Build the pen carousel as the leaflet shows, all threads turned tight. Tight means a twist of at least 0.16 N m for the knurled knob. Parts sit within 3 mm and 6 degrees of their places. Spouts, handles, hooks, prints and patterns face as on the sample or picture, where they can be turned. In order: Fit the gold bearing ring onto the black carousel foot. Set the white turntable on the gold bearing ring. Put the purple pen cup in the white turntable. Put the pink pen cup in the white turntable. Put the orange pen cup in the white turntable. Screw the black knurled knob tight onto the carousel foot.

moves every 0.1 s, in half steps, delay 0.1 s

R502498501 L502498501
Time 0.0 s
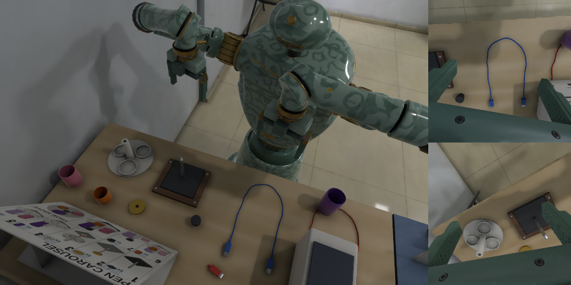C553 R482640410500600499580500440110e445611466 L548646360499600500580501440110e613595330

R502494501 L502494501
R503480502e507478508 L502480504e507472513
R504464505499500502500e512458514 L502464504499500502500e512450524
R504450505e515446517 L504450505e512442527
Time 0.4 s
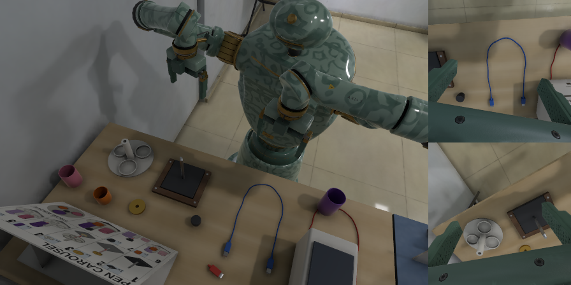C553 R482637410500600499580500440110e445610467 L548643360499600500580501440110e614592332

R502450504e516448512 L503450502e510448523
R500458500e513454510 L500458500e508452519
R500458500e513454510 L500458500e507454518
R502462501e511458509 L502462501e505460514
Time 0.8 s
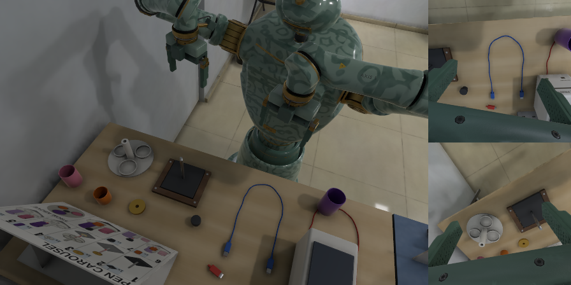C553 R482627410499600499580500440110e449598470 L548633361499600500580501440110e616580337

R500464500e511460509 L500466500e503462512
R498468499e509462507 L498468499e503462512
R500464500e509458507 L500464500e503460512
R500462500e511454509 L500460500e503458512
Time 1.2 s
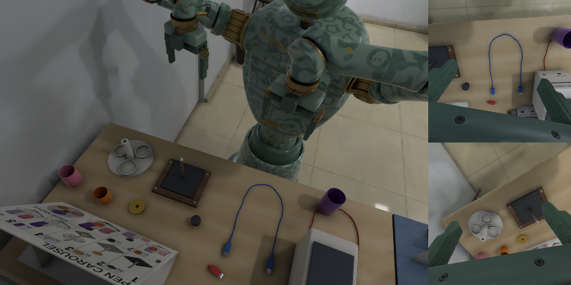C553 R482619410499600499580500440110e451589471 L548625361499600500580501440110e617572340

R501468498500500500500e509458507 L500468500500500500500e501460511
R500484497e506470505 L500484497e500472507
hold
hold
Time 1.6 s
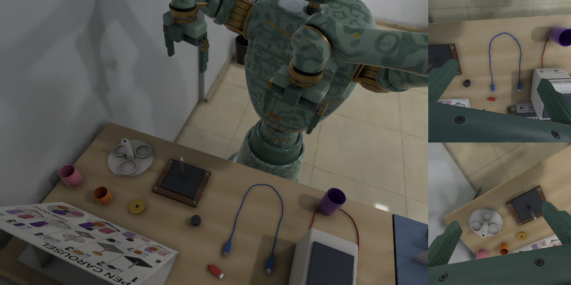C553 R482614410499600499580500440110e453580473 L548620360499600500580501440110e618564342

hold
R500496503500500500500 L500496503500500500500
hold
B501499500
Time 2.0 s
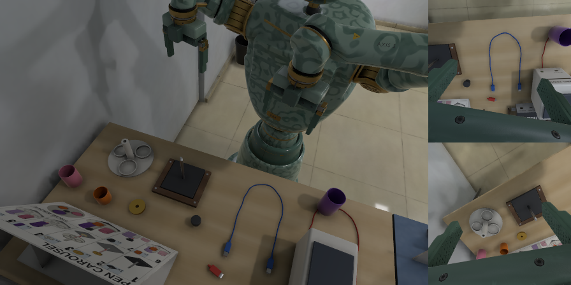C553 R482614410500600499580500440110e453580473 L548620360499600500580501440110e618564342

B505497502
B510493504
R498500499 L498500499 B515490505
B519487507
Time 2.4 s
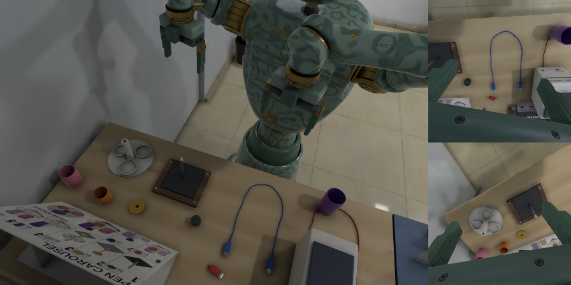C553 R479614408499600499580500440110e451580471 L545620359499600500581501441110e616564342

B522485508
B523484508
B523484508
B521485508
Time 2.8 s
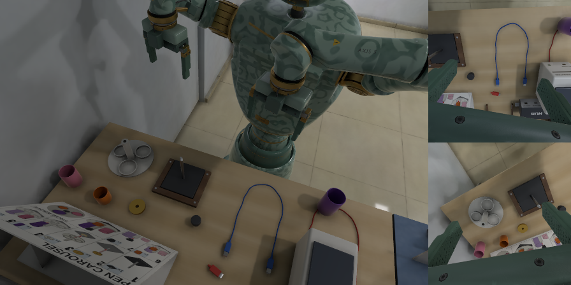C553 R469614402500600499581500442110e440580465 L536620354499600500582501443110e608564339

B519487507
B515490505
B510493504
B505497502
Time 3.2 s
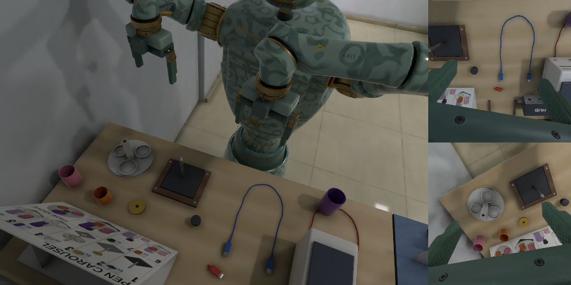C553 R461614396500600499583500444110e430580459 L529620350499600500583500444110e601564336

hold
hold
hold
hold
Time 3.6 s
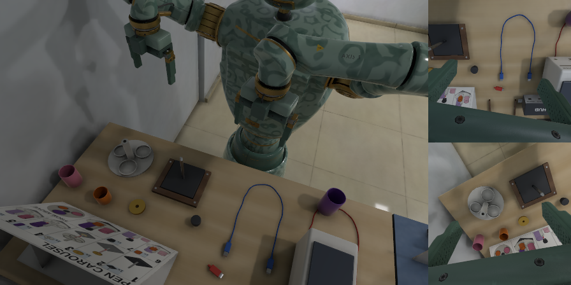C553 R461614396500600499583500444110e429580458 L529620350499600500583501444110e600564336

R496518489504514498468 L518514499501500498474
R492538474506530495500 L541528496505500496500
R489558459509546492500 L562546492508500496500
R486572449510556490500 L574558489509500495500
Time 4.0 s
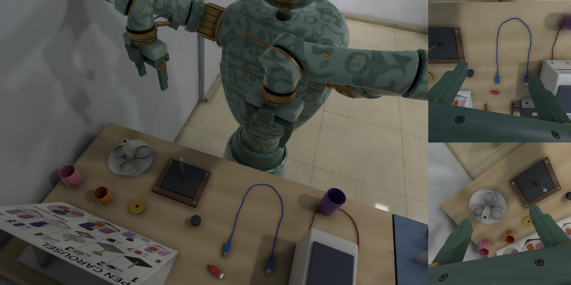C553 R460619392503600502573500432078e428582455 L535624349501600502583501444084e603566334

R484580445510562487500 L581562490509502492500
R483578444508564486500 L583562491509502492500
R484578442505564486500 L582560492510500493500
R485580441504564485500 L585562492510500493500
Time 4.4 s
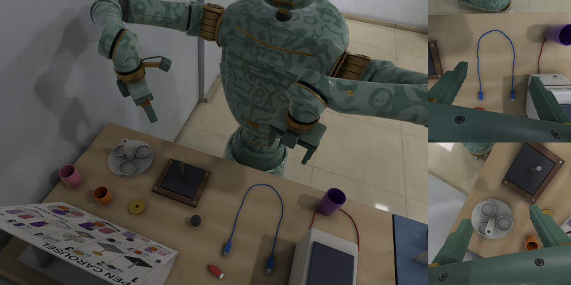C553 R456636380515599506535501406078e427593446 L552638347505599509583501444084e618576330

R484580439499564484500 L584562489509502492500
R482580438498564483500 L583562491510502490500
R483580437497564485500 L582562492510500490500
R482578435497564485500 L583562491509500492500
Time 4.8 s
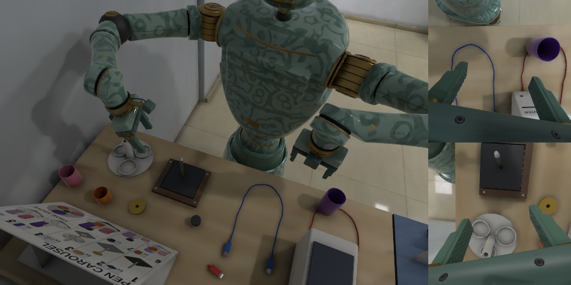C553 R452654367528596497488501401078e426607440 L570652345511598517582501443084e633589330

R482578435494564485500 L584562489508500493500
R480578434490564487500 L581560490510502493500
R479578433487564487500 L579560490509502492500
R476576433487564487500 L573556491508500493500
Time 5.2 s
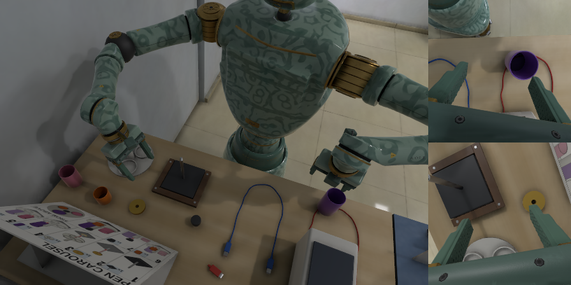C553 R448671352533592478444501417078e427621437 L588666343516596525582501443084e649603336

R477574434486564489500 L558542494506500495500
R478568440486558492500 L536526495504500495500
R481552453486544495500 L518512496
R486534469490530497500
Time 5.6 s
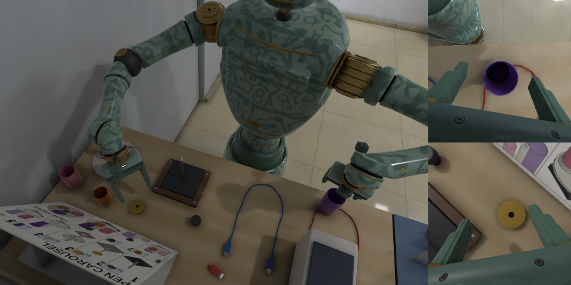C553 R443687339527587458414501449078e431634435 L598674342519594528582501443084e657611343

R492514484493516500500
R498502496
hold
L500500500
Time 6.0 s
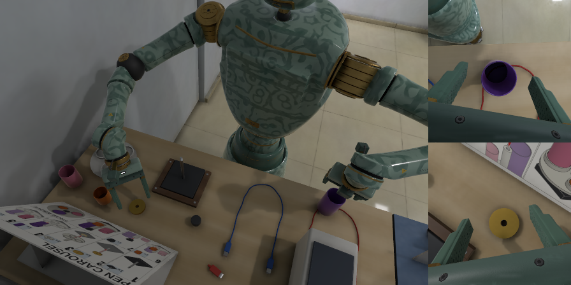C553 R442690336523585452409500458078e432638435 L599674342519594528582500443084e657611343

hold
R500498500
R500508500
R500524500
R499540502
R500548503
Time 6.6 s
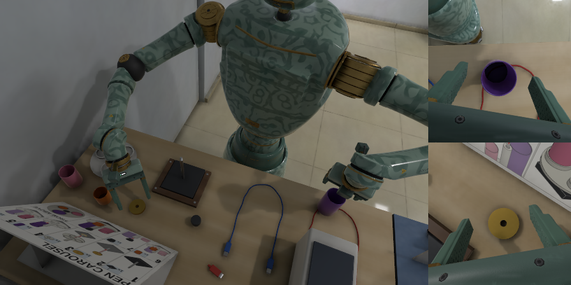C553 R442692336523585452410500457078e433639435 L599674341519594528582500443084e657611343

R502542501
R502530501
R500514500
hold
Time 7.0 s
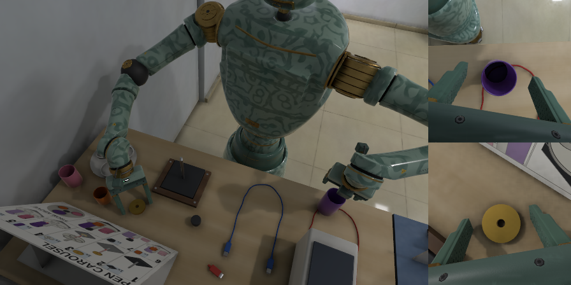C553 R442701336523585452410500457078e435644434 L599674341519594528582500443084e657611343

hold
R499500502500500500460
R499500502500500500460
R500500503500500500460
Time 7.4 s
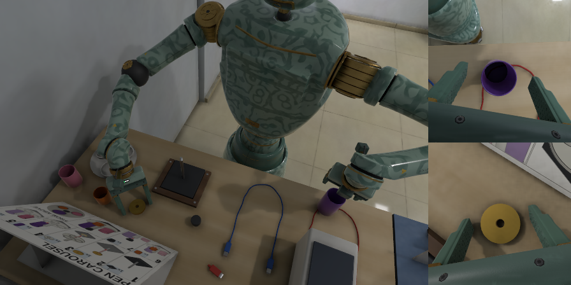C553 R441702336523585452410500457060e435644434 L599674341519594528582500443084e657611343

R502498501500500500460
R502496501500500500490
R502476501500500500490
R503452502500498500490
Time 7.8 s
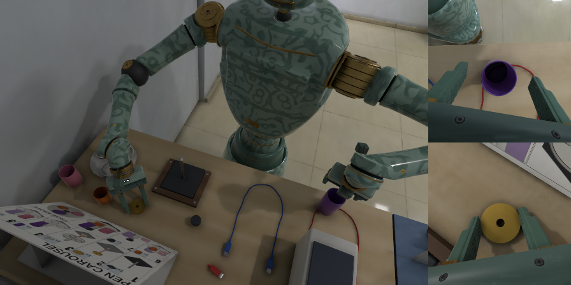C553 R442701336523585452410500457051e435644434 L599674341519594528582500443084e657611343

R513426513500492500500
R525412527500486500500
R540414543501476498500
R553424556501468498500
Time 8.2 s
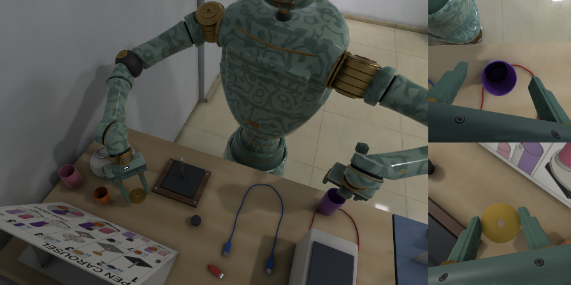C553 R445685340526585453413499451051e431637438 L599674341519594528582500443084e657611343

R558432562501464498500
R560434564501462498500
R558436562501462498500
R556442558501466498500
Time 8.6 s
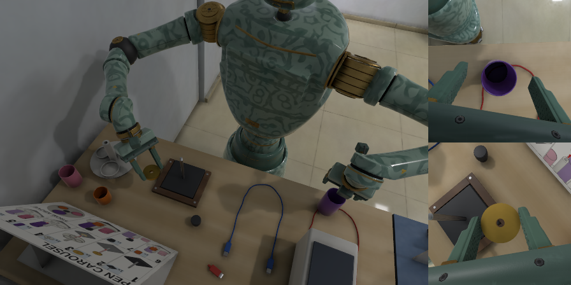C553 R458671353537585462429500430051e426630445 L599674341519594528582500443084e657611343

R543454546500474500500
R528470529500482500500
R513484515
hold
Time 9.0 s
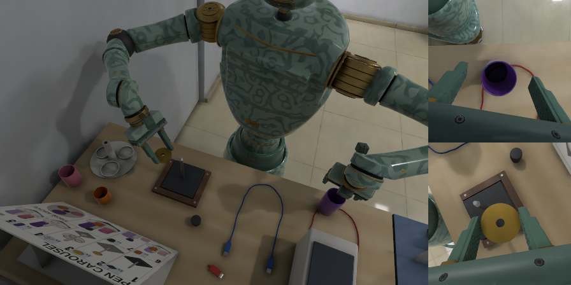C553 R466663362542585469442500419051e424625449 L599674341519594528582500443084e657611343

R502498501
hold
R504500501
R519502502
R535504504
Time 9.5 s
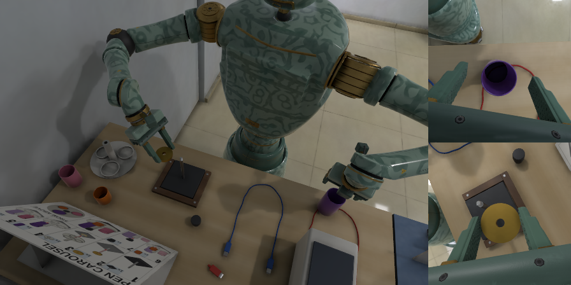C553 R467662362543585469442500419051e424625449 L599674341519594528582500443084e657611343

R550506503
R556510503
R540514503
R520518503
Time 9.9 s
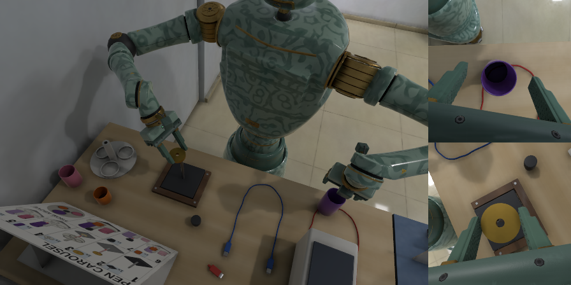C553 R477665363543585469442500419051e425627446 L599674341519594528582500443084e657611343

R506518502498498499500
R500518503
R499518502
R500514500
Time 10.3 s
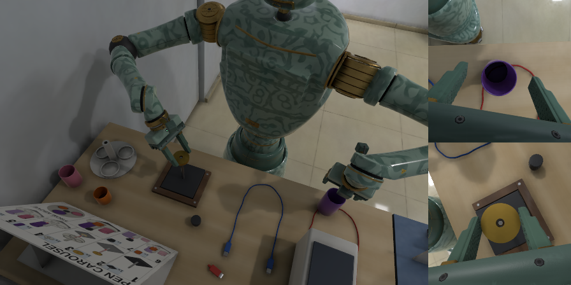C553 R478669363543585469442500418051e426629446 L599674341519594528582500443084e657611343

hold
hold
R500500503
hold
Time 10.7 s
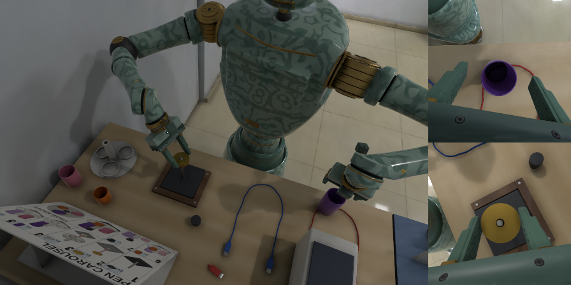C553 R478670363543585469442500418051e426630446 L599674341519594528582500443084e657611343

hold
R500498500
R500510500
R502532501
R502554501
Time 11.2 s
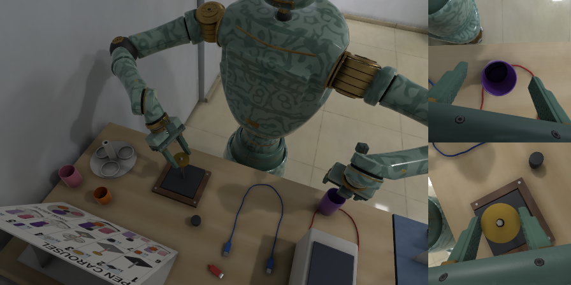C553 R478671363543585469442500418051e426631446 L599674341519594528582500443084e657611343

R500568500
R499576502
R500578503
R502566501
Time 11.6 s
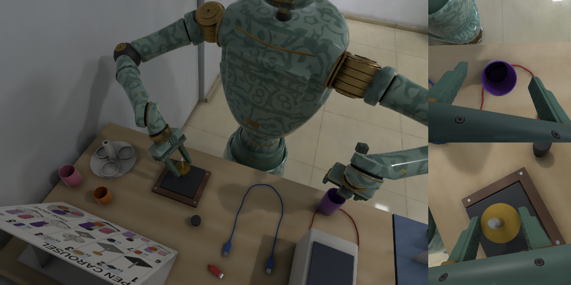C553 R478686363543585469442500418051e428637447 L599674341519594528582500443084e657611343

R502546501
R500528503
R500518503
R502510501
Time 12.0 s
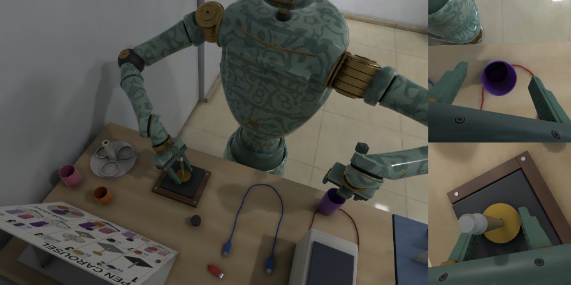C553 R478697363543585469442499418051e429642447 L599674341519594528582500443084e657611343

hold
hold
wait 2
R502498501500500500514
hold
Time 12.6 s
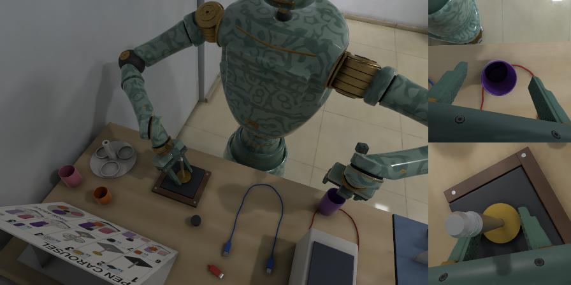C553 R478698363543585469442500418051e430643447 L599674341519594528582500443084e657611343

hold
hold
R495490504
R484472511
R471452518502502501500
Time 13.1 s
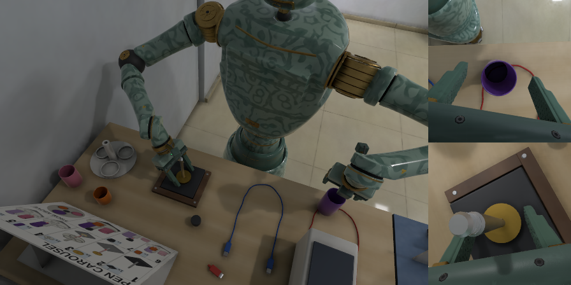C553 R478697363543585469442500418065e429643448 L599674341519594528582500443084e657611343

R458436525503502502500
R446430531505506506491
R432434536509512512500
R421446537515516517500
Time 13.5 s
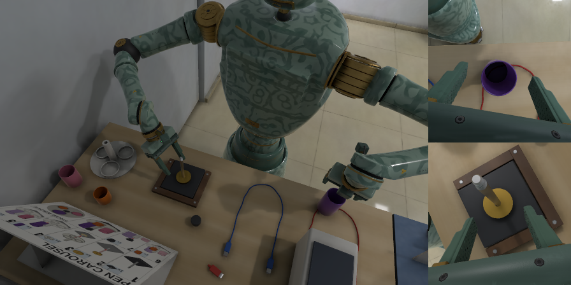C553 R469685368540586469440499420055e425635454 L599674341519594528582500443084e657611343

R412458536520522520500
R403470537524526524500
R399480539528530526500
R399484539530532526500
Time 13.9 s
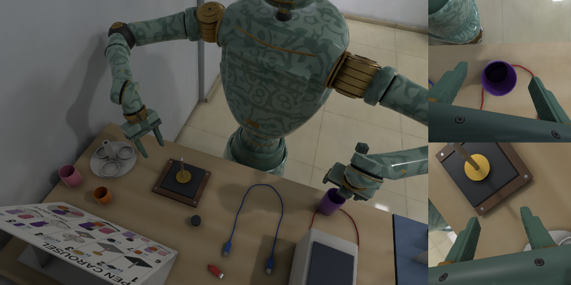C553 R451675376523594477428500430056e423624460 L599674341519594528582500443084e657611343

R405486538532530524500
R422490533528524519500
R443492524520518513500
R467494513511510509500
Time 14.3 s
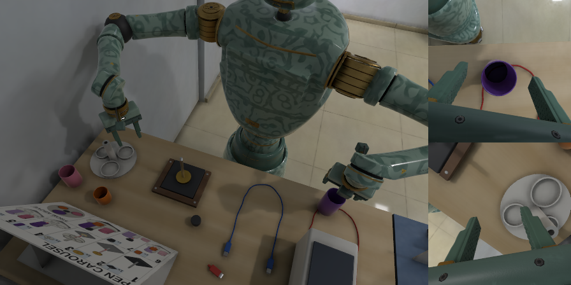C553 R431672384504600495415500447056e422617459 L599674341519594528582500443084e657611343

R486498505506504505500
hold
hold
R499498502
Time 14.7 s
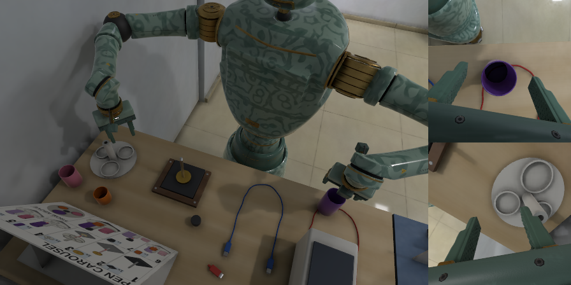C553 R427672386500600500413500451056e422616458 L599674341519594528582500443084e657611343

R489500501
R473506499
R450512497
R428518495
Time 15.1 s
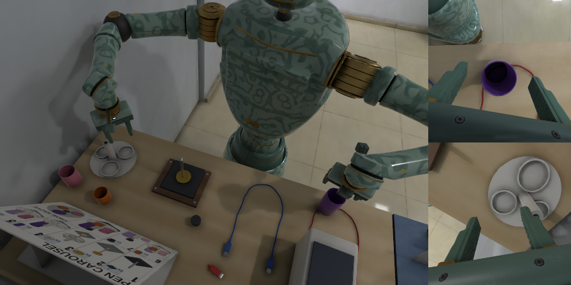C553 R424672386500600500413500451056e422616458 L599674341519594528582500443084e657611343

R434528494
R460544497
R483552499
R496552502
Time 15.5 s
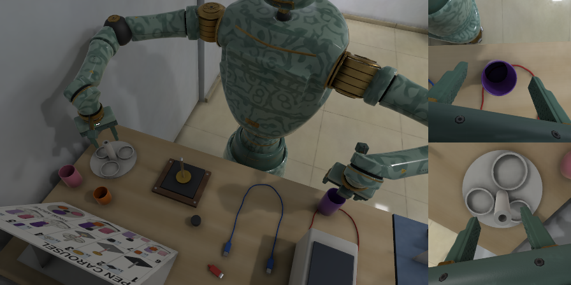C553 R412679385501600500413501451056e422618456 L599674341519594528582500443084e657611343

R502544501
R502530501
R500514500
R500504500
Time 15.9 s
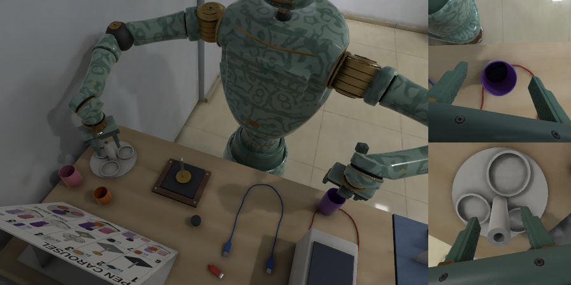C553 R411688385500600500413500451056e423623455 L599674341519594528582500443084e657611343

hold
R500500500500500500460
R500498500500500500460
R502498501500500500462
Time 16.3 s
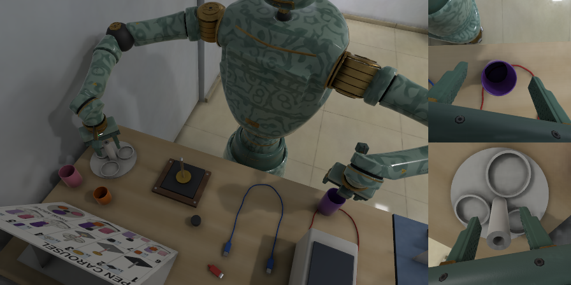C553 R411689384500600500413500451038e423623455 L599674341519594528582500443084e657611343

hold
R502494501
R503474500
R507450498500502500500
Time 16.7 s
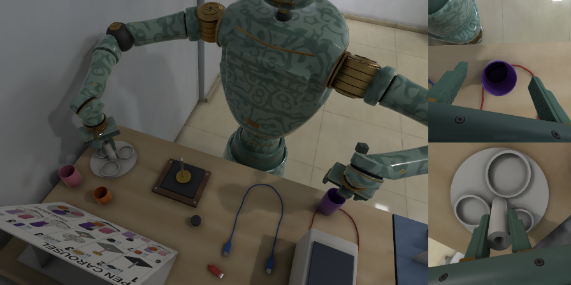C553 R411689385500600500413500451022e423623455 L599674341519594528582500443084e657611343

R527430488500508500500
R549418479500516500500
R568420474500520500500
R579428470500522500500
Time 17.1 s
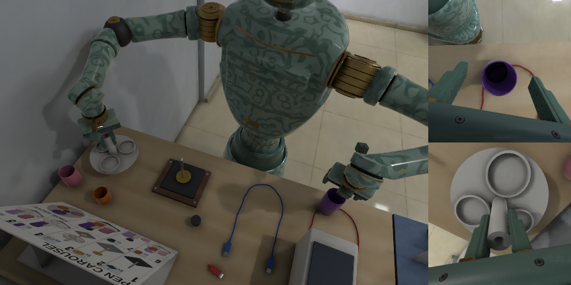C553 R416676382500600500410500457022e422617454 L599674341519594528582500443084e657611343

R580434468500524500500
R578434467500524500500
R577436469500522500500
R573440471500520500500
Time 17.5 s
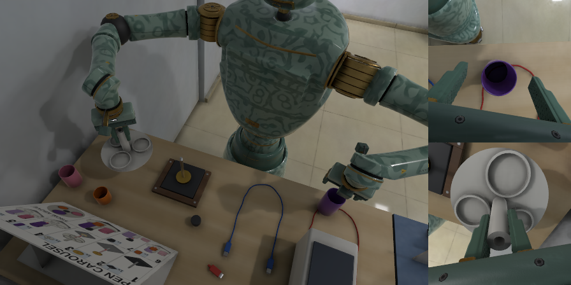C553 R433661375500600500404500474022e424612447 L599674341519594528582500443084e657611343

R558454477500516500500
R538470487500510500500
R518484493
hold
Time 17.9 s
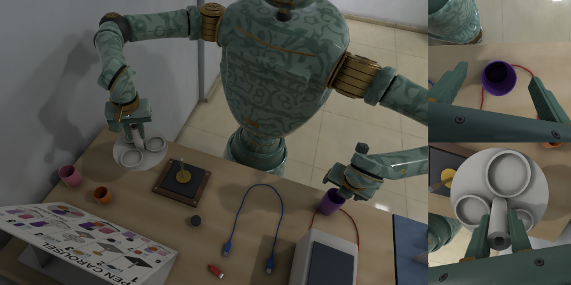C553 R446651370500600500401500485022e426607439 L599674341519594528582500443084e657611343

hold
hold
R522498497
R549500492498502499500
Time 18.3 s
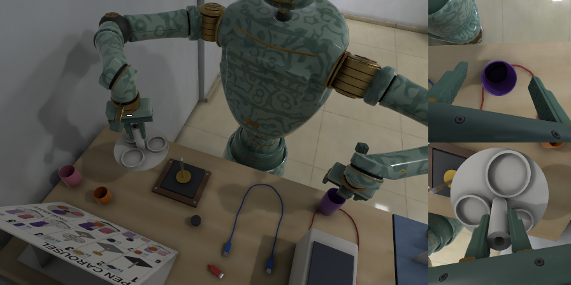C553 R447650370500600500401500486022e426607439 L599674341519594528582500443084e657611343

R575502487
R593502484500500500500
R597502482
R592504482
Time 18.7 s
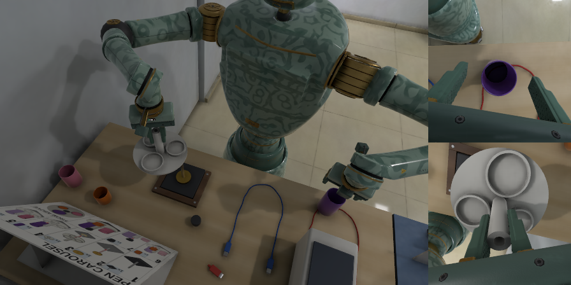C553 R464651367500600500401500486022e429608431 L599674341519594528582500443084e657611343

R571508487
R543512493
R520516497
R507518500
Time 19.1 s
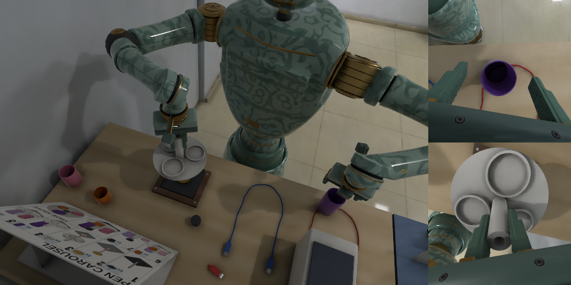C553 R477654364500600500401500486022e434610422 L599674341519594528582500443084e657611343

R500518503
R499516502
R499508502
hold
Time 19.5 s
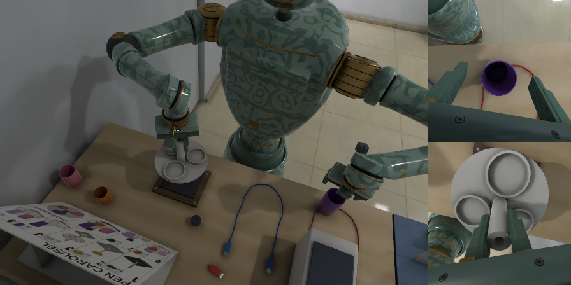C553 R477658364500600500401500486022e434613422 L599674341519594528582500443084e657611343

hold
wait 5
R502518501 L503522500500502500500
R502540501 L503544500
R502560501 L503560500
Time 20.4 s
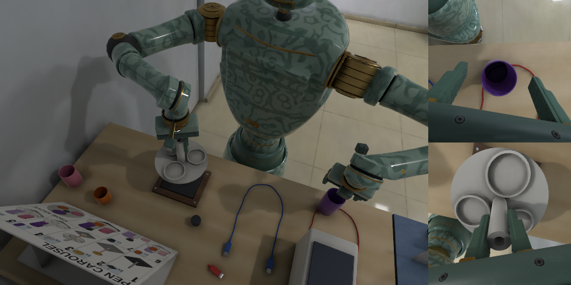C553 R477659364500600500401500486022e434614422 L599676341519594528582500443084e657611343

R500568503 L503564500e492516494
R500570503 L503550500e494516495
R502566501 L502528501e497510498
R502550501 L502512501
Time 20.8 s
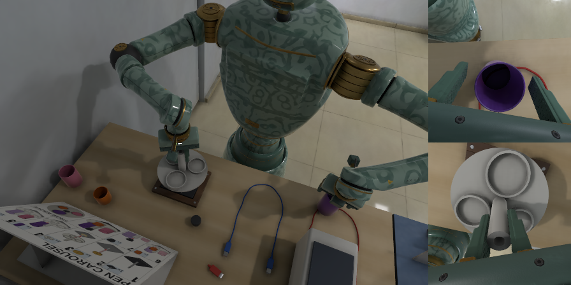C553 R477674364500600500401500486022e434623422 L599689341520594528582500442084e655614341

R502532501
R502518501
R502510501
R502504501
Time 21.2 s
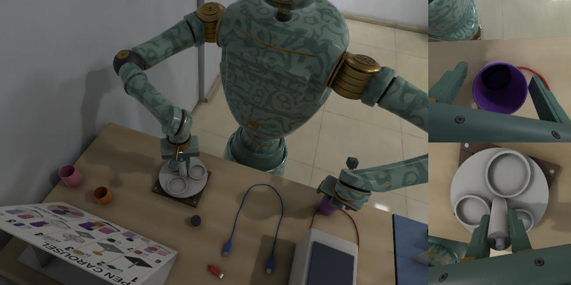C553 R477682364500600500401500486022e435628423 L600690341520594528582500442084e655614341

hold
hold
R502500501500500500521 L499498502500500500470
hold
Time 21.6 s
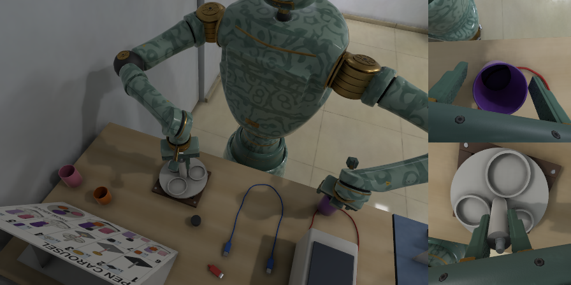C553 R477683364500600500401500486022e435628423 L600690341520594528582500442084e655614341

hold
L502500501
R499494502 L500496500
R499472502e499492502 L497476500500502500500
R500446500 L486456502500508500500
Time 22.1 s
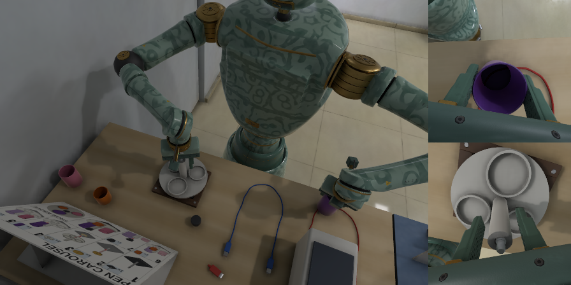C553 R477683364500600500401500486043e435628423 L599690341520594528582500442057e655614341

R497418500 L455450506500526500500
R490402500502496501534 L424452507500542500500
R463404499504480501500 L405456505501552498500
R436424501507464500500 L404460507500554500500
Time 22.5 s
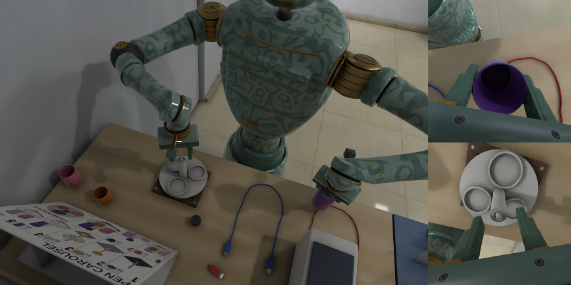C553 R477667364499600500401499485058e434619423 L590680342524594524570500428057e646610333

R412462500509452502500 L404460507502552501500
R397500499510442503500 L404460507502552501500
R388522497511438506500 L401460504502554501500
R387530499509438507500 L401460507500554503500
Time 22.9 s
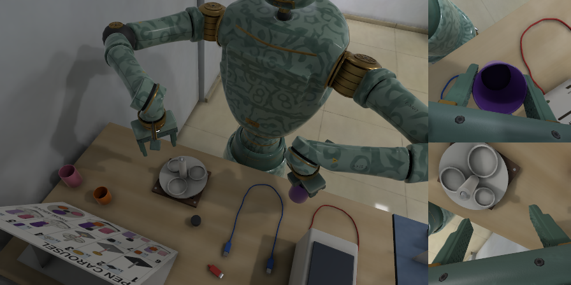C553 R459658364497600506412500453077e431607427 L569672343533594513536500407057e619602321

R390530498507438508500 L404460507499552502500
R391530497505438509500 L404460507500552500500
R390532496506438512500 L401460504502554501500
R390532496504438511500 L401462504500552503500e409490516
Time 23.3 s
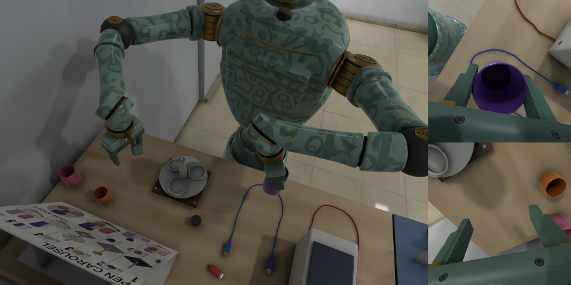C553 R435664363488599509442500418077e430605430 L548663344535594499496500400057e594595320

R391532494503438512500 L402462505499552502500e413492521
R391532494501438511500 L402462505499552502500e416494526
R391532494500438513500 L400460506499554502500e421496530
R392532493499438514500 L400462506499554502500
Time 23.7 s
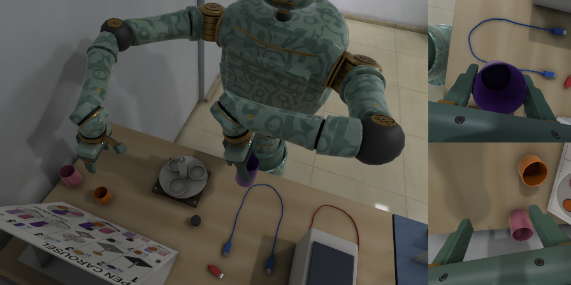C553 R410671362477597504485500401077e429607431 L526654345532594486458501409057e574593325

R396532491497440513500 L400462506500552503500
R403528491497444510500 L401460504500552503500
R424522494497456508500 L398460505499554502500
R449516494497470508500 L397462506499554502500e435508548
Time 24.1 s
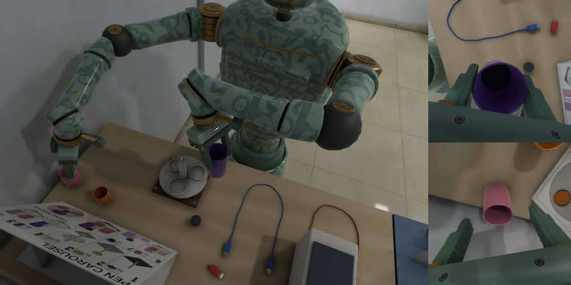C553 R388678360470595491528500404077e428613432 L504646346523594475426501433057e558593334

R475508496498484506500 L397470506499554502500
L401484504500552503500e442528549
R503500500 L418526505500544503500e455552536
L438566502498532503500e467572523
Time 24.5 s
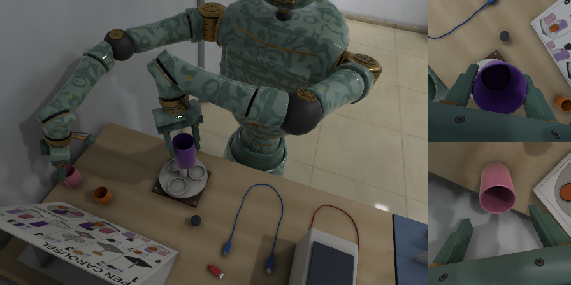C553 R381680360469594486542500409077e429616432 L481640348512594469405502468057e543597345

L466592499498518503500e484582508
L490602497
L500606497500502503500
L501600498
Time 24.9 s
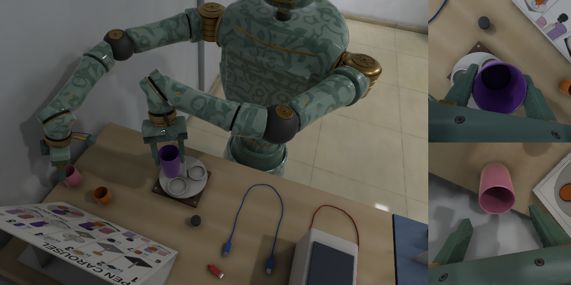C553 R381680360468594486542500409077e429616432 L472657349506594466401501483057e538612348

L503576500
L503548500
L502522501
L502506501
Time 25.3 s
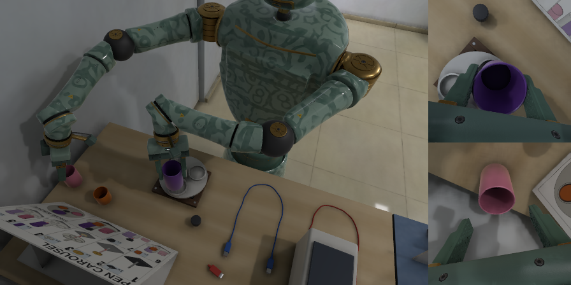C553 R381680360468594486542500409077e429616432 L472674348506594467401500484057e539624349

hold
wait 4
L502496501
hold
hold
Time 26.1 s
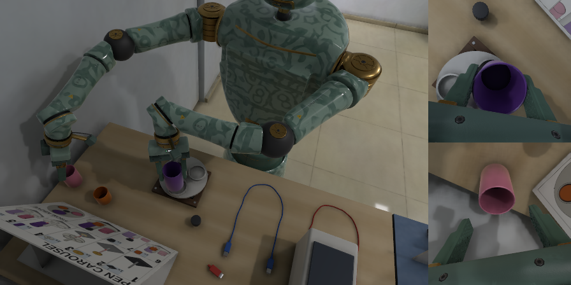C553 R381680360468594486542500409077e429616432 L473675348506594467401500484057e539624349

hold
R500518500 L508514503
R500540500 L514528505
R498554499 L511530506
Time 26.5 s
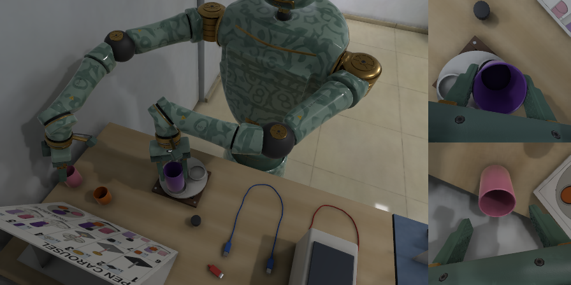C553 R381683360468594486541500409077e429617431 L474677349506594466401500484057e540625348

R498554499498500499500 L503522502
R499542502 L502516501
R502524501 L502512501
R502508501
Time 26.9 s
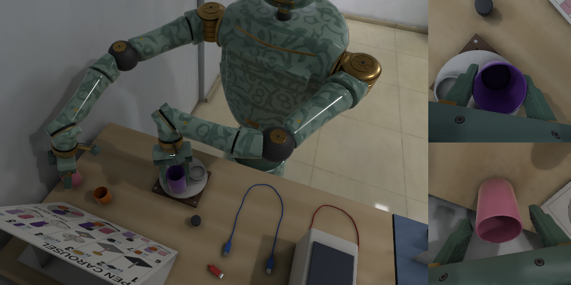C553 R380693359469594486541500409077e431623429 L474682349506594467401500484057e541628348

hold
hold
R500500500500500500471 L500500500500500500513
hold
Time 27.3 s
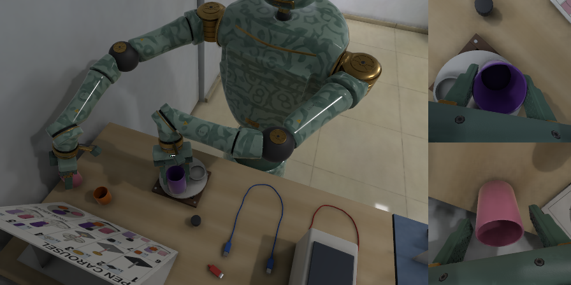C553 R380694359469594485542500409076e431624429 L474682349506594466401500484057e541629348

hold
R502498501
R502484501 L502486501
R502462501 L502464501
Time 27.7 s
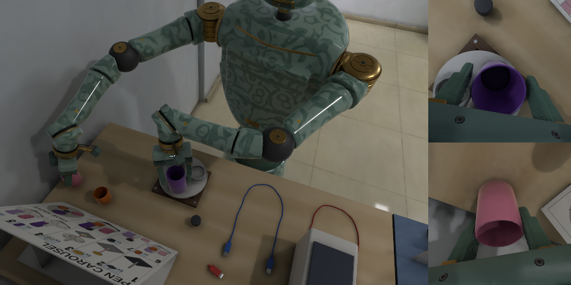C553 R380694359469594485542500409051e431624429 L474682349506594467401500484070e541629348

R500434500 L507440498500492500500
R500410500 L517420491503480500500
R504394501 L527432481504464501488
R514392501 L538468474506448502500
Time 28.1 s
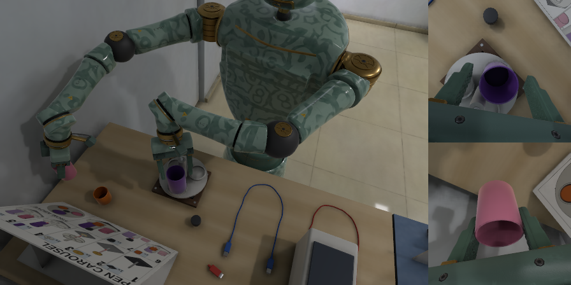C553 R380678359469594485542499409051e429617431 L476669348509595468404500474069e541621346

R534402501 L546502470508438503500
R558416504e490454525 L547518468509436505500
R578434504e492462529 L546526470508436506500
R595456505e494470524 L543526470506436505500
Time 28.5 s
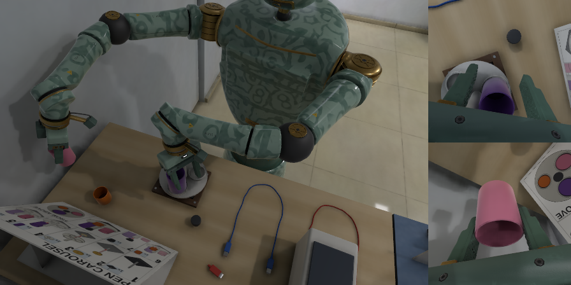C553 R390658360469594485542499409051e427605437 L486670341517597480425500434058e546615340

R604470507 L542526469505436506500
R606478506 L542526469504436508500
R609482506501500498500 L544526469504436508500
R611482507 L542526469503436510500
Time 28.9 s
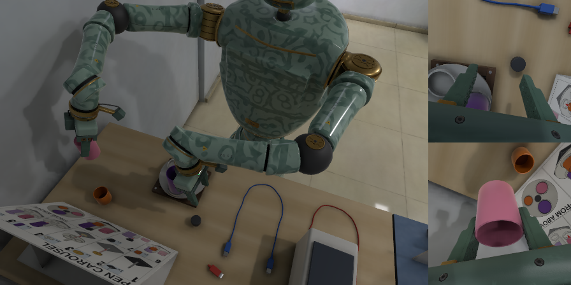C553 R411652361468594485542500409051e426599441 L495676335518598492465499406058e555616333

R611482507 L540528468503436510500
R609482506 L540526468501438508500
R610482504 L540526468500438510500
R608482505 L540526468498438509500
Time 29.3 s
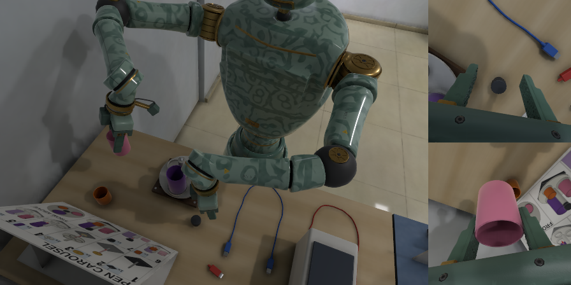C553 R434648362468594485542500409051e428594440 L504682327513599501512500401058e567618326

R609482506 L541526466497436508500e560516481
R609480506 L540524465495436509500
R609482506 L538526464495438509500
R609482506 L537524465495440506500
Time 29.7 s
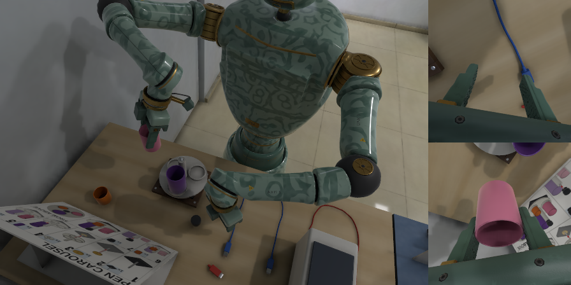C553 R457644364468594485542500409051e432589432 L512687320504600503557500418058e579621321

R606490506 L532520472494450505500
R606502506e540498442 L523514480495464504500
R592528505e537522443 L515508491499480502500
R569564505
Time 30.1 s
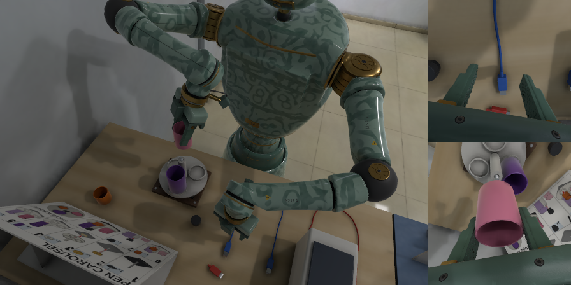C553 R480644365469594486542500409051e441586420 L518692314500600500581500441058e588622320

R542588505 L500500500
R518602503
R506604502 L500498500
R503600502
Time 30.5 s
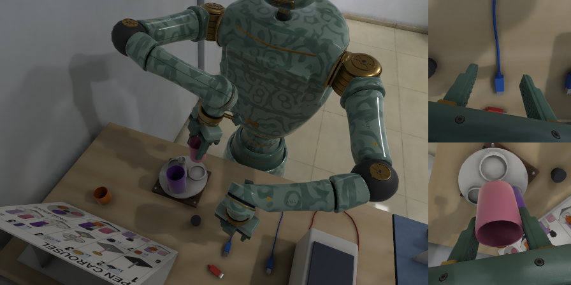C553 R488664365469594486541500409051e445597411 L519692314500600501582500442058e589622320

R502582501
R502560501
R500534503e498530499
R500512503
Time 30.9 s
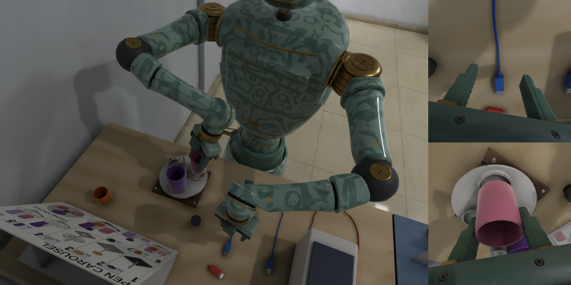C553 R488680365469594486542500409051e445608408 L519692314500600500582500442058e589622320

hold
hold
hold
R496510499
R490520497
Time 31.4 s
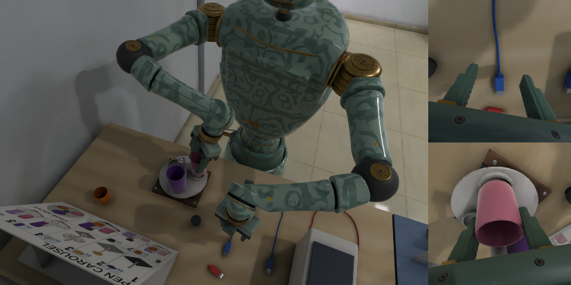C553 R488681365469594486542500409051e445610409 L519692314500600500581500442058e589622320

R491522498
R497518500
R502514501
R502512501
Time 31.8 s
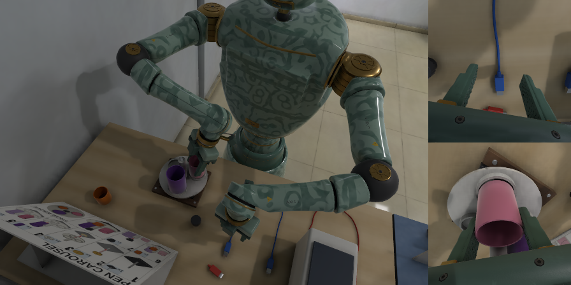C553 R486685365469594486542500409051e445613409 L519692314500600500581500442058e589622320

hold
hold
hold
R502500501500500500514
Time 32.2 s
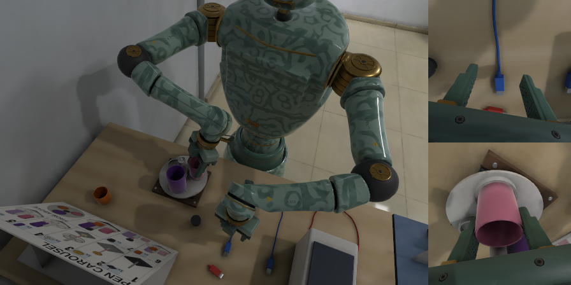C553 R486687365469594486542500409051e445614409 L519692314500600500581500442058e589622320

hold
hold
hold
R500486500
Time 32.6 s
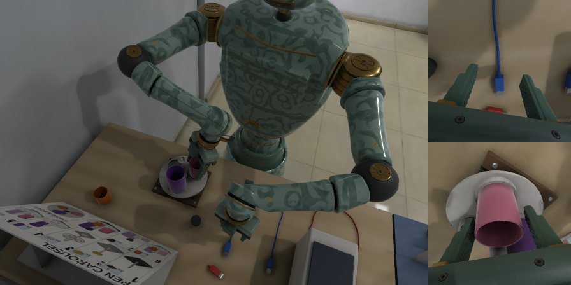C553 R486687365469594486542500409065e445614409 L519692314500600500581500442058e589622320

R500464500
R496438499501502498500
R488416499501508498500
R469416494502522494507
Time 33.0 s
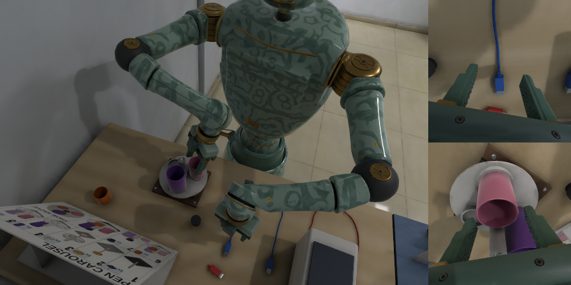C553 R486677364469594486540500409065e444609410 L519692314500600501581500442058e589622320

R447436487504538485500
R428466482505552481500e469504537
R421496482504558478500e469530534
R422514480501560478500
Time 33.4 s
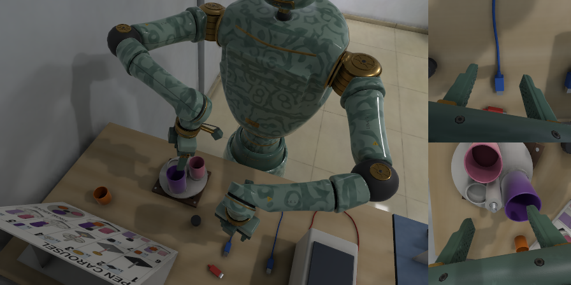C553 R473666362478598497510500401072e439603416 L519692314500600500581500442058e589622320

R423522479499558479500
R420522476495558481500
R420522476493560480500
R421522475490558480500
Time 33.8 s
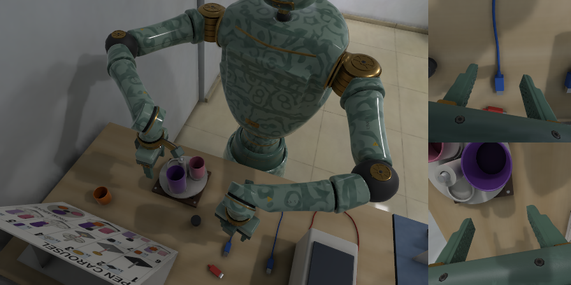C553 R456671357495600502466500406072e434612423 L519692314500600500581500442058e589622320

R420522473488558483500
R420522473487560485500
R418522472484560485500
R418522469481560488500
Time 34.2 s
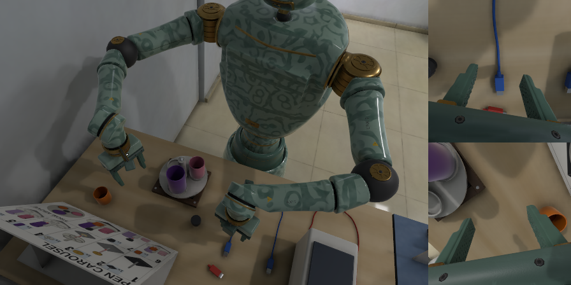C553 R438675351509599492429501430072e431619427 L519692314500600500581500442058e589622320

R416522468480558490500
R418520469479556491500
R419520470479556494500
R437522477484544498500
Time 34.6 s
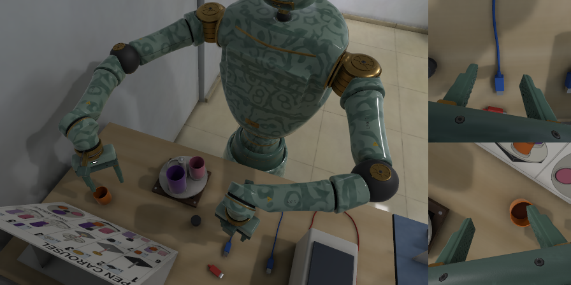C553 R420680344510596474406501467072e431626429 L519692314500600500581500442058e589622320

R465528486489524501500
R488524493493510502500
R498510496
hold
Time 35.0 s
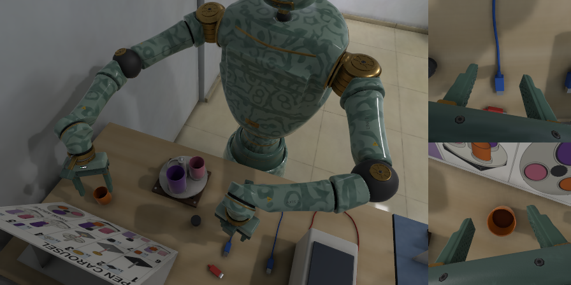C553 R413685342506594466401501483072e432630429 L519692314500600500581500442058e589622320

hold
hold
hold
R503514502
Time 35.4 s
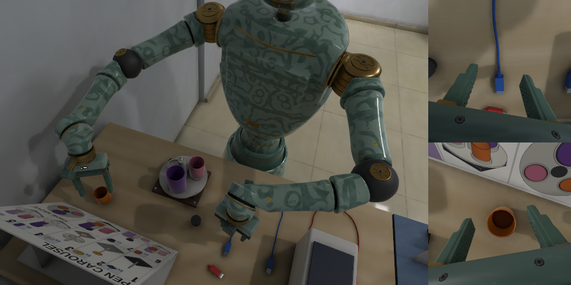C553 R413685341506594466401500483072e432631429 L519692314500600500581500442058e589622320

R505530504
R503540502
R503540502
R502530501
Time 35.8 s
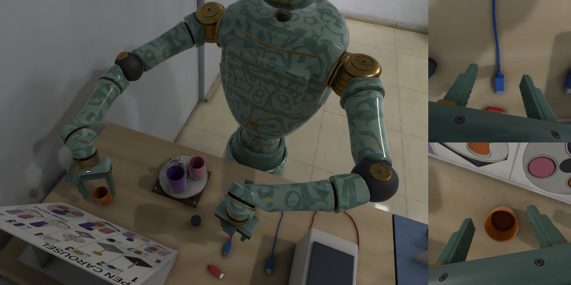C553 R413692342506594466401500483072e433633429 L519692314500600500581500442058e589622320

R502518501
R502506501
hold
hold
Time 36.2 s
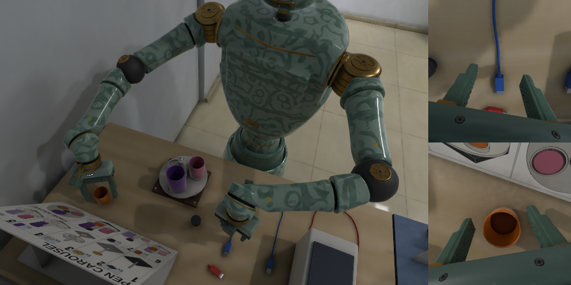C553 R413696342506594466401500483072e434636429 L519692314500600500581500442058e589622320

R499498502500500500470
hold
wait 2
R502496501
R503476502
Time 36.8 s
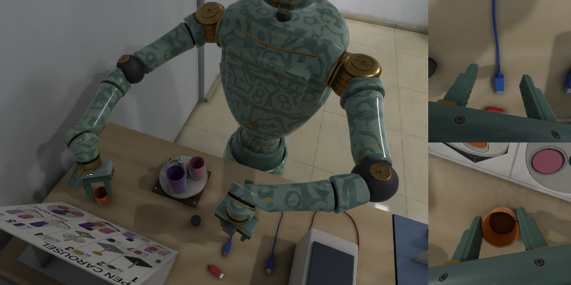C553 R413696342506594466401500483045e434636429 L519692314500600500581500442058e589622320

R511454506
R538440519
R564438534e474486553
R577436541
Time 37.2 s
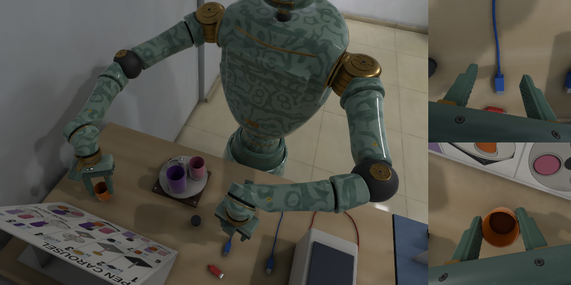C553 R417688344505594466401500483045e431632433 L519692314500600501581500442058e589622320

R581438542
R584440542
R583440544
R581440542
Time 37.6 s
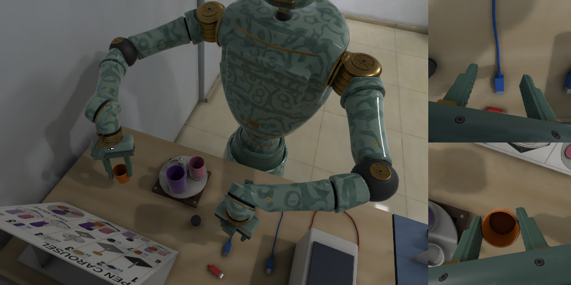C553 R434675352505594466401499483045e426629444 L519692314500600501581500442058e589622320

R581438542
R581438542
R581444542501500498500
R587462544
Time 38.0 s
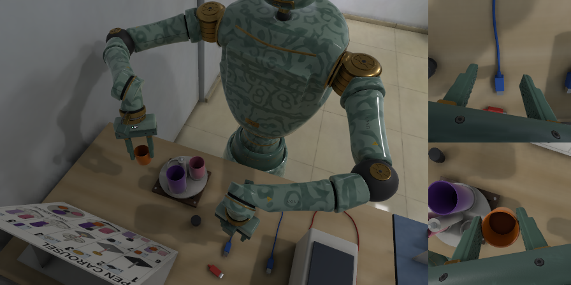C553 R451662362505594466401499483045e424623448 L519692314500600501581500442058e589622320

R585486543
R561534532
R534578518
R517598508
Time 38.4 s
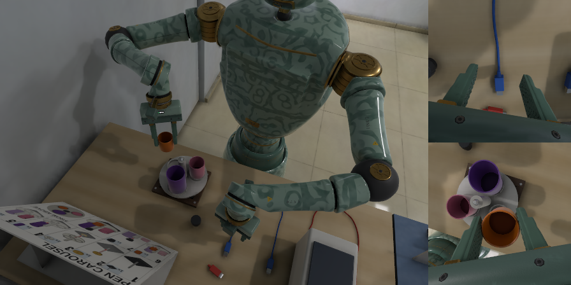C553 R467660370505594466401499483045e424623448 L519692314500600501581500442058e589622320

R508596503
R503572502
R500546503
R500522503
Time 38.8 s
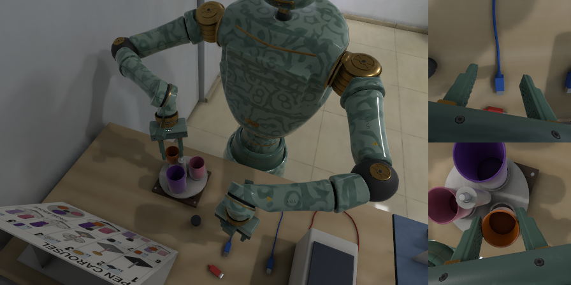C553 R469680371506594466401500483045e426633450 L519692314500600500581500442058e589622320

R500506500
hold
hold
R503506500
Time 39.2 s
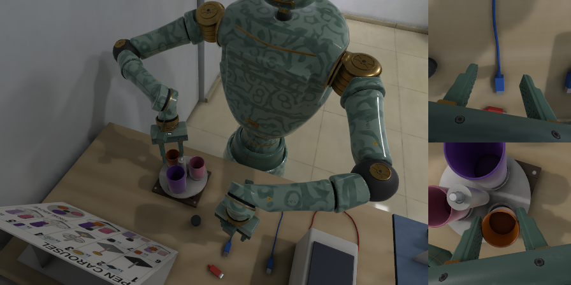C553 R469683371506594466401500483045e426635450 L519692314500600500581500442058e589622320

R505516496
R505520496
R503520500
R502516501
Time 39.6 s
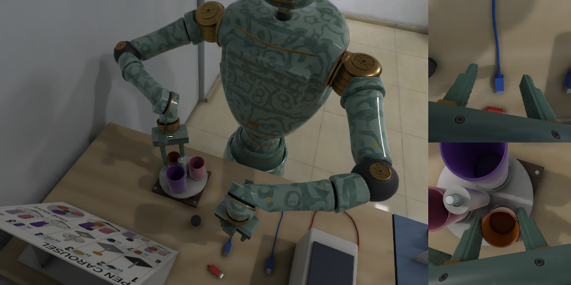C553 R470686370506594467401500483045e427637449 L519692314500600500581500442058e589622320

R502510501
R500504500
hold
hold
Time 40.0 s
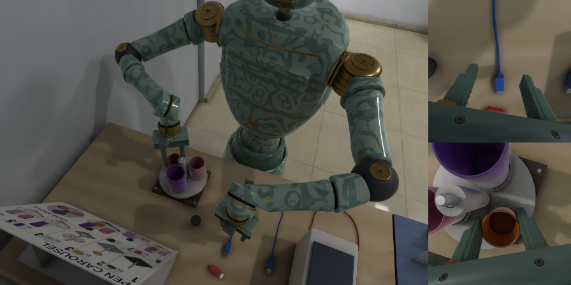C553 R470689370506594466401500483045e427638450 L519692314500600500581500442058e589622320

R502500501500500500514 L482494507
R502496501 L461492515
R499478502 L435496525
R493460502 L416500534
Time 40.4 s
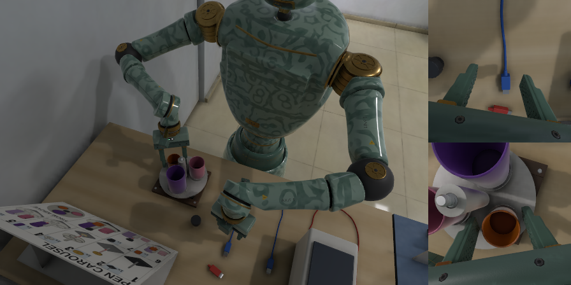C553 R470689370506594466401500483059e427638450 L515691315500600501581500442058e585622320

R471448511 L411502537
R449442521 L416502534
R431444527 L434502527499500502500
R422450529 L457502517
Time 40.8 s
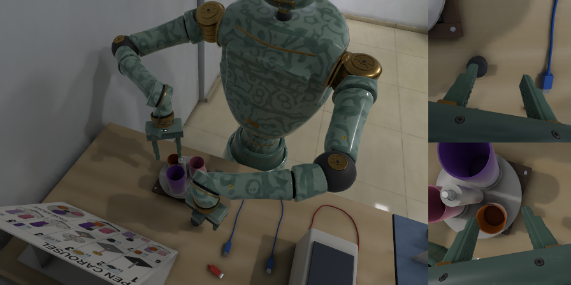C553 R464678372506594466401500483059e425632454 L496692322501600501581500442058e566623327

R420452529 L480500507
R422454529
R425456528
R429458526
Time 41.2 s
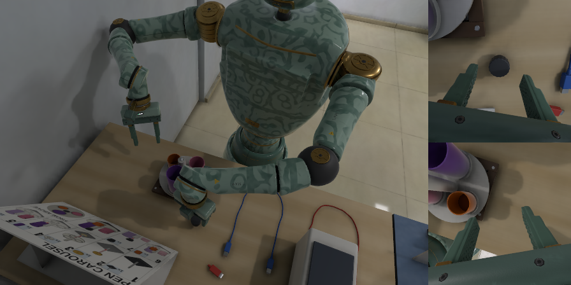C553 R447668379506594466401500483059e423624466 L490692324500600500581500442058e561624330

R447468520
R467480513
R485490506
hold
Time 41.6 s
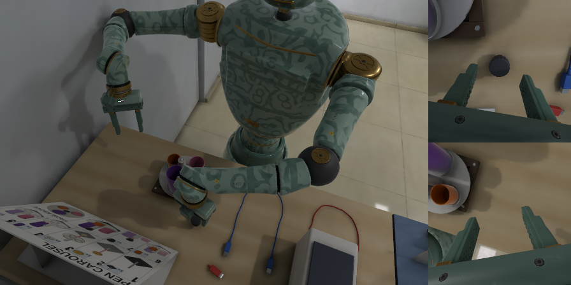C553 R435661383506594466401500483059e422620473 L490692324500600500581500442058e561624330

hold
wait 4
R503500500
hold
hold
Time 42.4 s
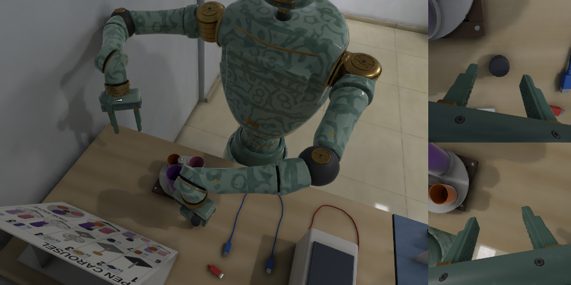C553 R435661383506594466401500483059e422620473 L490692324500600500581500442058e561624330

hold
L500514503
L499530502
L500540500
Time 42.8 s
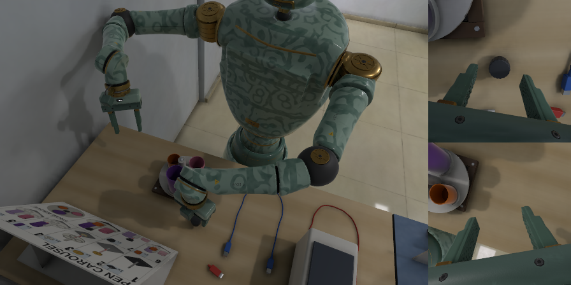C553 R435661383506594466401500483059e422620473 L490694325500600500581500442058e561625330

L500540500
L502532501
L502518501499500502460
L502508501499500502460
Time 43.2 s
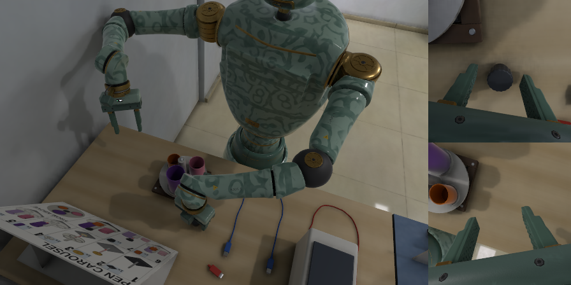C553 R435661383506594466401500483059e422620473 L490702324500600500581500442058e560630332

L500500500500500500460
L500498500500500500469
L500494500
L502474501
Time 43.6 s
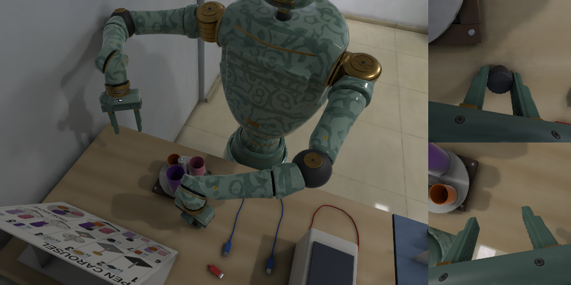C553 R435661383506594466401500483059e422620473 L490702324500600500581500442030e560630332

L500446503500498500500
L497420513500490500500
L492402527501480498500
L486404545500466497500
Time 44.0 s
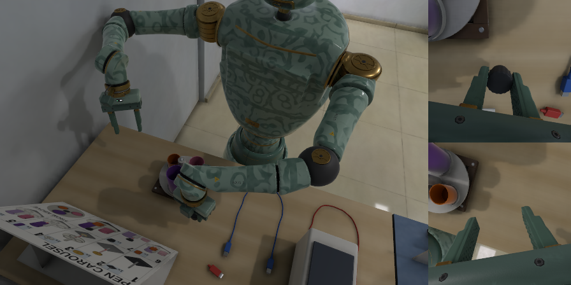C553 R435661383506594466401500483059e422620473 L490689326499600500584500446030e561624330

L481414561500456497500
L479428570500448500500
L479438573500446500500
L479442573500446500500
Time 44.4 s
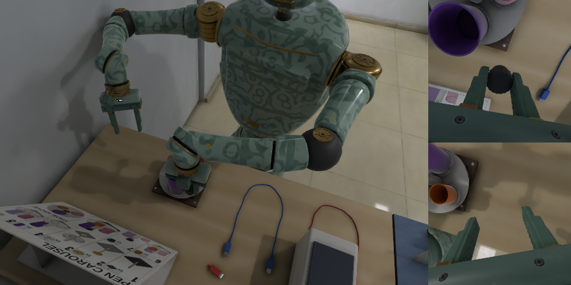C553 R435661383506594466401500483059e422620473 L485672339500600499598500478030e557610331

L477444573500444500500
L478454571500446500500
L480470565501452498500
L488500541502468501500
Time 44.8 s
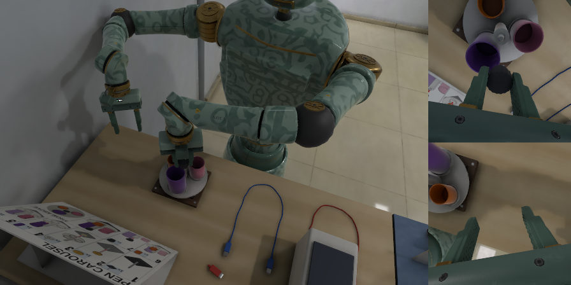C553 R435661383506594466401500483059e422620473 L480661355500600499598500518030e550598338

L495524519502486501500
L499522504
L500506500
hold
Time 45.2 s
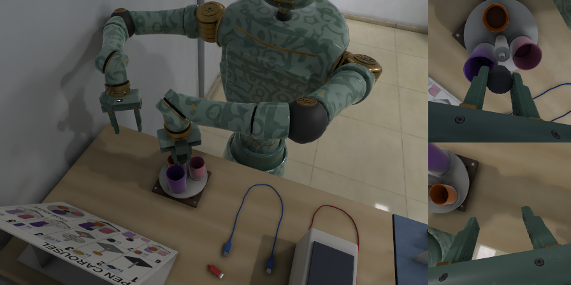C553 R435661383506594466401500483059e422620473 L479664358500600500596500528030e547598340

hold
L496502515
L492504527
L493504525
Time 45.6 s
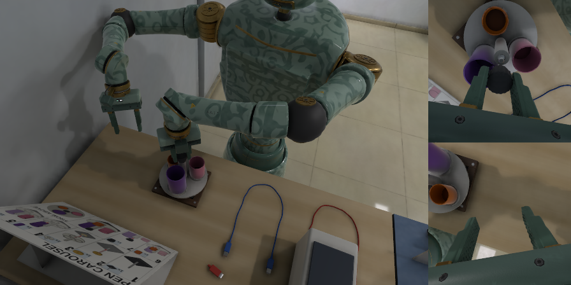C553 R435661383506594466401500483059e422620473 L478665361500600500596500528030e547598341

L496504515
L499506504
L502508501
L502512501
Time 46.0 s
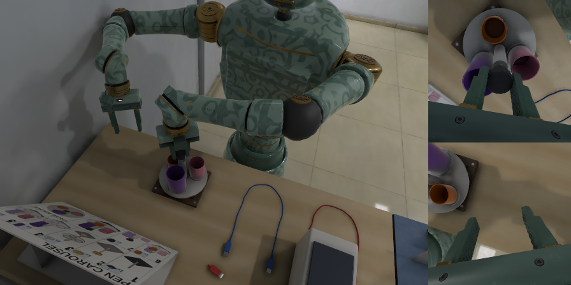C553 R435661383506594466401500483059e422620473 L477666363500600500596500528030e545598343

L502516501
hold
L500502500
L502502501
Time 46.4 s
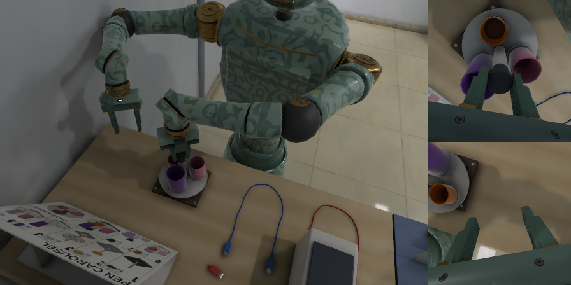C553 R435661383506594466401500483059e422620473 L477668363500600500596500528030e545600342

hold
L502502501500508500500
L502502501500548500500
L502502501500594500500
L502502501500616500500
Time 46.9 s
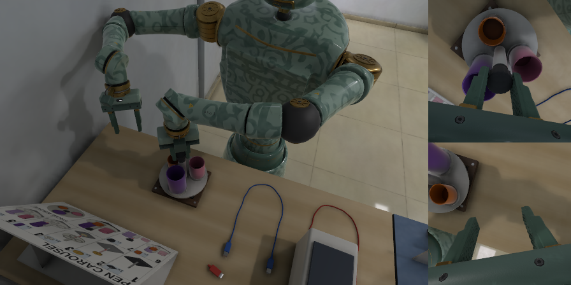C553 R435661383506594466401500483059e422620473 L477668363500600500599500514030e545601342

L502502501500622500500
L502502501500622500500
L502502501500620500500
L502500501500620500500
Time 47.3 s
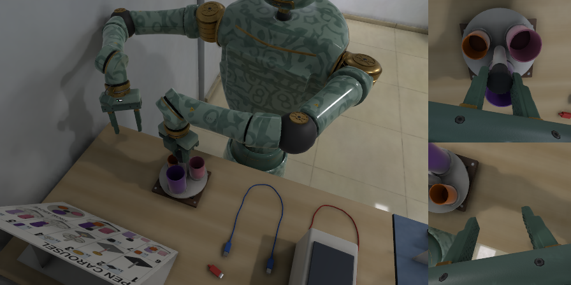C553 R435661383506594466401500483059e422620473 L478668363500600500573500432030e546609340

L502500501501620498500
L502500501501622498500
L502500501502620501500
L502500501502620501500
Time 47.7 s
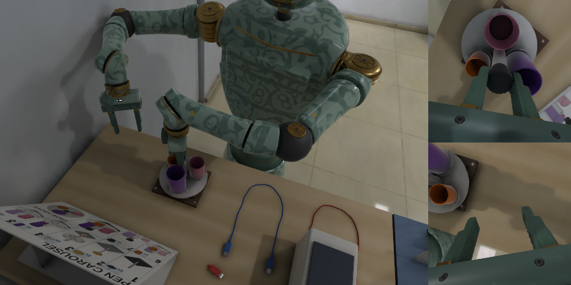C553 R435661383506594466401500483059e422620473 L478669363500600499493499400030e546616340

L500500503502620501500
L500500503501620498500
L499500502501618498500e496540512
L499500502503620500500
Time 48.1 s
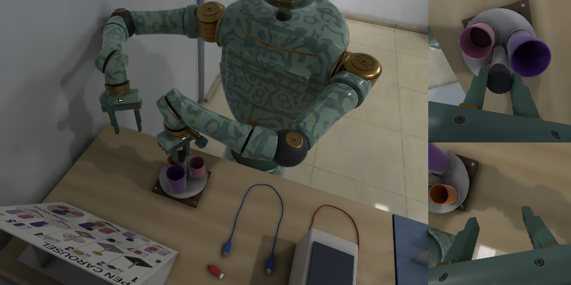C553 R435661383506594466401500483059e422620473 L478669363500600499417500444030e545623342

L499500502503620500500
L499500502500620500500
L499500502500620500500
L499500502500620500500e497518510
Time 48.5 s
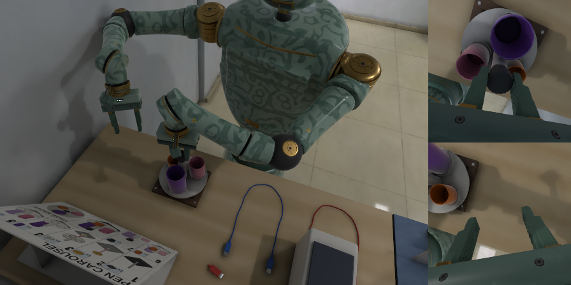C553 R435661383506594466401500483059e422620473 L478669363500600500404500529030e545631344

L499500502500618500500e499506504
L499500502500618500500e499500502
L499500502500620500500e500504503
L499500502502620501500e500502503
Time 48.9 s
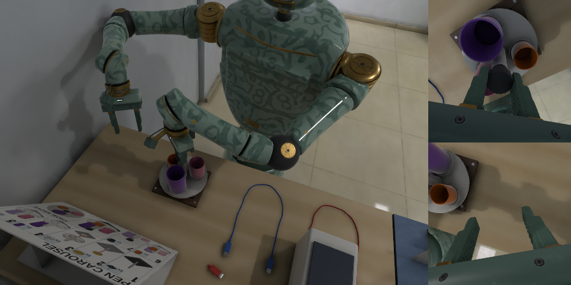C553 R435661383506594466401500483059e422620473 L478669363500600500463500593030e544633345

L499500502502618501500e500500500
L499500502500620500500
L499498502502610501500
L499498502502568501500
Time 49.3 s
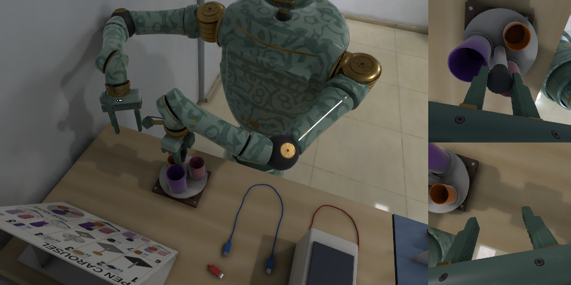C553 R435661383506594466401500483059e422620473 L478669363501600499550500586030e544634346

L499498502502524501500
hold
hold
L499498502500500500510
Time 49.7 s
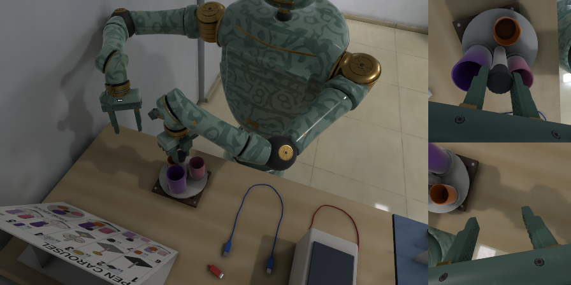C553 R435661383506594466401500483059e422620473 L478669363500600500574500567030e544637347

L499498502500500500507
hold
hold
L502500501500490500517
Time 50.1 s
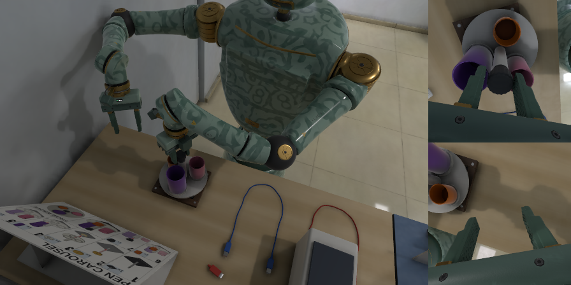C553 R435661383506594466401500483059e422620473 L477669363500600500574500567037e544637347

L502500501500450500500
L502500501500406500500
L502498501500384500500
L500498500500382500500e504472485
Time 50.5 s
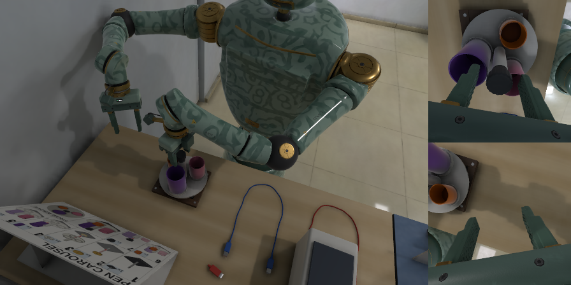C553 R435661383506594466401500483059e422620473 L477669363500600500545500589054e544633345

L500498500500380500500
L503500500500380500500
L503498500500382500500
L502498501500380500500
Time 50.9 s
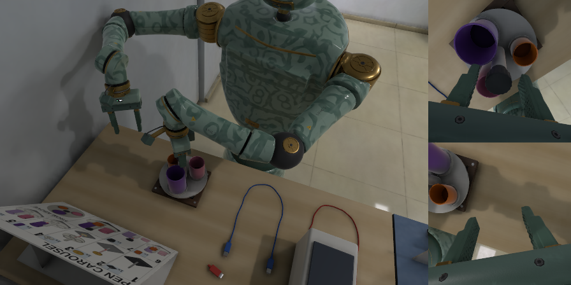C553 R435661383506594466401500483059e422621473 L477669363500600500459500591054e545627342

L502498501500380500500
L500500500500380500500
L500500500500382500500
L502498501500382500500
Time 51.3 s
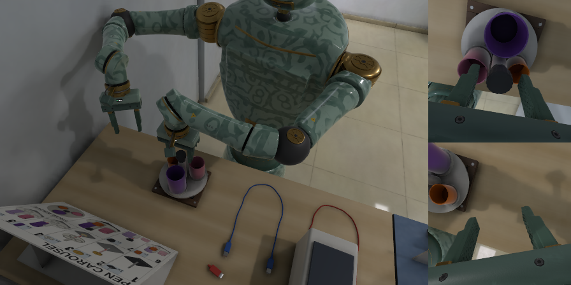C553 R435661383506594466401500483059e422621473 L477669363500600500403500524054e546619340

L503498500498380499500e500470500
L501498498501382498500
L500500500500382500500
L502500501500382500500
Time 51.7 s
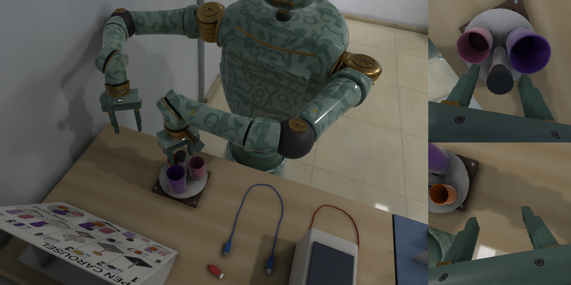C553 R435661383506594466401500483059e422620473 L478669363500600500421500439054e546612340

L502498501500382500500
L502498501500382500500
L502498501500382500500
L502498501500380500500
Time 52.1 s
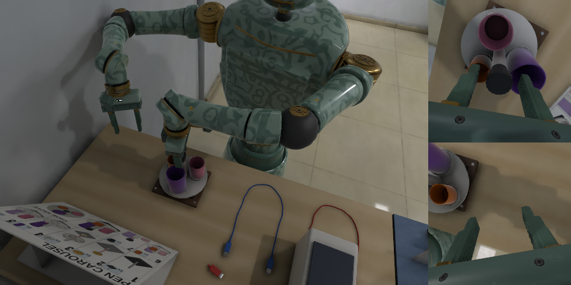C553 R435661383506594466401500483059e422620473 L478669363500600500497500400054e545604341

L500500500500382500500
L500500500500388500460
L500498500500430500460
L502498501500476500464
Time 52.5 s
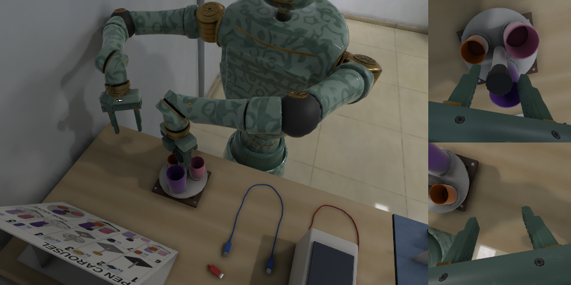C553 R435661383506594466401500483059e422620473 L477669363500600500575500434036e544596344

hold
L502498501500510500500
L502498501500550500500
L502498501500594500500e503524490
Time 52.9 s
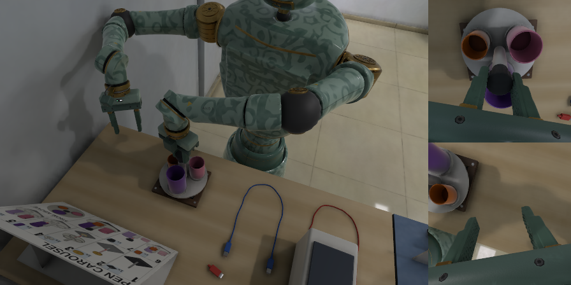C553 R435661383506594466401500483059e422620473 L477669363500600500581500441030e544595344

L502498501500616500500
L502498501501620498500
L502498501503620500500
L502496501502620501500
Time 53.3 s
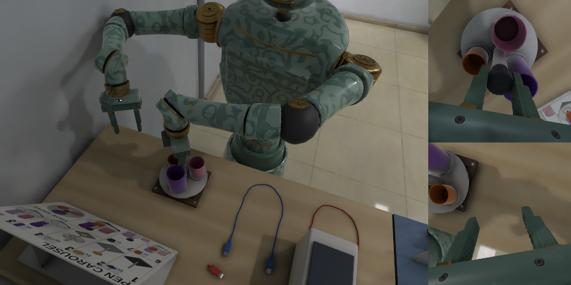C553 R435661383506594466401500483059e422620473 L477669363500600499515499401030e545602342

L502496501502618501500
L502496501503620500500
L502496501503618500500
L502496501503618500500
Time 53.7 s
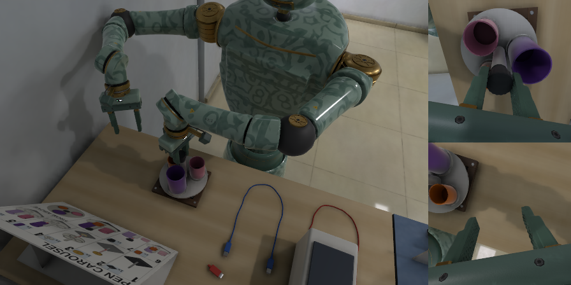C553 R435661383506594466401500483059e422620473 L478669363500600499432499427030e546611340

L500496503501620498500
L500496503501620498500
L500496503501618498500
L500496503501618498500
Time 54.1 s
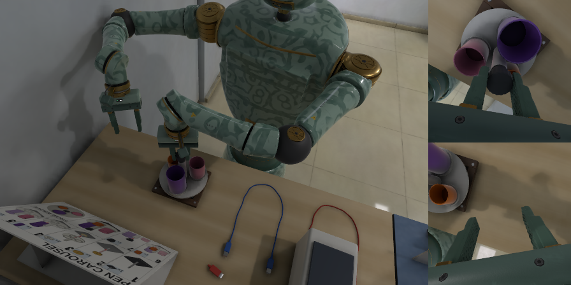C553 R435661383506594466401500483059e422620473 L478670363500600499400500508030e546619340

L500496503501620498500
L500496503500618500500
L500496503500618500500
L499496502500620500500
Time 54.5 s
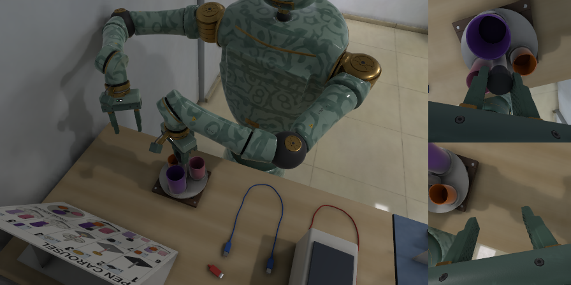C553 R435661383506594466401500483059e422620473 L478670363500600500443500582030e546626342

L498494503500620500500
L499494504500620500500
L500494503502620501500
L499494504502612501500e494530521
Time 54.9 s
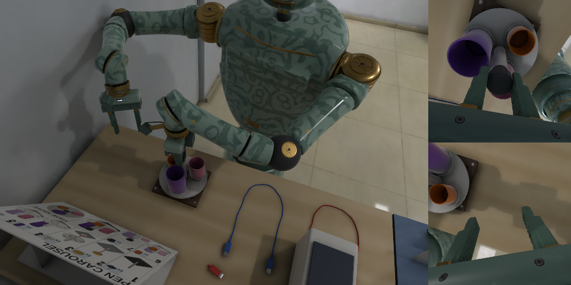C553 R435661383506594466401500483059e422620473 L478670363500600500529500596030e545633345

L499494504500570500500
L499494504502526501500
hold
hold
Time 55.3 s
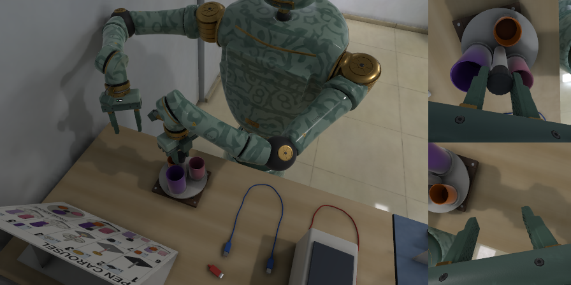C553 R435661383506594466401500483059e422620473 L478670363500600500574500567030e544637347

L500494503500498500510
L500494503500498500507
L500498503500492500514
L502500501500450500500
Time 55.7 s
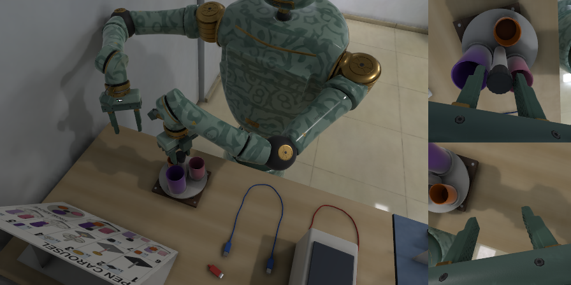C553 R435661383506594466401500483059e422620473 L477669363500600499574500567036e544637347

L502500501500406500500
L502498501500386500500
L503500500500380500500e505472484
L503500500500380500500
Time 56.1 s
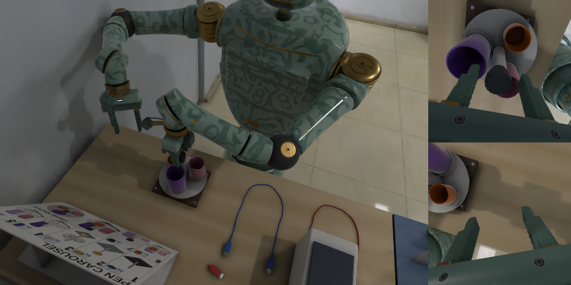C553 R435661383506594466401500483059e422620473 L477669363500600499525500597054e545632345

L502500501500380500500
L500498500500382500500
L500498500500378500500
L502498501500380500500
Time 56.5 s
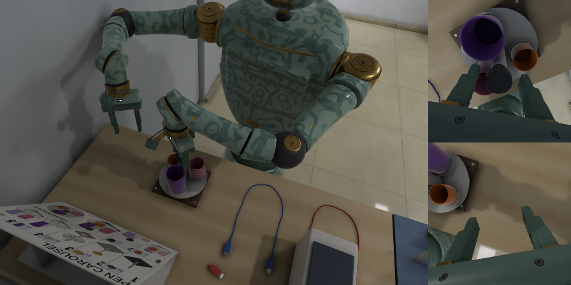C553 R435661383506594466401500483059e422620473 L478669363500600500439500580054e545625342

L502498501500380500500
L500498500500380500500
L500498500500382500500e498472499
L503498500498382499500
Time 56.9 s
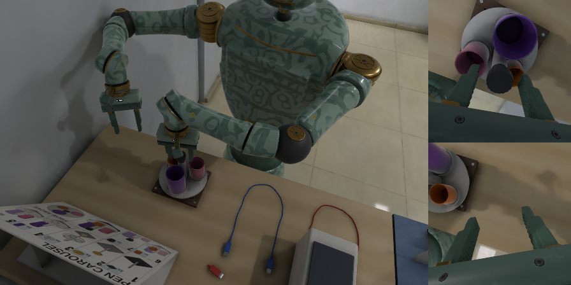C553 R435661383506594466401500483059e422620473 L477669363500600500400500502054e546617340

L503500500498382499500
L502500501500382500500
L502498501500382500500
L502498501500380500500
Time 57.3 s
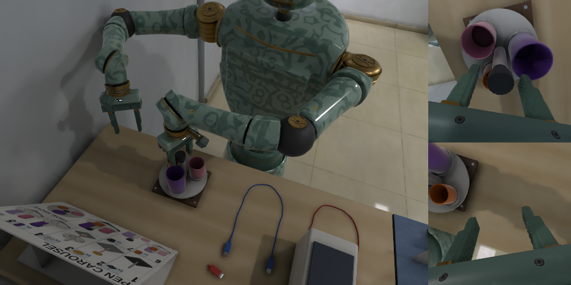C553 R435661383506594466401500483059e422620473 L478669363500600499436500423054e545610340

L500498500500380500500
L500498500500382500500
L502498501500380500500
L502500501500382500500
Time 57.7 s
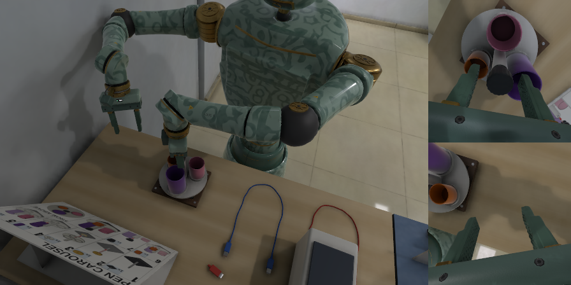C553 R435661383506594466401500483059e422620473 L477669363500600500520500402054e545602342

L502500501500390500460
L501498498500430500460
L500498500500474500460
L501498498500496500490
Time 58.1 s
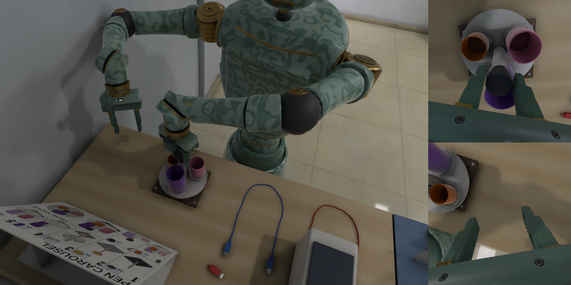C553 R435661383506594466401500483059e422620473 L478669363500600500581500441030e544595344

L501498498500510500490
L502498501500552500490
L502498501502596501500
L502498501502616501500e505532486
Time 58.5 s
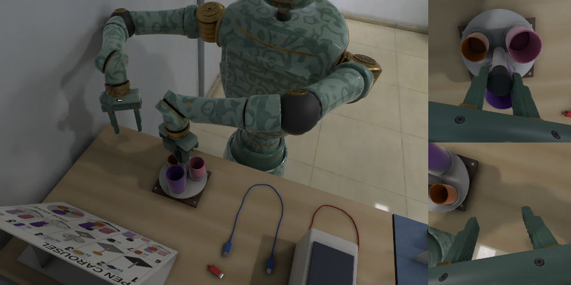C553 R435661383506594466401500483059e422620473 L478669363500600500572500431030e544597344

L500498500502618501500
L499498502502618501500
L500498503502618501500
L500498503503620500500
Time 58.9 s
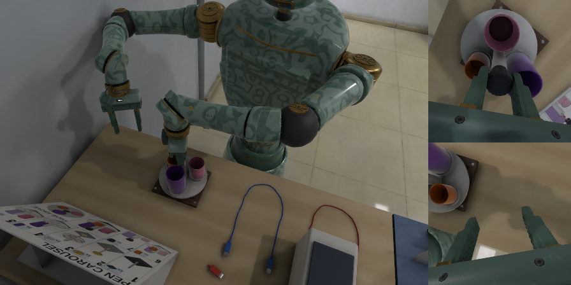C553 R435661383506594466401500483059e422620473 L478670363500600499492499400030e545604341

L499498504503620500500
L499496504503620500500
L499496504503618500500
L501496506503620500500
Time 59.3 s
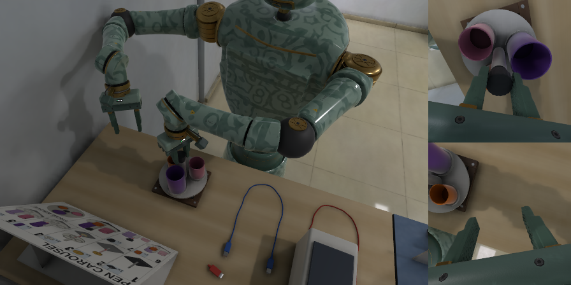C553 R435661383506594466401500483059e422620473 L478670363500600499418499443030e546613340

L502496504503622500500
L502496504501620498500
L502496504501620498500
L502496504501620498500
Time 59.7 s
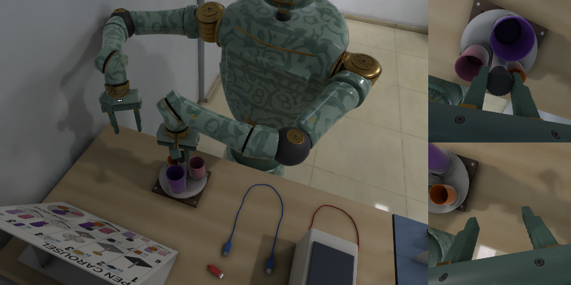C553 R435661383506594466401500483059e422620473 L477670363500600499404500529030e546621341

L502496504501620498500
L502496504500620500500
L502496504500618500500
R502498501 L503496502500620500500
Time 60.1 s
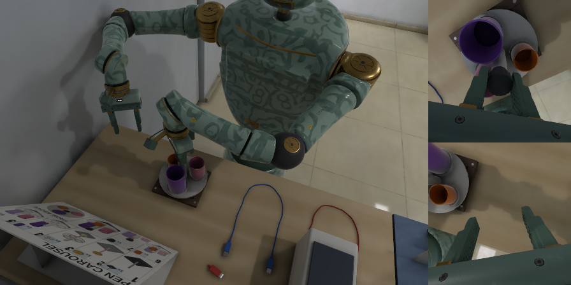C553 R435661383506594466401500483059e422620473 L477670363500600500463500593030e545628343

L502496501500620500500
L502494501500620500500e495534519
L502494501502610501500
L502494501500570500500
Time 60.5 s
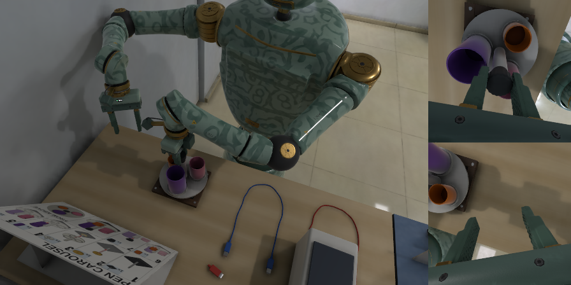C553 R435661383506594466401500483059e422620473 L478670363500600500550500587030e545635346

L502494501500526500500
hold
hold
L500494500500500500510
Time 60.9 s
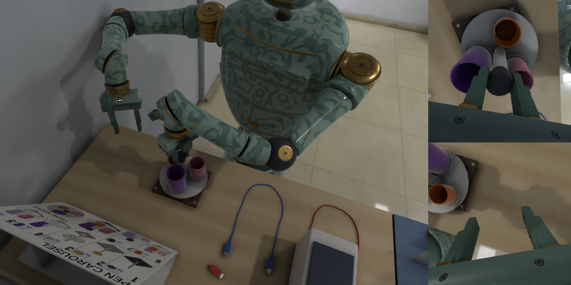C553 R435661383506594466401500483059e422620473 L478670363500600500574500567030e544637347

L500494500500500500507
hold
hold
L502500501500490500517
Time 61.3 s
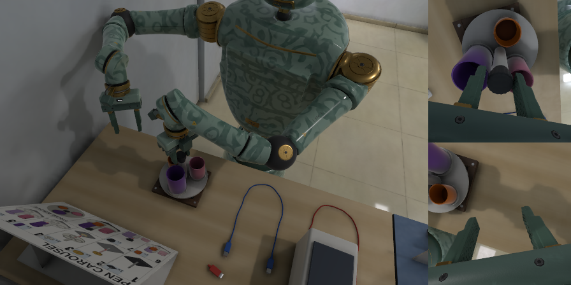C553 R435661383506594466401500483059e422620473 L478669363500600500574500567037e544637347

L502500501500450500500
L502500501500406500500
L502500501500386500500
L502500501500382500500e504472485
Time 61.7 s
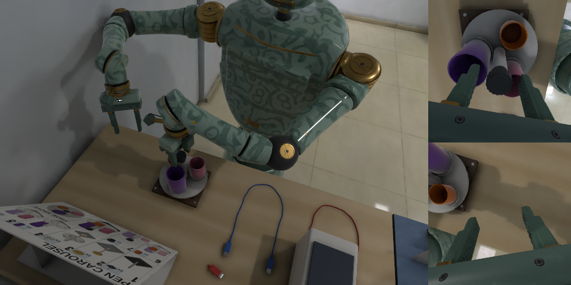C553 R435661383506594466401500483059e422620473 L478670363500600500545500589054e545634345

L502498501500382500500
L502498501500382500500
L500498500500382500500
L501498498500380500500
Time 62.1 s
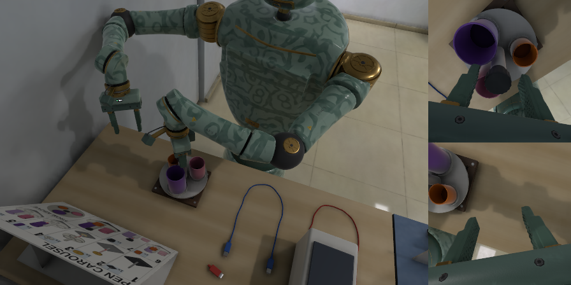C553 R435661383506594466401500483059e422620473 L478670363500600500459500591054e545627342

L501498498500380500500
L502498501500380500500
L502500501500380500500
L502500501500382500500
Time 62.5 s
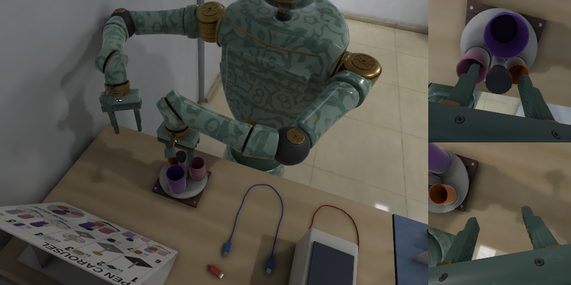C553 R435661383506594466401500483059e422620473 L478670363500600500403500524054e546619340

L502498501501380498500
L500498500501380498500
L500498500500380500500
L502498501498382499500
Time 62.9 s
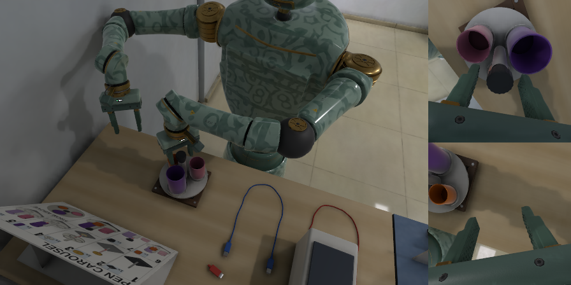C553 R435661383506594466401500483059e422620473 L477670363500600500420500440054e546611340

L502498501500382500500
L502500501500380500500
L503500500500380500500
L502498501500380500500
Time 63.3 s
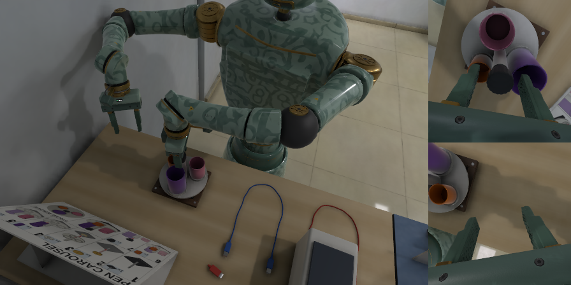C553 R435661383506594466401500483059e422620473 L478670363500600500497500400054e545603342

L500498500500382500500
L500498500500390500460
L502498501500430500460
L502498501500474500460
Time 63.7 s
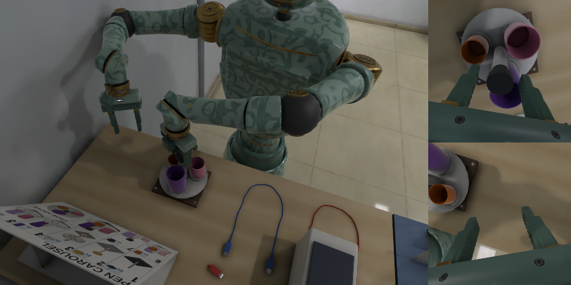C553 R435661383506594466401500483059e422620473 L477670363500600500575500433052e544595344

L502500501500498500490
L502500501500510500490
L502500501500550500490
L502500501500594500500
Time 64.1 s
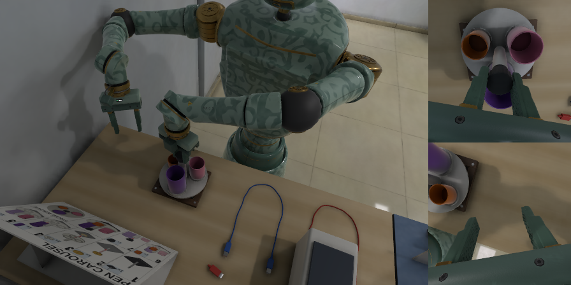C553 R435661383506594466401500483059e422620473 L478669363500600500581500441030e544595345

L502500501501616498500
L502500501501620498500
L500500503500620500500
L500500503502622501500
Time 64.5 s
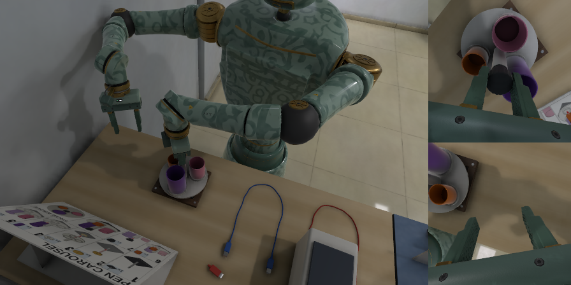C553 R435661383506594466401500483059e422620473 L478670363500600500515500401029e545602342

L500498503503620500500
L500498503500618500500
L500498503502620501500
L500498503503620500500
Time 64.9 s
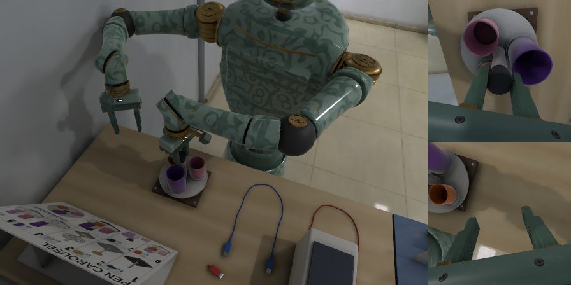C553 R435661383506594466401500483059e422620473 L478670363500600499432499427029e546611340

L500498503503620500500
L500498503503618500500
L500498503501618498500
L500498503500620500500
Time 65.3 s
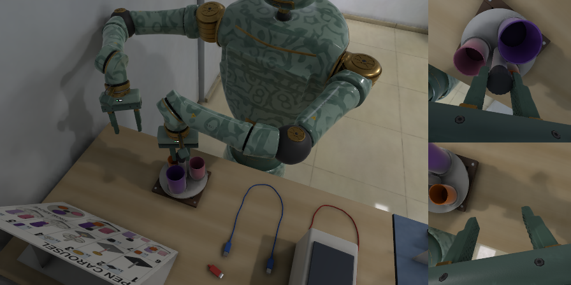C553 R435661383506594466401500483059e422620473 L478670363500600500400500507029e546619340

L500498503500620500500
L500498503500620500500
L499498502500620500500
L499498502500620500500
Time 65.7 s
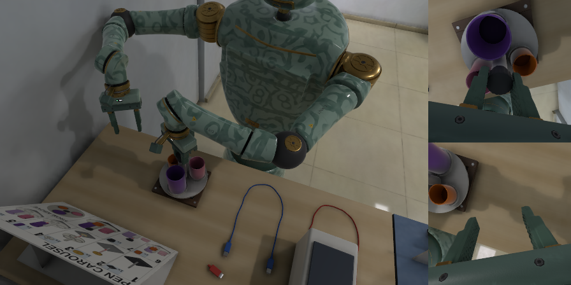C553 R435661383506594466401500483059e422620473 L478670363500600500443500582029e546626342

L499496502500618500500
L499496502502620501500
L499496502502620501500
L500496503502612501500e494534521
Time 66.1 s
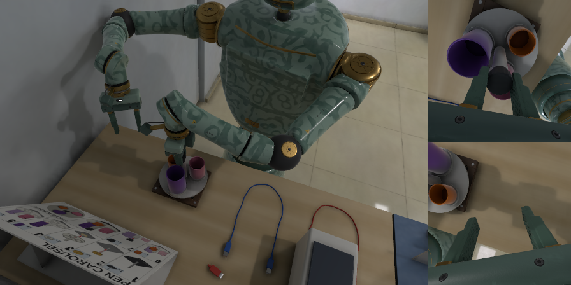C553 R435661383506594466401500483059e422620473 L478670363500600500529500596029e545633345

L500496503502568501500
L499496502500524500500
hold
hold
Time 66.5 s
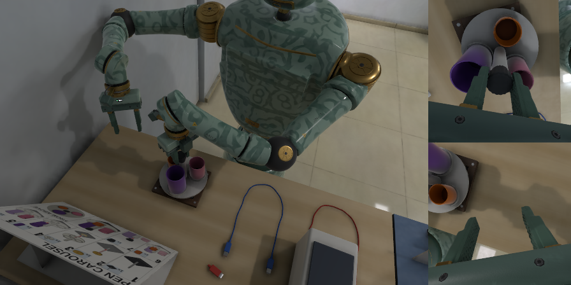C553 R435661383506594466401500483059e422620473 L478670363500600499574500567029e544637347

L500496503500500500510
L500496503502500501507
hold
hold
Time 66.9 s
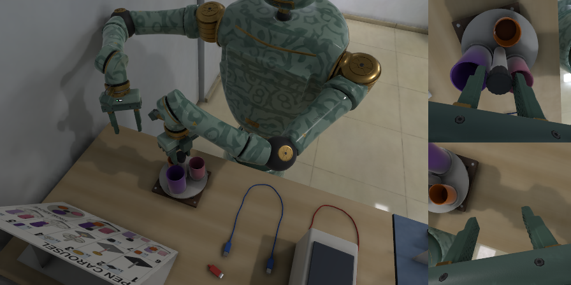C553 R435661383506594466401500483059e422620473 L478670363500600500574500567036e544637347

L500500500500490500517
L500500500498450499500
L502498501498406499500
L502498501500384500500
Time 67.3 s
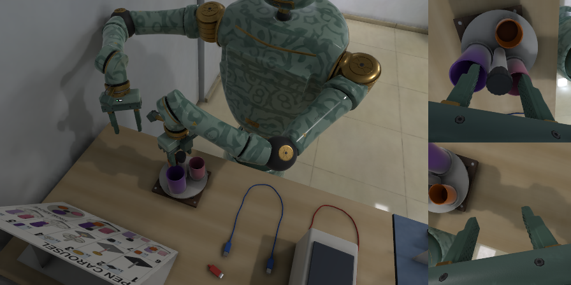C553 R435661383506594466401500483059e422620473 L477670363500600500563500578053e544636347

L503500500500380500500
L502500501500380500500e503472487
L500498500500382500500
L500498500500382500500
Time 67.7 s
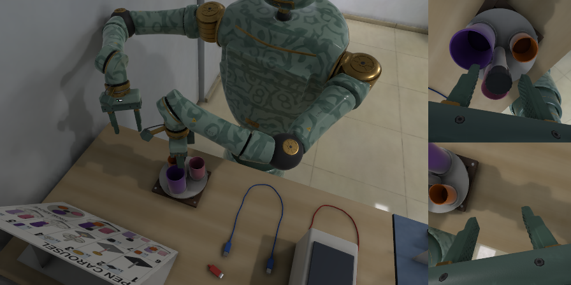C553 R435661383506594466401500483059e422620473 L478670363500600499479501598053e545629343

L503498500500380500500
L502500501500382500500
L502498501500380500500
L500498500500380500500
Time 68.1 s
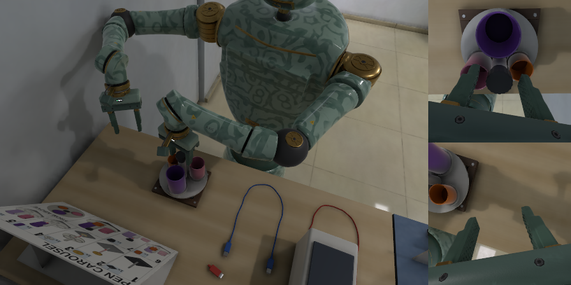C553 R435661383506594466401500483059e422620473 L478670363500600500411500546053e546621341

L500498500500380500500
L502500501500380500500
L503500500500380500500
L502498501500382500500
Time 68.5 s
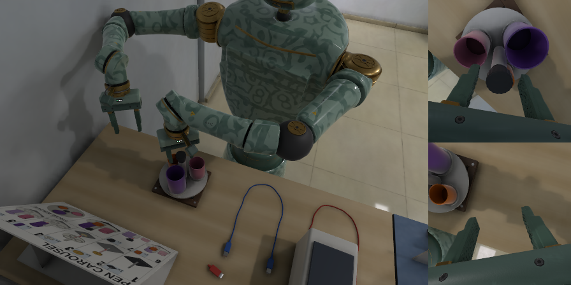C553 R435661383506594466401500483059e422620473 L477670363500600500409500458053e546613340

L500498500500382500500
L502498501500380500500
L502500501500382500500
L502500501501382498500
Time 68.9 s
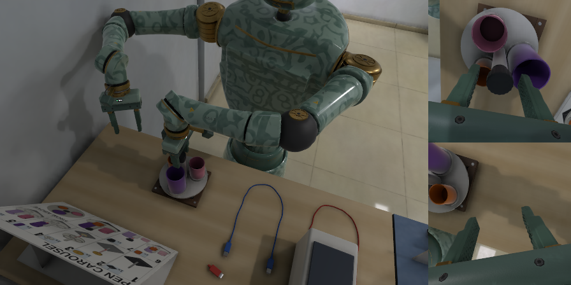C553 R435661383506594466401500483059e422620473 L478670363500600500476499403053e545605341

L500498500501380498500
L500498500500382500500
L503498500497390500460
L503498500498432499460
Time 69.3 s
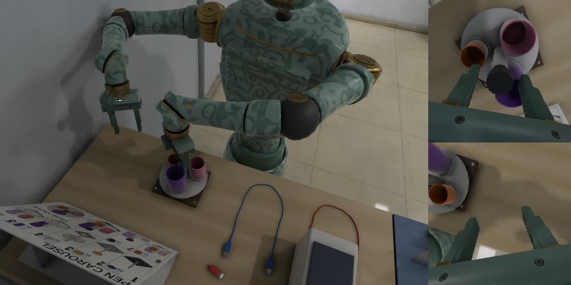C553 R435661383506594466401500483059e422620473 L477670363500600500561500421053e544598343

L502498501500476500461
hold
hold
hold
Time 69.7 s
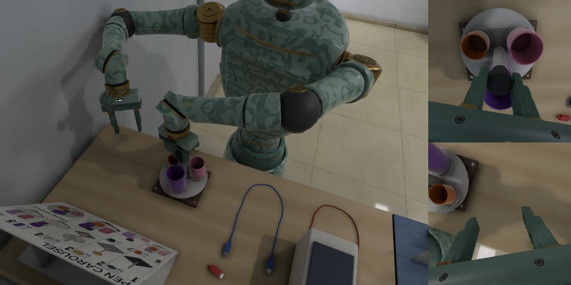C553 R435661383506594466401500483059e422620473 L478670363500600499582499443030e544595345

L500498500502550501500
L500498500502600501500
L499498502502618501500
L499498502503618500500
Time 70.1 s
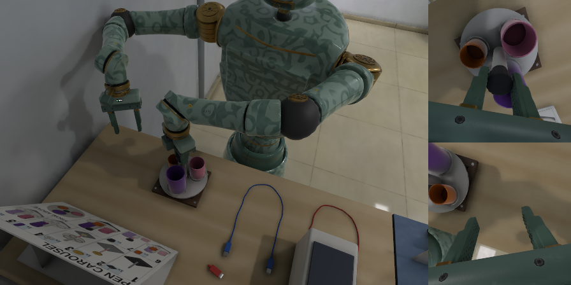C553 R435661383506594466401500483059e422620473 L478670363500600499546499411030e545598343

L499498502503618500500
L500498503503618500500
L500498503503618500500
L500498503503618500500
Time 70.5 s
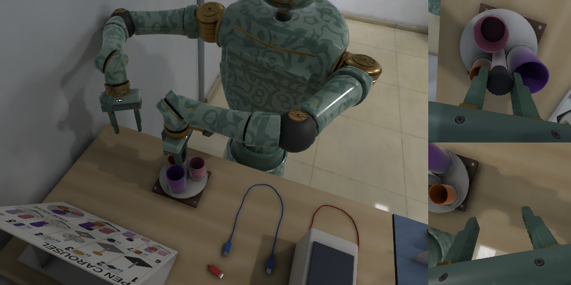C553 R435661383506594466401500483059e422620473 L478670363500600499461499408030e545607341

L500498503503620500500
L500498503503620500500
L500498503504618498500
L500496503504618498500
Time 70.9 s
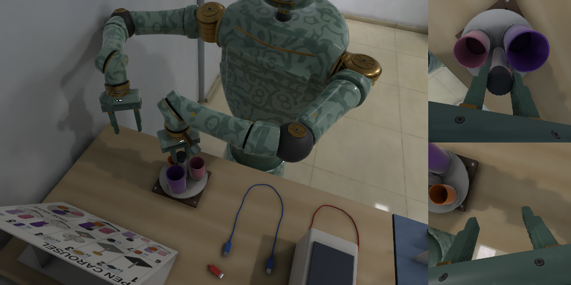C553 R435661383506594466401500483059e422620473 L478670363499600499404499473030e546615340

L500496503501620498500
L500496503501620498500
L500496503500620500500
L500496503500620500500
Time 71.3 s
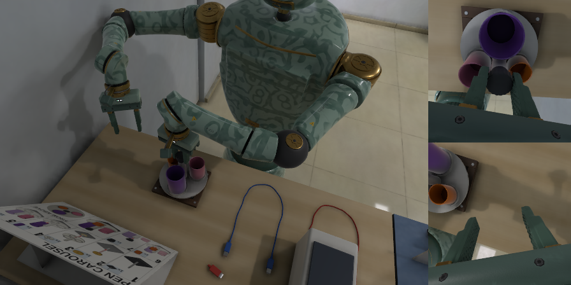C553 R435661383506594466401500483059e422620473 L478670363500600500418500557030e546623341

L500496503500620500500
L500496503500620500500
L500496503500620500500
L500496503500614500500
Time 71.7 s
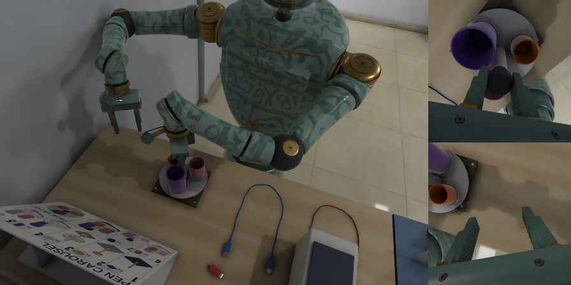C553 R435661383506594466401500483059e422620473 L478670363500600500494500600030e545630343

L500496503500596500500
L500496503502576501500
L500496503502568501500
L500494503502562501500
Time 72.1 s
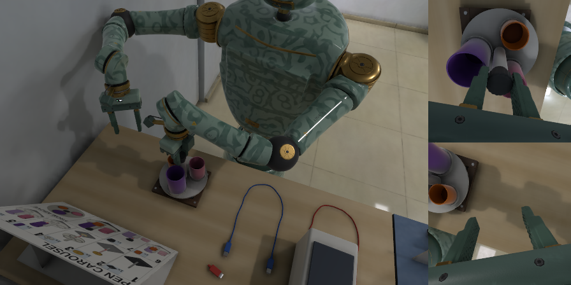C553 R435661383506594466401500483059e422620473 L478671363501600500557500582030e545635346

L500496500500542500500
hold
hold
hold
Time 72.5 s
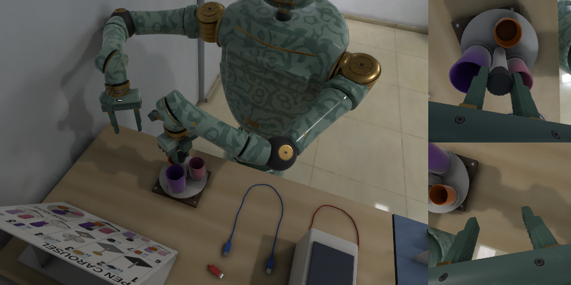C553 R435661383506594466401500483059e422620473 L478670363500600500574500568030e544637347

L500496500499504502515
hold
hold
hold
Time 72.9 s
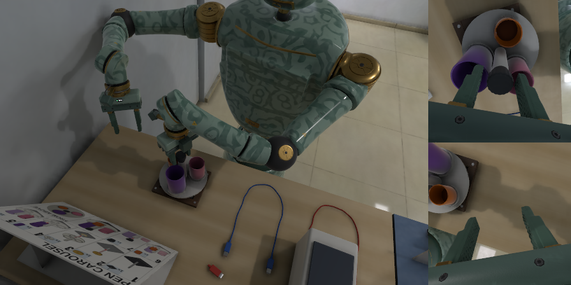C553 R435661383506594466401500483059e422620473 L477670363500600499575501567045e544637347

L503488500
L504466501
L520450493
L552446482
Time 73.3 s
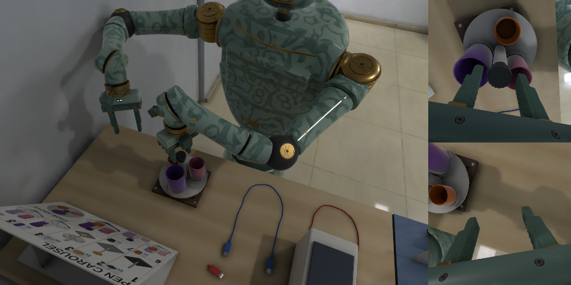C553 R435661383506594466401500483059e422620473 L478665363500600500575501566045e544634346

L575450472501500498500e554464440
L583454468
L572466475
L553476483
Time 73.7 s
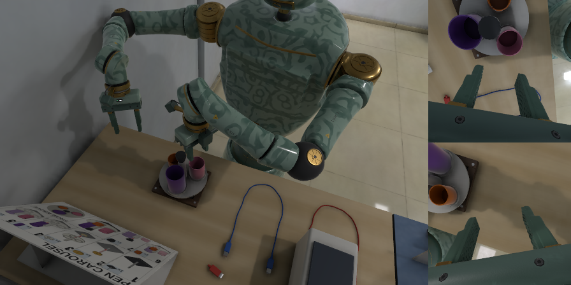C553 R435661383506594466401500483059e422620473 L493655357499600500575501566045e554626334

L530486490
L514494495
hold
hold
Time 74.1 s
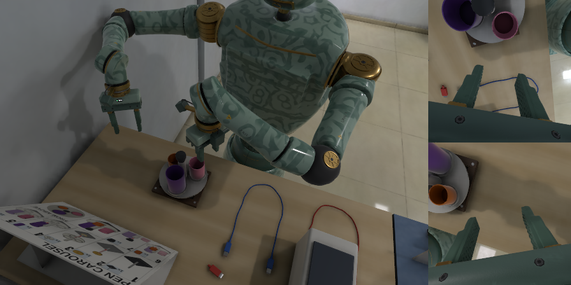C553 R435661383506594466401500483059e422620473 L499653355500600500575500566045e561623329

hold
hold
hold
hold
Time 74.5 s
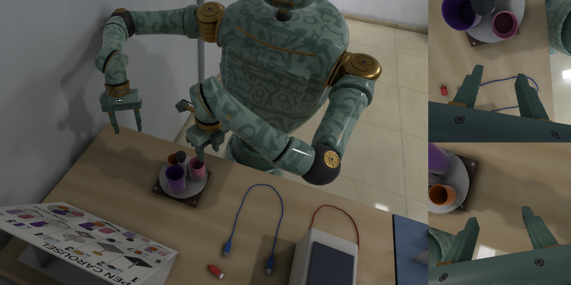C553 R435661383506594466401500483059e422620473 L499653355500600500575500566045e561622329

hold
hold
hold
hold
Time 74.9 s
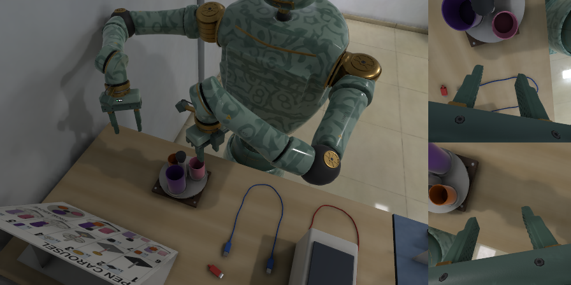C553 R435661383506594466401500483059e422620473 L499653355500600500575500566045e561622329

done
